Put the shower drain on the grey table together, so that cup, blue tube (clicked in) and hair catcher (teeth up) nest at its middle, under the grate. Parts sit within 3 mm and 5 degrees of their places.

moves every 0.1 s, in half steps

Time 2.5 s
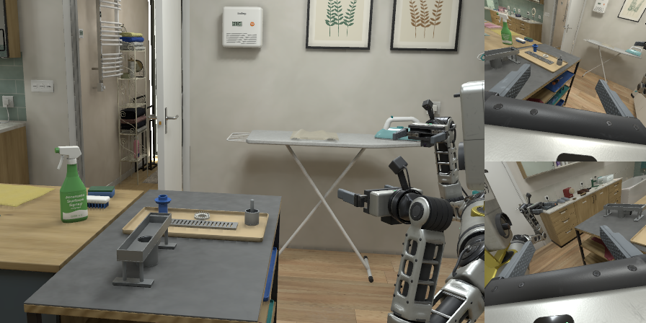C513 R628568650433507426426504567110e681634693 L567579539464507593593501536110e579646477

hold
R500496500 L500496500
R500484500e500484500 L500484500e500484500
R500470500e498470500 L500470500e500470502
R500458500e500460500 L500458500e500458500
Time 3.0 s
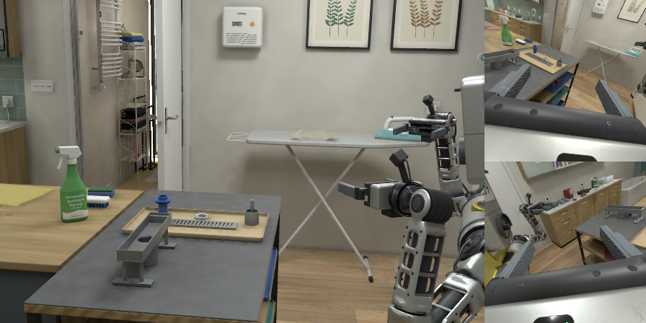C513 R628563650433507426426504567110e681630693 L567574539464507593593501536110e578642477

R500450500e504448502 L500450500e499448494
R500450500e504450502 L500450500e499448494
R500458500e502458500 L500458500e500458500
R500458500e500458500 L500458500e500460502
R500456500e500458500 L500456500e500458500
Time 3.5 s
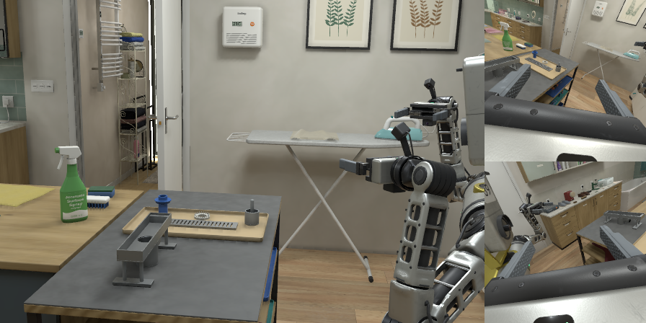C513 R628550650433507426426504567110e682617693 L567561539464507593593501536110e578629476

R500458500e500458500 L500458500e500458500
R500458500e500458500 L500458500e500458500
R500458500e498458500 L500458500e500458500
R500462500e498462500 L500462500e500462502
R500472500e496474496 L500472500e501474508
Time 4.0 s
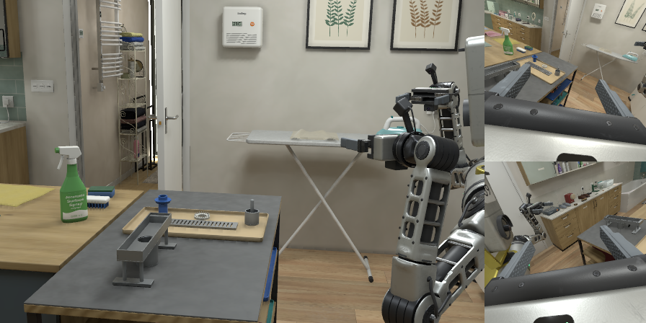C513 R628539650433507426426504567110e682605693 L567550539464507593593501536110e578617476

R500486500e494488497 L500486500e503488508
hold
hold
hold
hold
hold
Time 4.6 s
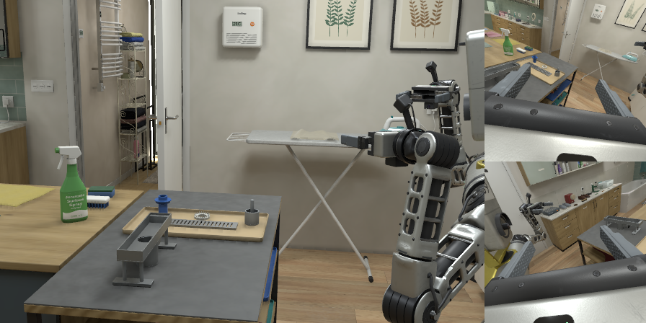C513 R628538650433507426426504567110e681604693 L567549539464507593593501536110e579616477

B503500504
B509500514
B517500526
B525501538
R496500500 L498500498 B532502549
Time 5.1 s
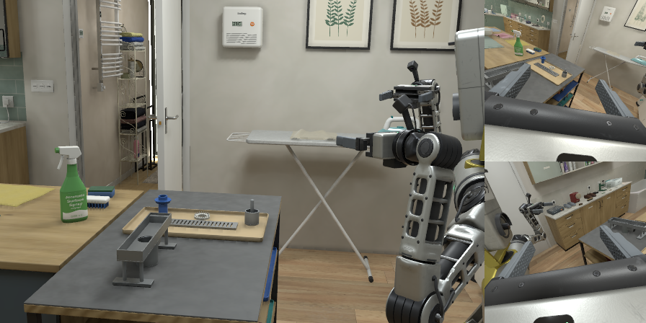C513 R612538650440507420420504560110e665604696 L563549533455507589589501545110e579616474

R496500498 B538502558
B543502565
R498500500 B547503571
B549503574
B549504575
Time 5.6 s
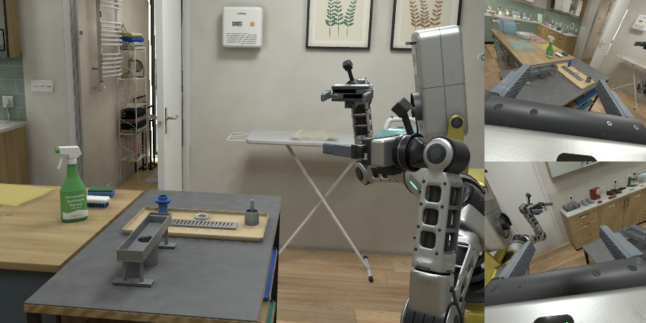C513 R567538639464507407407504537110e609604699 L550549514434507574575501567110e582616461

B549504574
B547503572
B543502567
B539502560
B534502551
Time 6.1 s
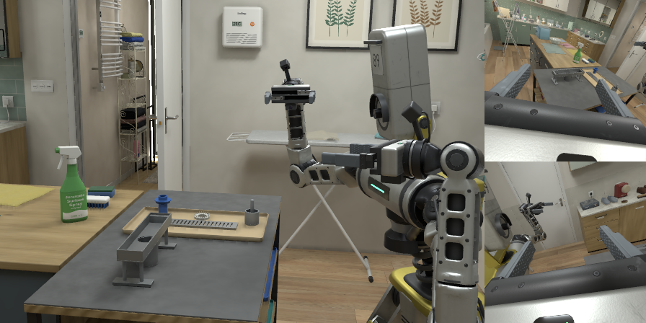C513 R529538619488507401401504512110e552604686 L544549493417507555555501583110e588616450

B527502541
B519501530
B511500517
R504500504 L500500504
R502500504
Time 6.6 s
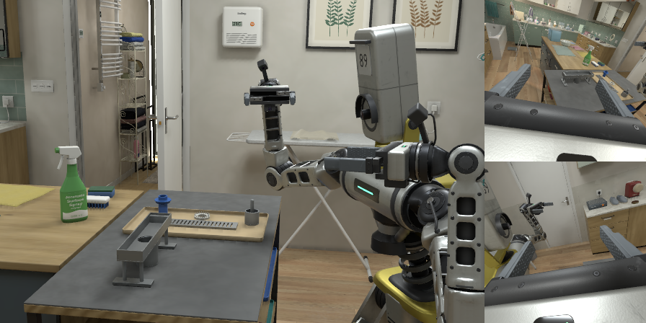C513 R518538611496507400400504504110e532604677 L542549487413507549549501587110e591616446

hold
hold
hold
hold
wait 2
R497504494504502498500
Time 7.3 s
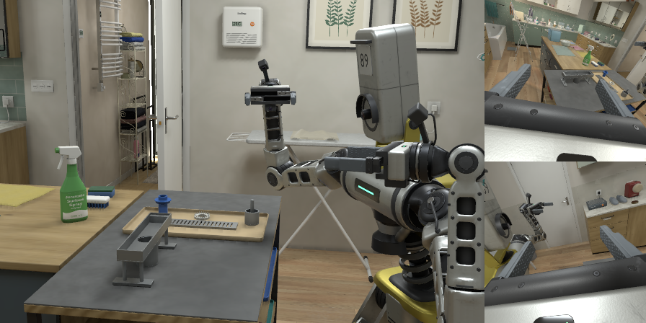C513 R518538611496507400400504504110e533604678 L543549487413507549549501587110e591616446

R491508489508504497500
R486514483514508495500e505482510
R482520480519512492500e505474512
R476528478523514490500e514468517
R470536479525518487500e520462520
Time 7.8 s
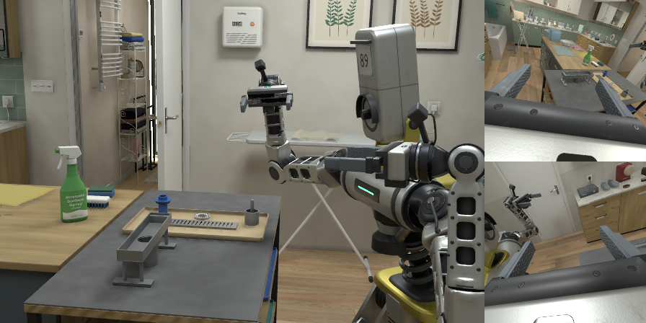C513 R514542606488522403401509514110e535598681 L543549487413507549549501587110e591616446

R464544483529524485500e524456522
R459550490533530485500e526456523
R456558502533534485500e534454523
R453564517532538483500e543452526
R451570533534542480500e553452523
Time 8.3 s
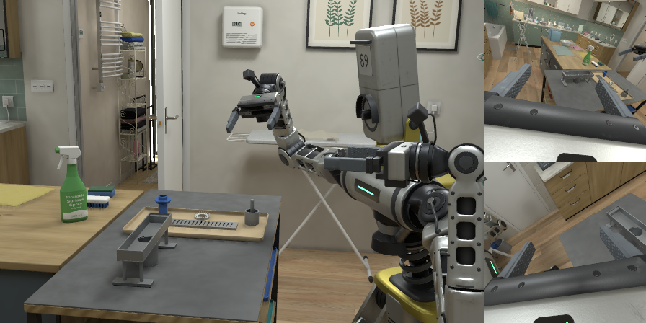C513 R503557605468552421412515545110e544585687 L543549487413507549549501587110e591616446

R453572551532546481500e554448521
R459574568530550481500e562456522
R466574586528552481500e572460517
R474574605526556481500e580464514
R485576614524556480500e579472510
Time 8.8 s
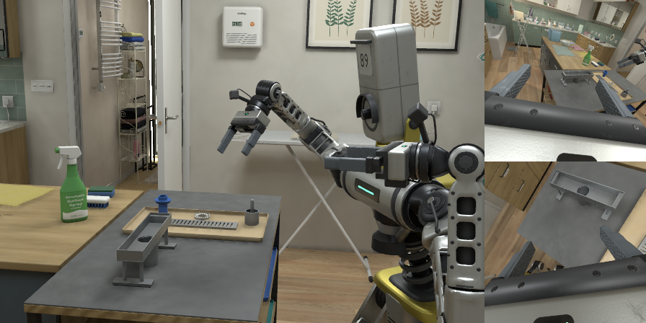C513 R492577626452577458446511584110e562574692 L543549487413507549549501587110e591616446

R500572617520556482500e575482505
R514568619516556482500e574488501
R526564618512554483500e578492498
R535562611511550485500e576496494
R542560600509546485500e568504493
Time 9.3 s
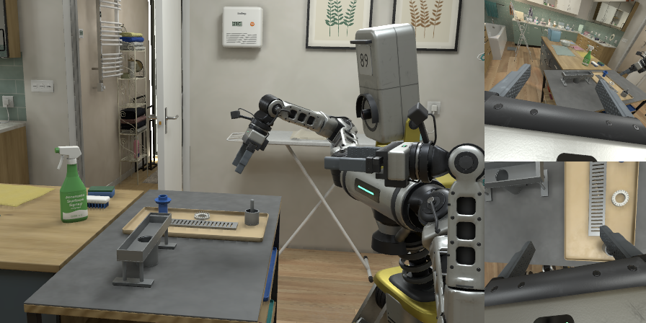C513 R497596658454588495496504600110e584571691 L543549487413507549549501587110e591616446

R549556588505542485500e561506490
R552552575503538488500e557508488
R549546563501534490500e549506487
R545540552501528492500e543508488
R538534538499522492500e533510491
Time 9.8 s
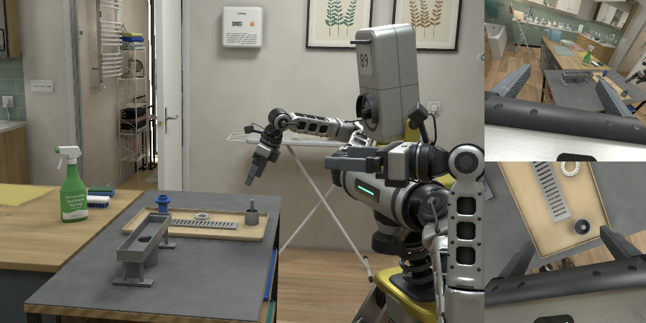C513 R510610678464593511531501595110e599573688 L543549487413507549549501587110e591616446

R531526527499518494500e523506492
R522518518500512496500e520506494
R511510509500506498500
hold
R500500500
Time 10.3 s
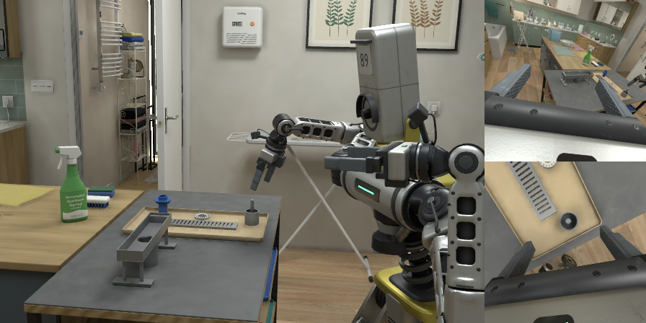C513 R515614682468594513540500592110e603574686 L543549487413507549549501587110e591616446

hold
hold
R491516509500500500460
R480534518500500500460
R476546520500500500460
R476552519500500500478
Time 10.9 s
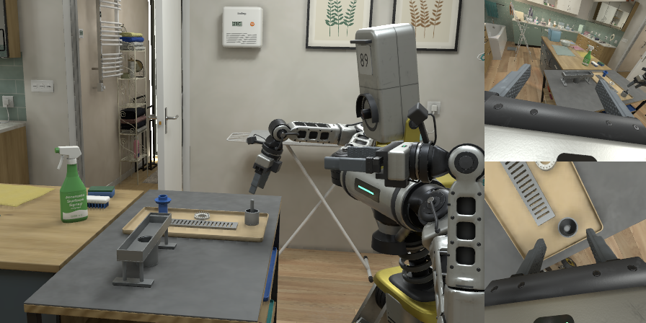C513 R512621685469594513540500592068e600574687 L543549487413507549549501587110e591616446

R481548512
R486538505
R492526503
R494518503
hold
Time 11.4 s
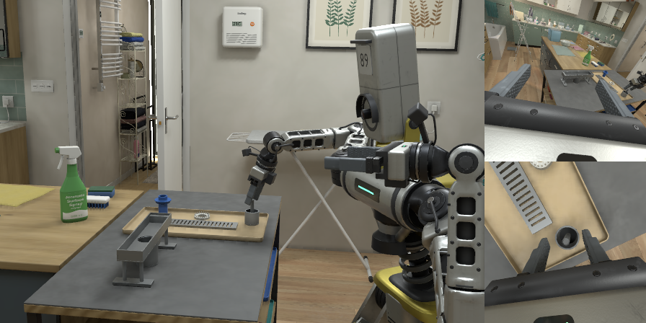C513 R508630687469594513540500592055e597574689 L543549487413507549549501587110e591616446

hold
R500500500
R500500500500500500460
R500500500500500500460
R500500500500500500460
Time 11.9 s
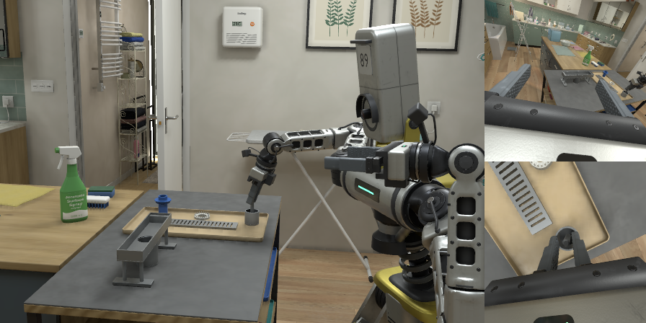C513 R508631687469594513540500592015e597574689 L543549487413507549549501587110e591616446

R500500500500500500477
hold
hold
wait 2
R500476500e498506500
R495454494
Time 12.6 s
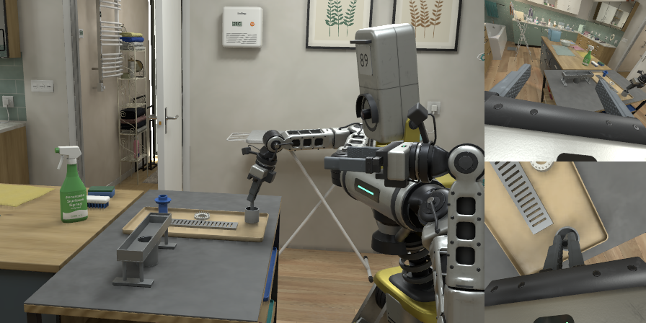C513 R508627687469594513540500592011e597575689 L543549487413507549549501587110e591616446

R477448470500496500500
R454452446500494500500
R441462430500494500500
R436470424500492500500
R434472422500492500500
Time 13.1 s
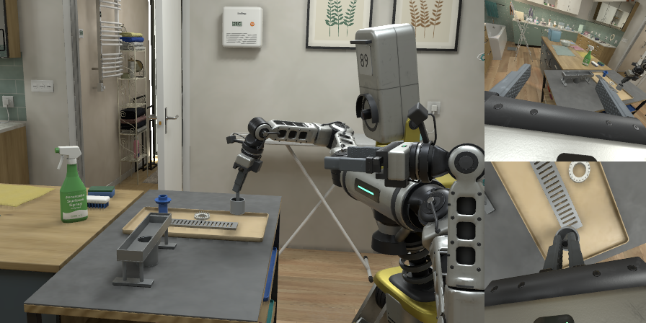C513 R494616670468594512534500594011e580575692 L543549487413507549549501587110e591616446

R434472420500492500500
R434472420500492500500
R434474420500492500500
R434474420500492502500
R434472420500492502500
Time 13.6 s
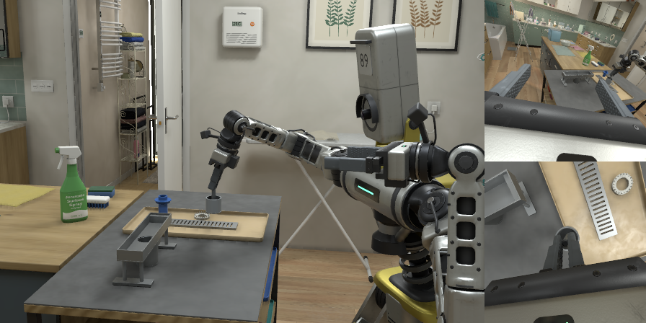C513 R476608649467594509527500596011e548582688 L543549487413507549549501587110e591616446

R434472420500494500500e392518446 Le502500500
R434474420500494500500e401508439
R434474420500492502500
R434480420500492502500
R434486418500492500500e431490429 Le500502500
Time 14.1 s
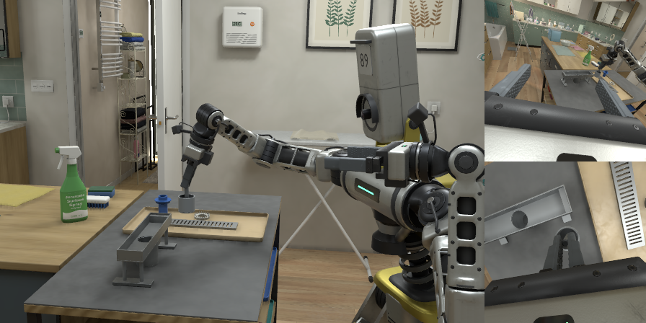C513 R457602627467594507521500598011e521585671 L543549487413507549549501587110e591616446

R434492418498492500500e443480429
R432494418498492502500e451482429
R432498418500492502500
R434502422500492502500
R441506430500492502500
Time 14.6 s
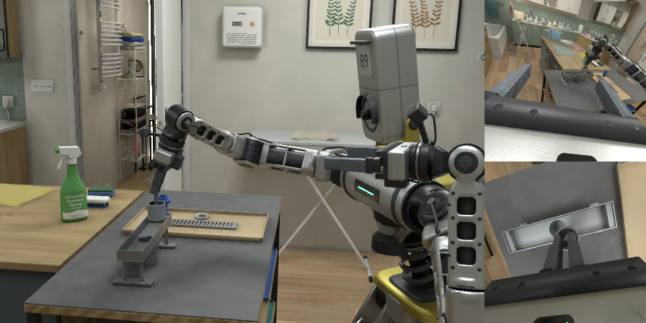C513 R439601605467594504513500599011e506580649 L543549487413507549549501587110e591616446

R461514454
R480522478498498502500
R491516493
hold
R500500500
hold
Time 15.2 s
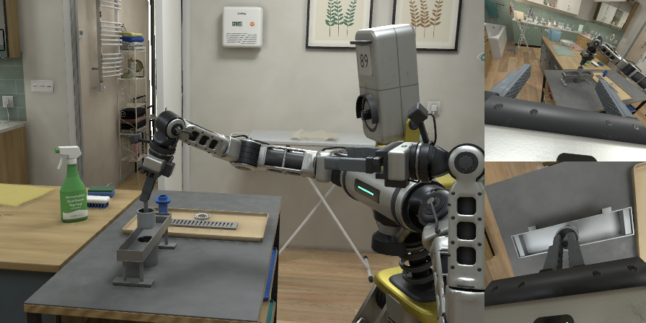C513 R435604600466594503512501599011e503581642 L543549487413507549549501587110e591616446

hold
hold
R500516502
R500530502
R500534502
R500532500
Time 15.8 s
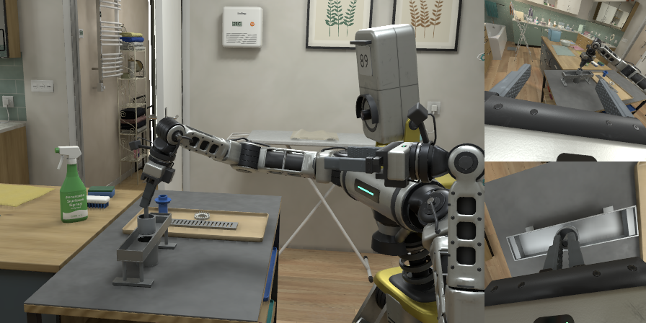C513 R435609600466594503512501599011e503583644 L543549487413507549549501587110e591616446

R500526500
R500524500
R500526500
R500532500
R500542500
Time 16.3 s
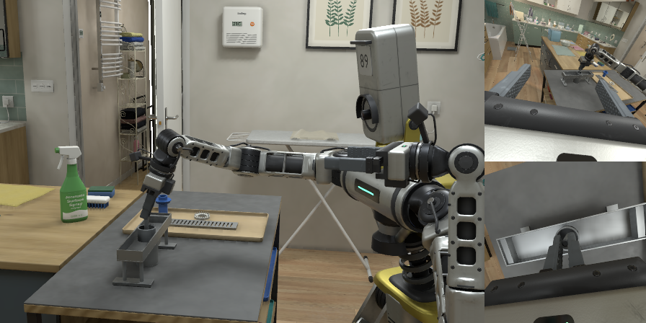C513 R435617600466594503512501599011e504587645 L543549487413507549549501587110e591616446

R500550500
R500550500500498500500
R500542500
R500528500
R500518500
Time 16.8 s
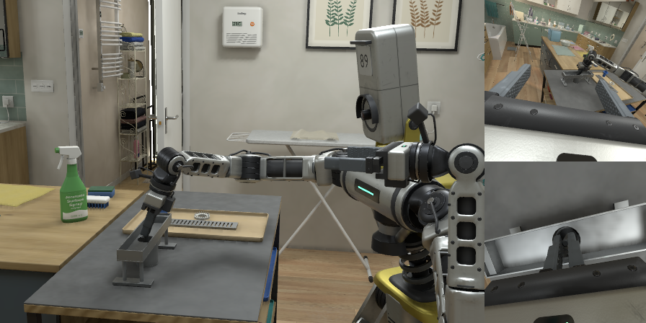C513 R435629600466594503511501599011e505592647 L543549487413507549549501587110e591616446

R500508500
hold
hold
R500500500500500500510
R500500500500500500508
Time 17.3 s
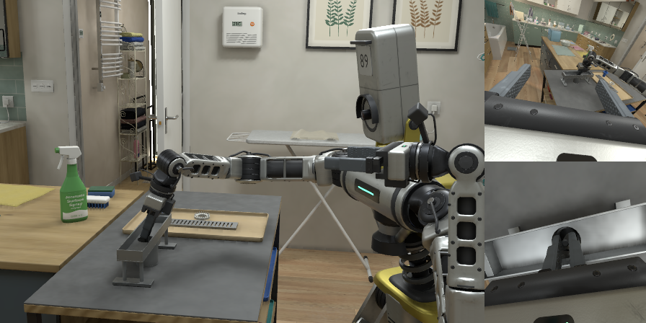C513 R435630600466594503511501599021e505593647 L543549487413507549549501587110e591616446

hold
hold
R500488500
R500466500
R501448514500502502540
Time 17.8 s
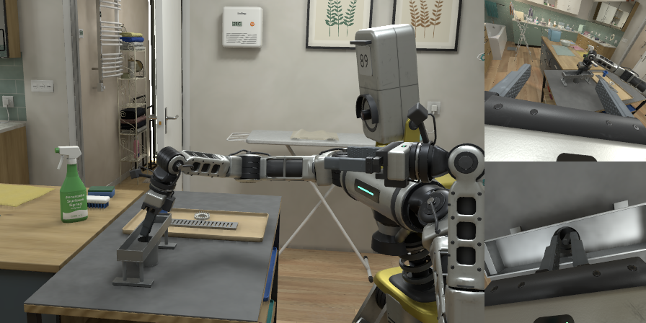C513 R435627600466594503511501599019e505591646 L543549487413507549549501587110e591616446

R502444538502504502540
R503456568502506504526
R503480590503508506500
R502496604501508508500
R503502606501508508500
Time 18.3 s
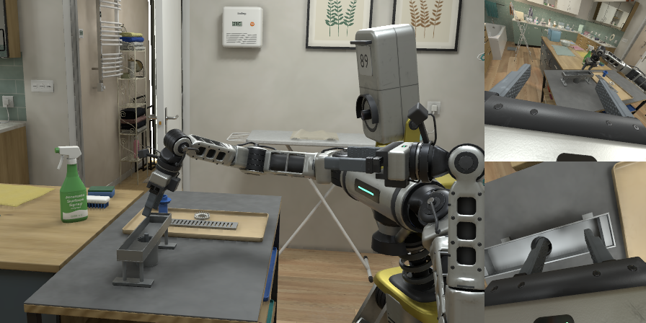C513 R435618620462592507517500599062e511588659 L543549487413507549549501587110e591616446

R505502606503508506500
R505502606503508506500
R505502606503510508500
R505502606503510508500
R505500606503508506500
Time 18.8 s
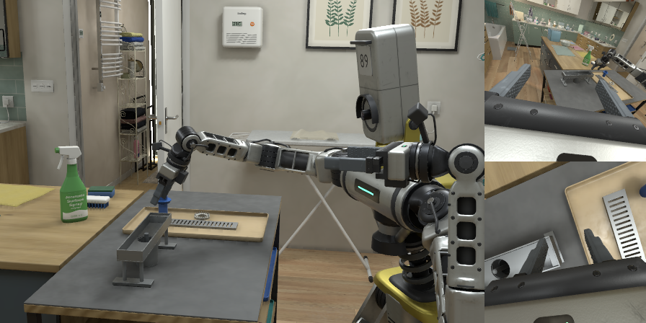C513 R437618649456589512525499597062e523588673 L543549487413507549549501587110e591616446

R505500606503508506500
R503500606501510508500
R505500606501510508500
R505500606503508508500
R505500606503508508500
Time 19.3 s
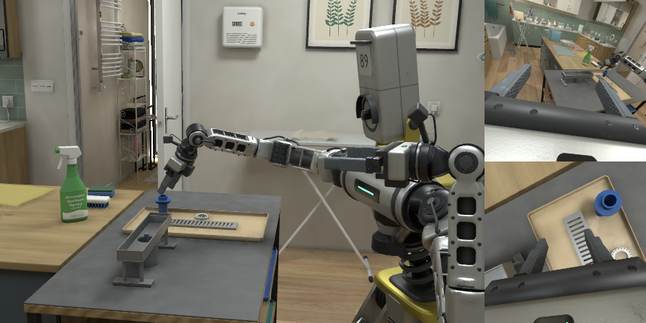C513 R438618678452586517533500594062e534587682 L543549487413507549549501587110e591616446

R504502602503510508500
R504502598503508506500
R500506578502506504500
R493514547500504504500
R490514521
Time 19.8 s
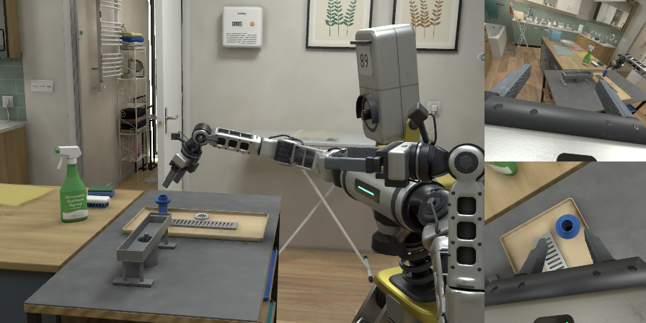C513 R438620701449583521539500592062e538587684 L543549487413507549549501587110e591616446

R495508507
hold
hold
hold
R488520505
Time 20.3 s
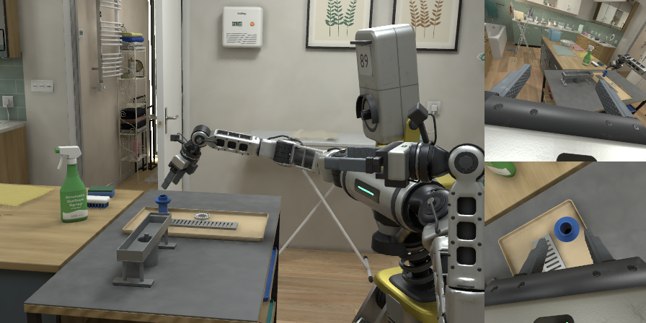C513 R438621702448583522539500592062e537587683 L543549487413507549549501587110e591616446

R477540510
R473546511
R475540511
R480530506
R488520503
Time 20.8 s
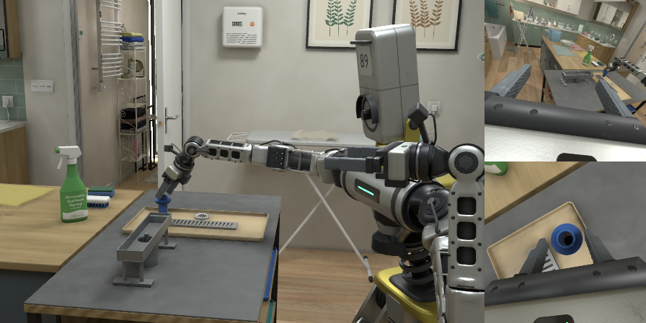C513 R431631704449583521539501592062e531590679 L543549487413507549549501587110e591616446

R494508503
hold
hold
R500500500502502500460
R500500500502502500460
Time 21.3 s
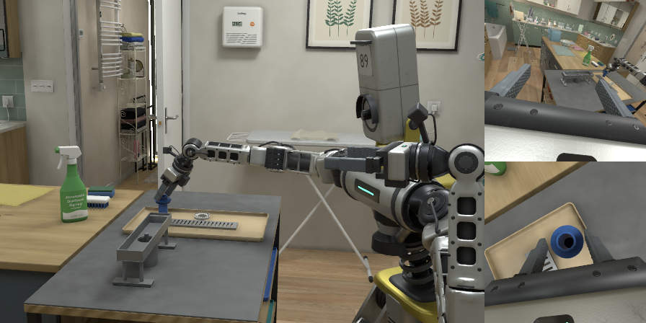C513 R431633705449583522540500592054e530591678 L543549487413507549549501587110e591616446

R500500500500500500460
R500500500500500500469
hold
hold
R500476498
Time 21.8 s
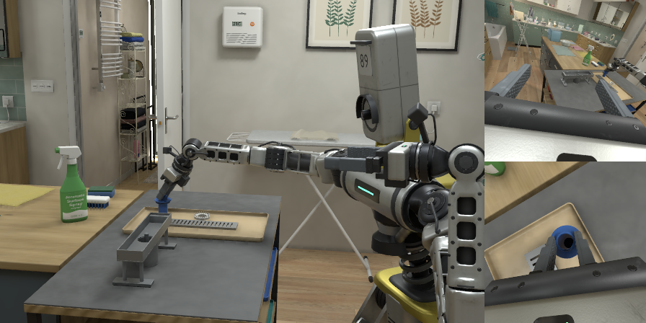C513 R431633705449583523540499592031e530591678 L543549487413507549549501587110e591616446

R501452492500498500500e498482502
R502440464500496500500e507480505
R503442431500494500500e509484507
R503450409500492500500
R504456401498492500500
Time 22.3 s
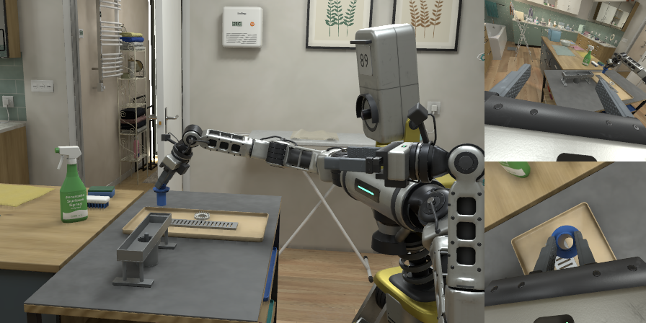C513 R431618691448583521536499593031e531587680 L543549487413507549549501587110e591616446

R506458399498492500500
R504458397500492500500
R504462397500490500500
R504466395500490500500
R506472395500492498500
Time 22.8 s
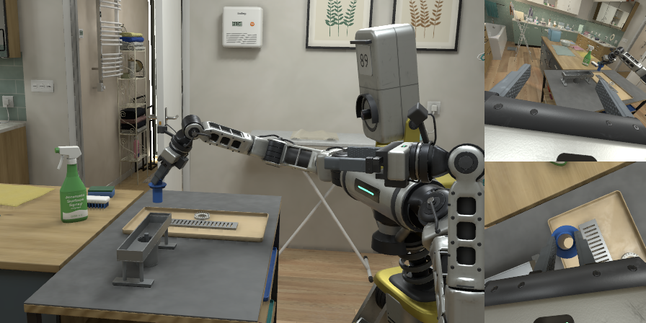C513 R432607663446582516528500596031e527586676 L543549487413507549549501587110e591616446

R505476393500492498500
R503482391498490500500
R505488391498490500500
R505492391500490500500e464494461
R505496391500490500500e464492457
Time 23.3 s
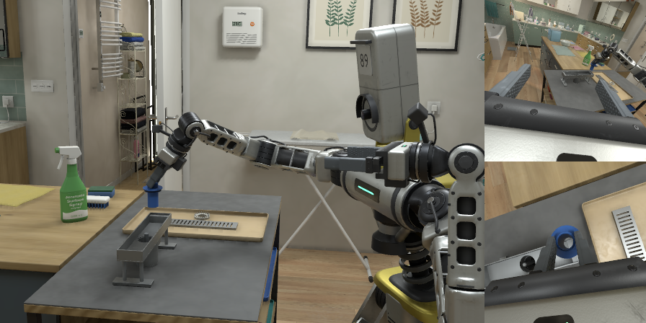C513 R434603633445583511520500598031e517585667 L543549487413507549549501587110e591616446

R505500391500490500500
R505502391500490500500
R504502395500492500500
R505504405500492500500
R504512435
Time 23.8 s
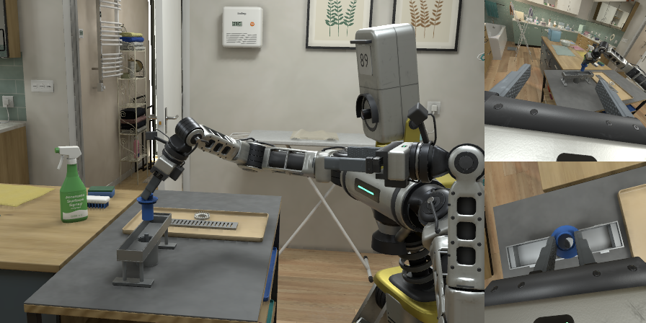C513 R435603604444583507511500599031e507585653 L543549487413507549549501587110e591616446

R501520468
R501516488498498500500
hold
hold
hold
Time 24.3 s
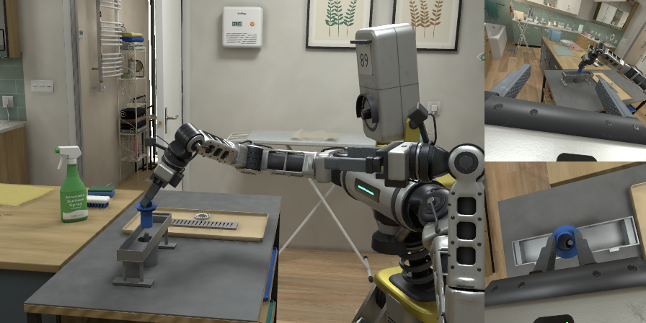C513 R435606600444583505510500600031e506586651 L543549487413507549549501587110e591616446

R500520502
R500540502
R500550500
R500548500
R500546500
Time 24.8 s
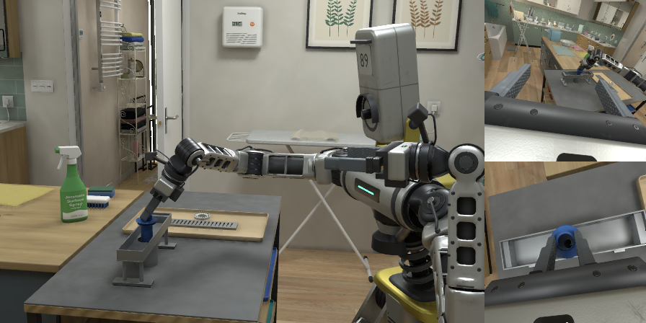C513 R435617600444583505510500599031e508590652 L543549487413507549549501587110e591616446

R500542500
R500534500
R500528500
R500524500
R502522500
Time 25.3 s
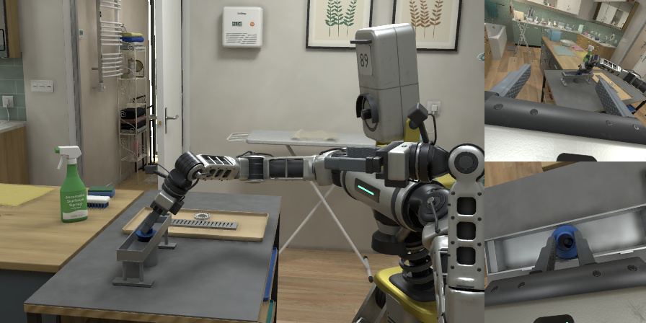C513 R435626600444583505510500600031e508594653 L543549487413507549549501587110e591616446

R500520500
R500520500
R500520500
R500518500
R500524502
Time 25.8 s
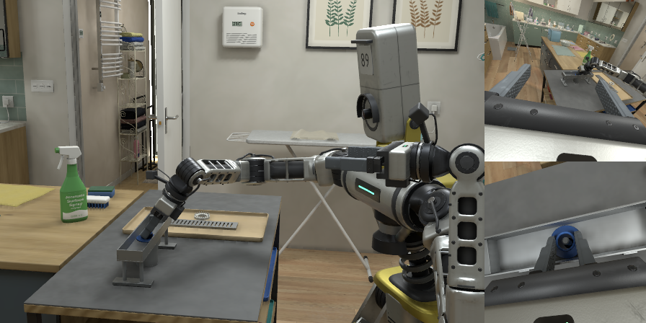C513 R435629600443582505510500599031e509596654 L543549487413507549549501587110e591616446

R500528502
R500530502502500496500
R500528502
R502520502
R502510500
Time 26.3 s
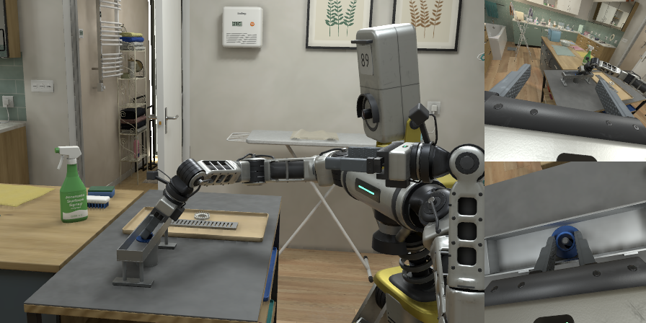C513 R435629600442581505510500600031e509596654 L543549487413507549549501587110e591616446

R502502500
R500494500
hold
hold
hold
hold
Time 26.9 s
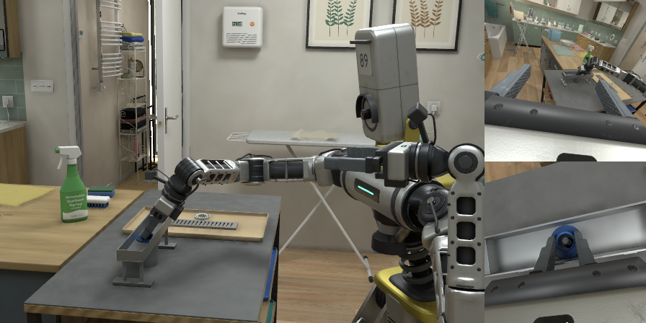C513 R435629600444583505510500600031e509596653 L542549487413507549549501587110e591616446

R500498500500500500513
hold
hold
hold
R502498500
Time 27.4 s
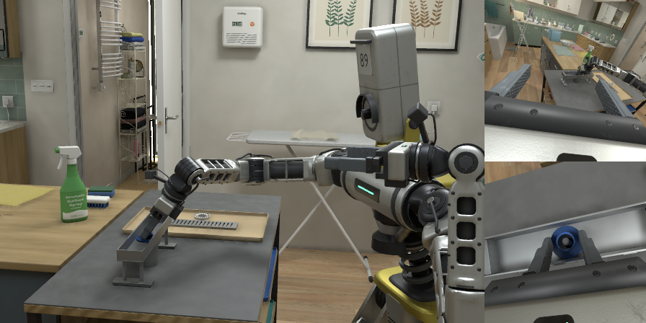C513 R435629600444583505510500600044e509595653 L543549487413507549549501587110e591616446

R502478500
R503458506500502500531
R509448527500510500500
R517450553500520498500
R526470576498528498500
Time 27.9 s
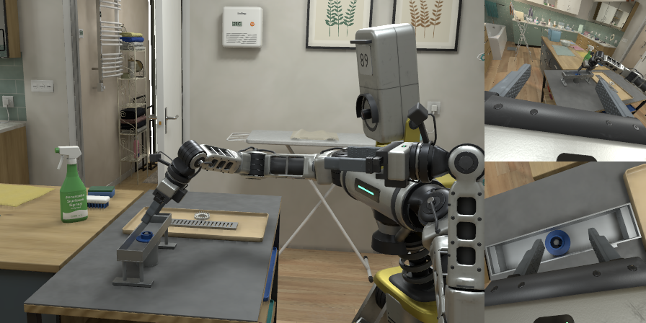C513 R438617608446583511520500598075e510591656 L543549487413507549549501587110e591616446

R529490594498532498500e531486551
R532500599498536496500
R534500599498536496500
R534502599498536496500
R534506599498536496500
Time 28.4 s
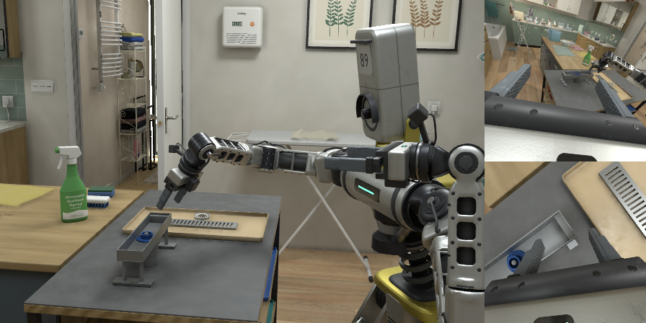C513 R447617635454585526551502586075e520589670 L543549487413507549549501587110e591616446

R534510597500536496500
R534512597500536498500
R534516597498536498500
R534520599498534496500
R534526597498534496500
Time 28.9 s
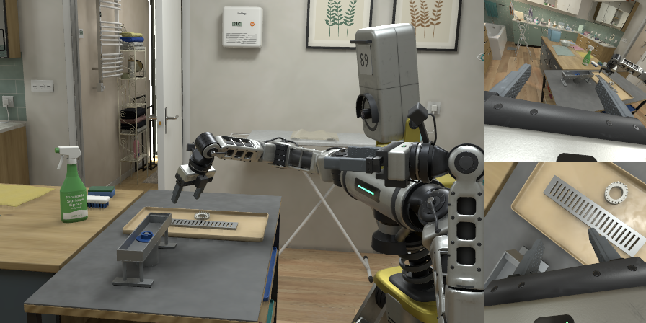C513 R457622662467587538577502564075e532588680 L543549487413507549549501587110e591616446

R536528597498536496500
R536530597498536498500
R536532595500536498500
R533530589500534496500
R528528580498530496500
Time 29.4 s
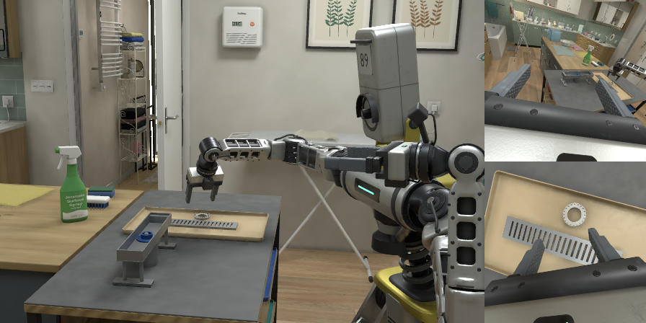C513 R466630688483588544594500535075e543586687 L543549487413507549549501587110e591616446

R518528557498518498500
R507524533500508500500
R501514514
R498506504
hold
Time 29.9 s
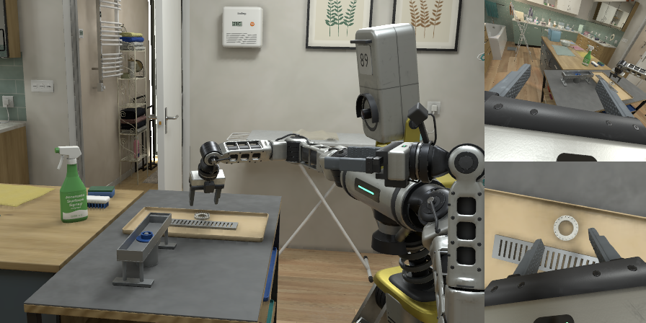C513 R468634694486588545596500529075e545585688 L543549487413507549549501587110e591616446

R500500498500500500500
R500502500
R497514508
R496530517
R494542521
R492544523
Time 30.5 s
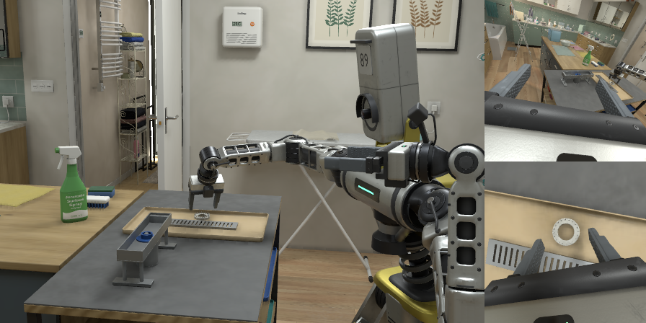C513 R467640697486588545596500529075e545586687 L543549487413507549549501587110e591616446

R494536519
R495526513
R497520508
R499514508
R500508504
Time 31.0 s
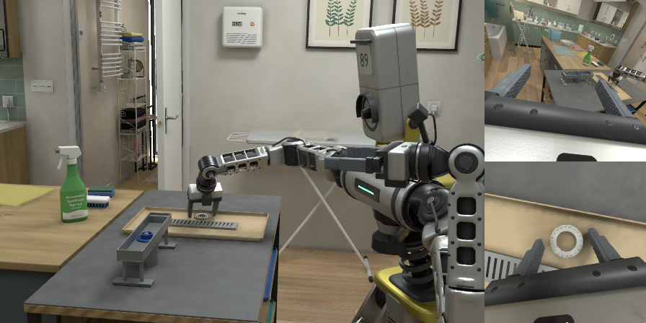C513 R466647701486588545596500529075e544587687 L543549487413507549549501587110e591616446

hold
hold
R500500500500500500460
R500500500500500500460
R500500500500500500460
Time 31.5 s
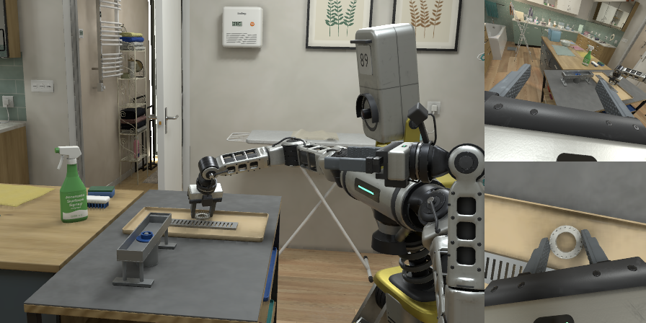C513 R466648701486588545596500529053e544587687 L543549487413507549549501587110e591616446

R500500500500500500490
R500500500500500500490
R500500500500500500490
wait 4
R500476500
R497452492500498500500
R488440465500490500500
R479442434500482500500
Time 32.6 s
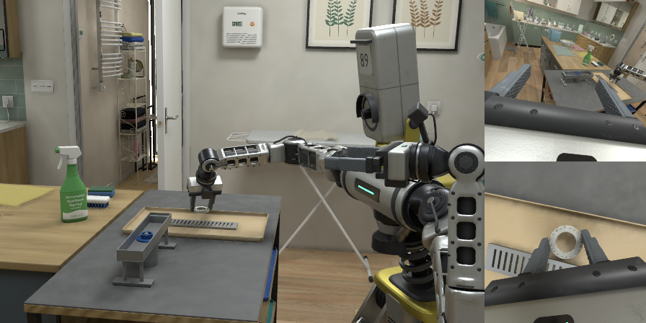C513 R465639698485588544595501532053e544586687 L543549487413507549549501587110e591616446

R473450414500474500500
R471456406500472500500
R468458403500472500500
R468460403500472500500e455502476
R470464402500470500500
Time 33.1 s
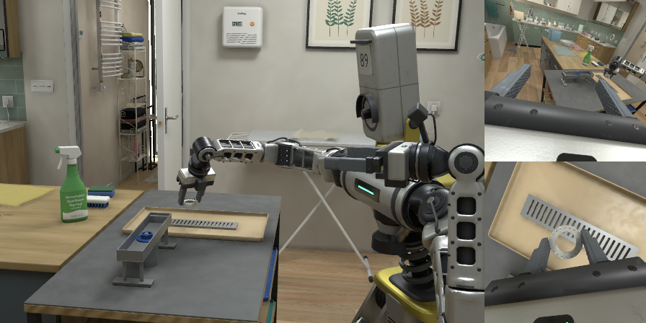C513 R457627672474588539583500555053e535588682 L543549487413507549549501587110e591616446

R470466400500470500500
R468472397500470500500
R468476397500470500500
R470480397500470500500
R467486395500468500500
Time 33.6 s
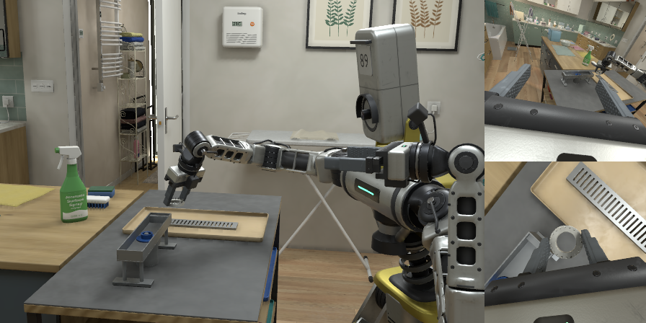C513 R448619644464588530564500577053e522589672 L543549487413507549549501587110e591616446

R467492395500468500500
R469496395500468500500
R469500393500468500500
R469502393498470500500
R470502399498470500500
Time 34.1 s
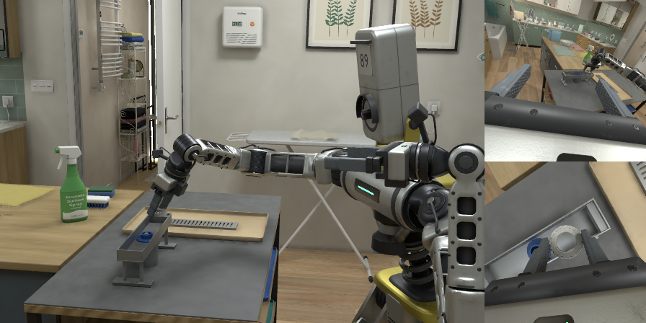C513 R439618615457588518538500592053e509590656 L543549487413507549549501587110e591616446

R473504410500472502500
R482514438500482502500
R491520467498490500500
R497516488
hold
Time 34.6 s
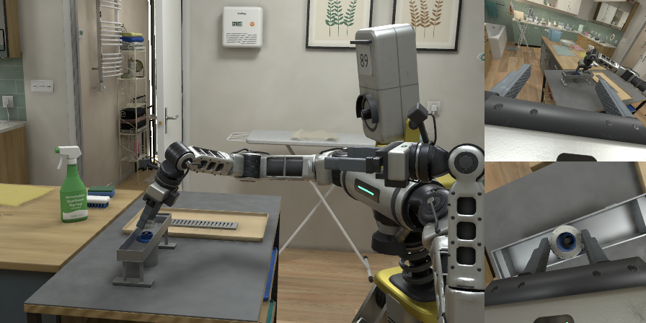C513 R434621600454588511524500597053e505591647 L543549487413507549549501587110e591616446

hold
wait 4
R502500502
hold
hold
hold
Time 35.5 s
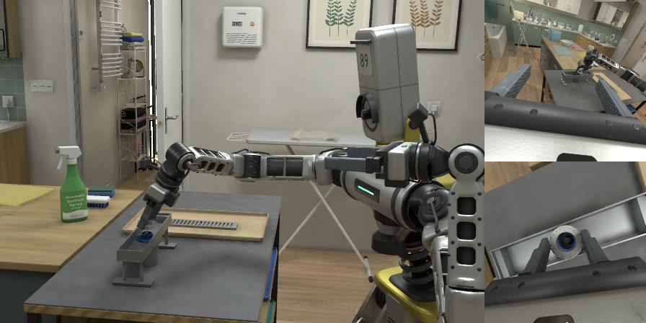C513 R435621600454588511524500597053e505591647 L543549487413507549549501587110e591616446

R500512500
R500522500
R498524502
R498520500
R500518500
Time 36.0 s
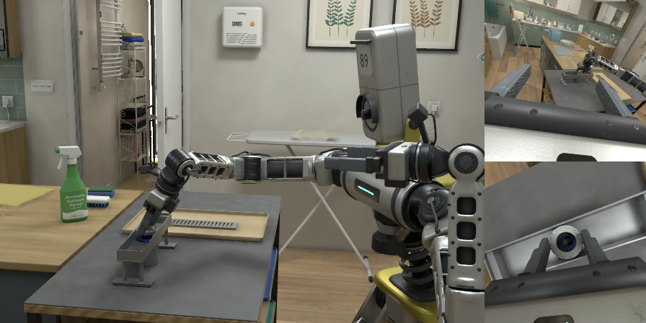C513 R435626601454588511524500597053e506593648 L543549487413507549549501587110e591616446

R502514500
R500516500e500496502
R500514500e500496502
Re500502500
hold
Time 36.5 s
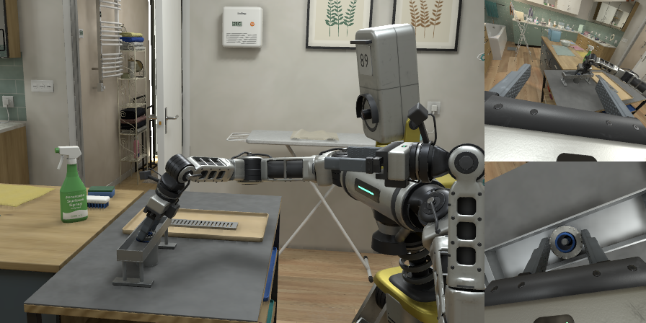C513 R435629600454588511524500597053e506594648 L543549487413507549549501587110e591616446

hold
R500500500500500500513
hold
hold
hold
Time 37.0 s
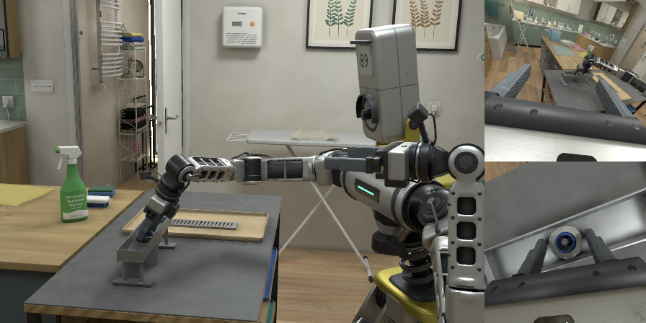C513 R435629600454588511524500597066e506594648 L543549487413507549549501587110e591616446

R500496500
R500478500
R502456504500500500514
R510444523
R519446546500498500500
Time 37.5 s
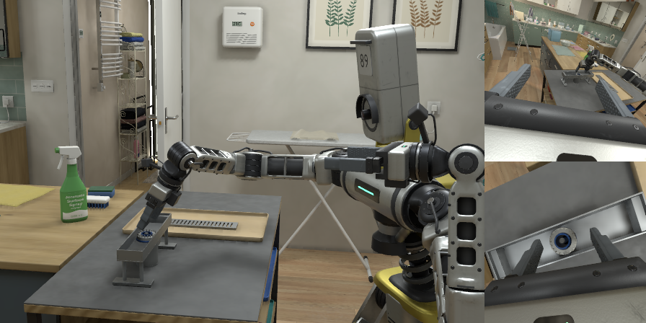C513 R436620604454588511524500597080e506591650 L543549487413507549549501587110e591616446

R527466572500496498500
R533488589500496496500
R536502597500496496500
R538506597500496496500
R540510595500496496500
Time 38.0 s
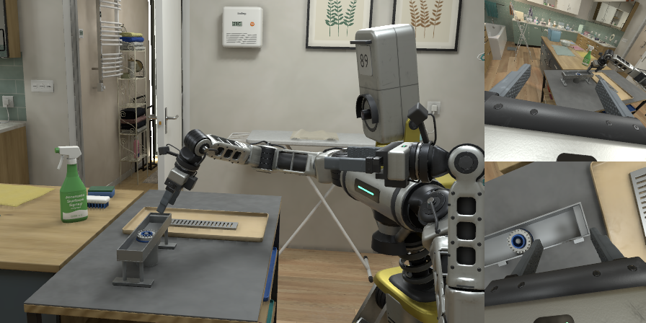C513 R446618628456590509520500598080e519589669 L543549487413507549549501587110e591616446

R538514595500496496500
R538516595500496496500
R538516595500496496500
R538518595500496496500
R538518595500496498500
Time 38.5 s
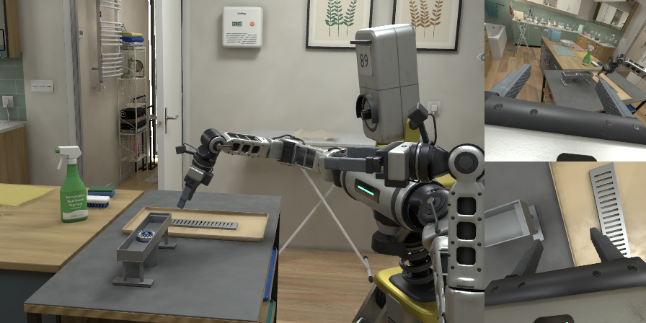C513 R457622655459591506516500599080e539586685 L543549487413507549549501587110e591616446

R538518595500496498500
R537518593500496496500
R535518589500496496500
R530516579
R516520555500498498500
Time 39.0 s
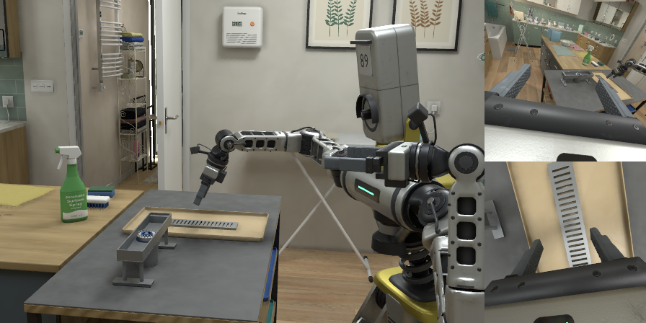C513 R466627678460592505513500599080e557580691 L543549487413507549549501587110e591616446

R503524528
R497518510
hold
hold
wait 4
R500498498
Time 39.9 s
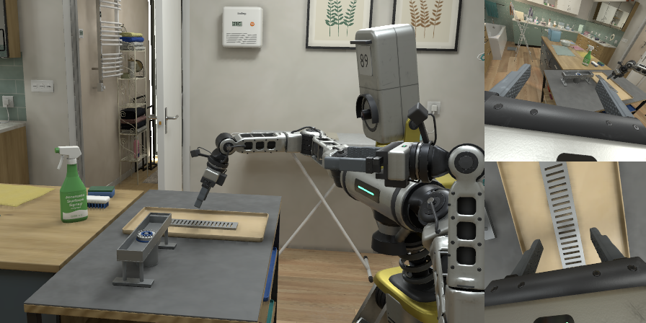C513 R466630680461592504512500599080e558579691 L543549487413507549549501587110e591616446

hold
hold
hold
R492520501
R484540502
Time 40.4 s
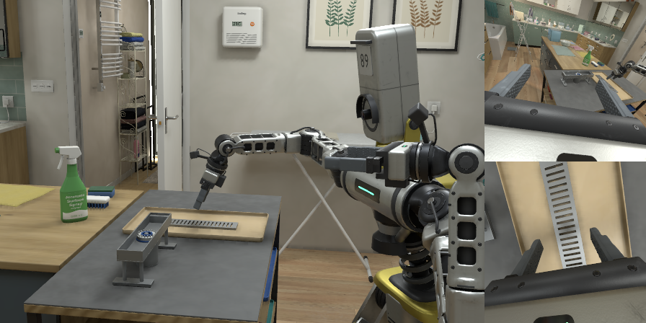C513 R465633680461592504512500599080e557580691 L543549487413507549549501587110e591616446

R478554502
R476556502
R480548502
R484538504
R488526503
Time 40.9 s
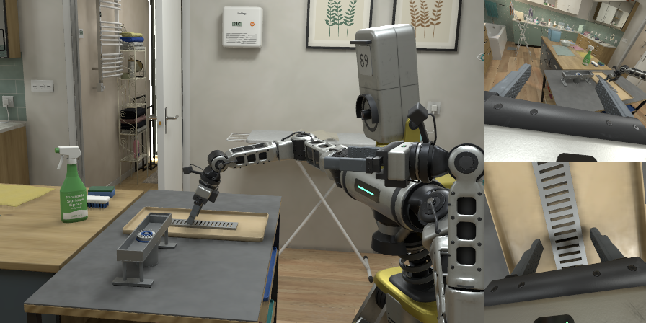C513 R459645681461592504512500599080e551583690 L543549487413507549549501587110e591616446

R492518501
R498510500
hold
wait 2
R500498500500500500460
R498498500500500500460
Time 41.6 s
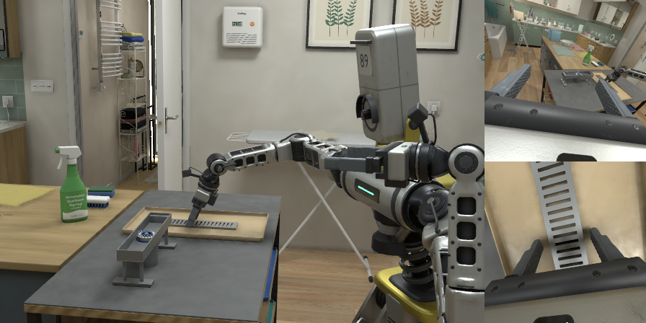C513 R459647681461592504512500599080e550584689 L543549487413507549549501587110e591616446

R498500500500500500460
R500500500500500500460
R500500500502500500490
R500500500502500500490
R500500500500500500490
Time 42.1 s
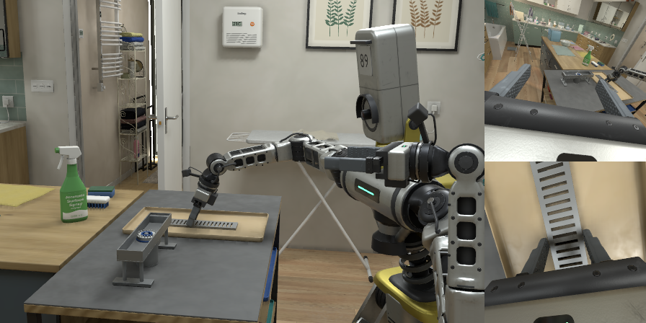C513 R458647681461592505512500599058e550584689 L543549487413507549549501587110e591616446

hold
hold
hold
hold
R500476498
R499450494500498500500
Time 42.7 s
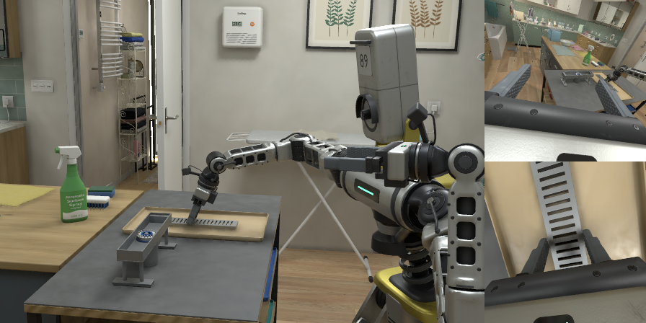C513 R458644680461592504512500599058e550584689 L542549487413507549549501587110e591616446

R491430475500486500500
R485426451500474500500
R481430436500466500500
R481436432500464502500
R481444432500462502500
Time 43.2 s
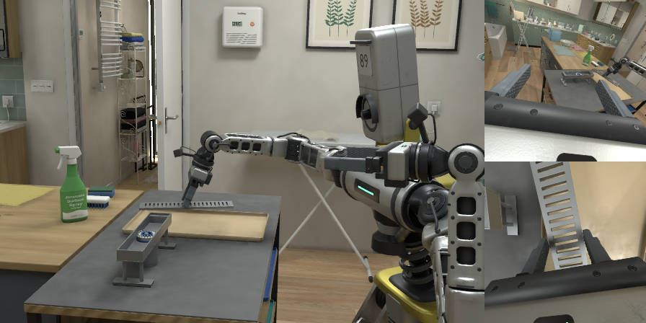C513 R454626666461592494484500599058e546585688 L543549487413507549549501587110e591616446

R481452432500462500500e460506484
R479460432500464500500e458504480
R479468430500464500500e458502478
R481480430500462500500
R481486432498462500500
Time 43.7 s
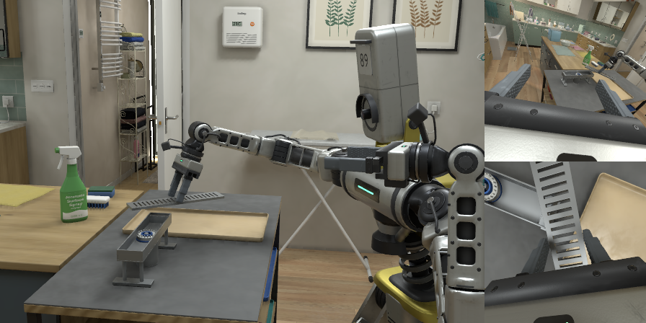C513 R449617647467592481450500586058e534586681 L543549487413507549549501587110e591616446

R483494431498464500500
R483498431500464502500
R483498431500462502500
R483498433500462500500
R483500433500464500500
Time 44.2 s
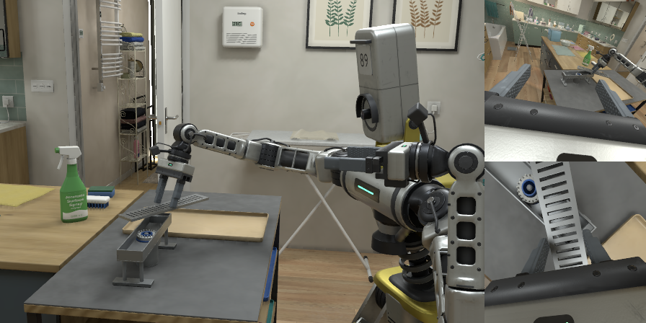C513 R444617628476592470422500563058e522588672 L543549487413507549549501587110e591616446

R483500431500464500500
R483498431500464500500
R483500433500464500500
R483500433500464500500
R483498435500464502500
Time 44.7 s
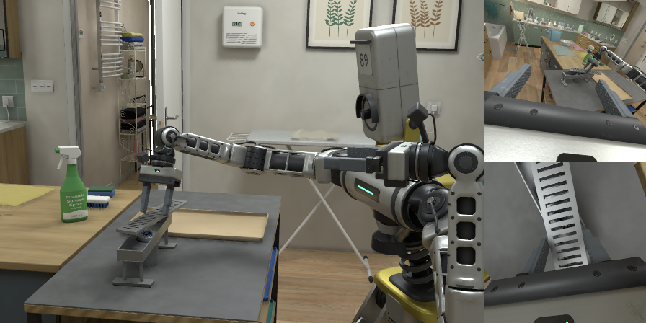C513 R439618609488592463405501532058e510588658 L543549487413507549549501587110e591616446

R486498437498464502500
R486502443498468500500
R490510461500478500500
R496518478500488500500
R499514492500496500500
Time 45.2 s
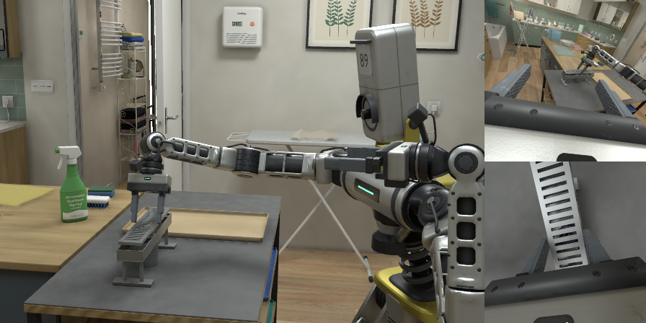C513 R436621598496592461401500510058e504587644 L543549487413507549549501587110e591616446

hold
hold
hold
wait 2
R500504500
R500510500500498502500
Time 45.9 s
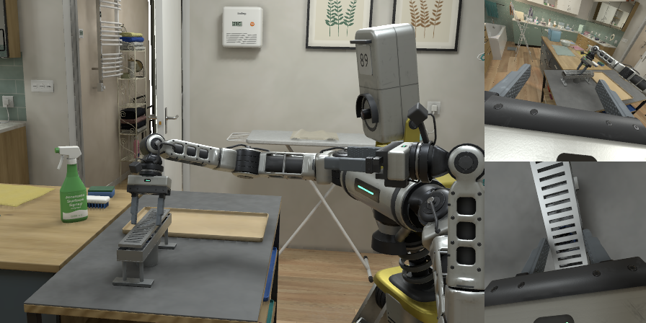C513 R436622598496592461401500510058e504588644 L543549487413507549549501587110e591616446

R500512500
R500508500
R500504500
R500504500
hold
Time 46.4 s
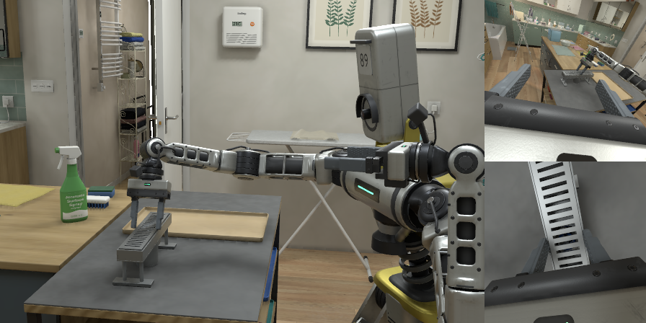C513 R436624598496592461400500510058e504589645 L543549487413507549549501587110e591616446

hold
hold
R502500500500500500512
hold
hold
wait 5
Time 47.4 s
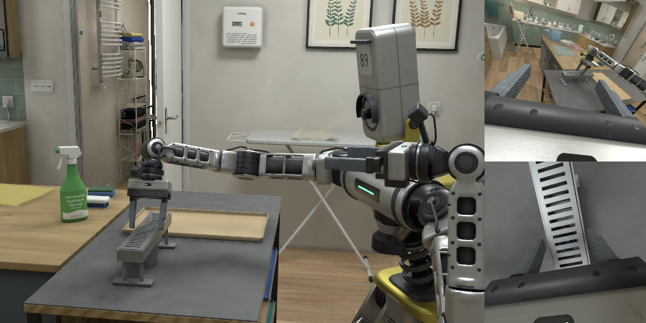C513 R436624598496592461400500510070e504589645 L543549487413507549549501587110e591616446

R500490500
R500468500
R504444502500500500540
R512422501
R522414504
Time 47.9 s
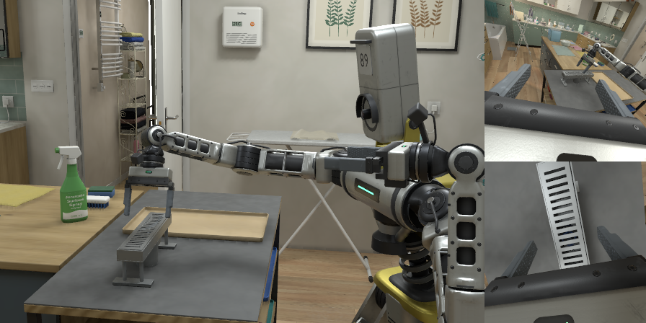C513 R437613598496592461400500510110e504584644 L543549487413507549549501587110e591616446

R531418505
R528434503
R520452502
R510472501
hold
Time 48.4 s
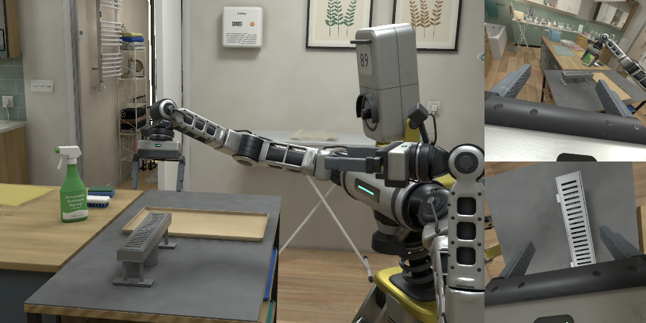C513 R443597599496592461400499510110e505578647 L543549487413507549549501587110e591616446

hold
hold
hold
hold
R502502500
hold
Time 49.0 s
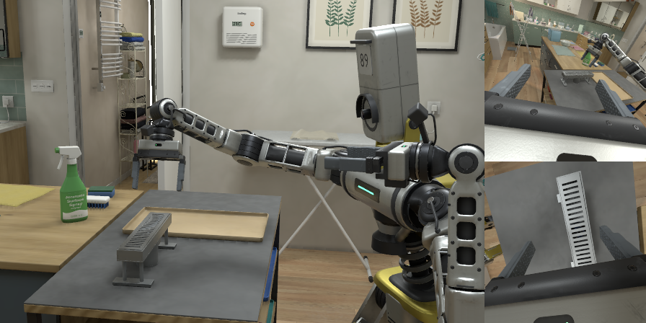C513 R444597599496592461400500510110e505578647 L543549487413507549549501587110e591616446

hold
hold
hold
hold
hold
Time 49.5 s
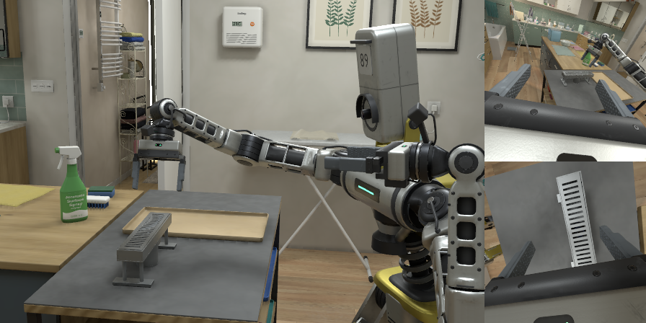C513 R444597599496592461400500510110e505578647 L543549487413507549549501587110e591616446

hold
hold
hold
hold
hold
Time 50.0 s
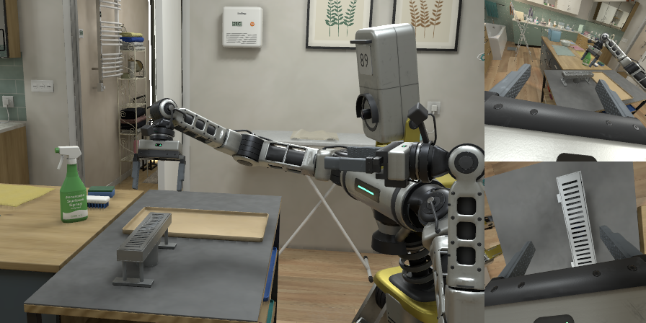C513 R444597599496592461400500510110e505578647 L543549487413507549549501587110e591616446

done
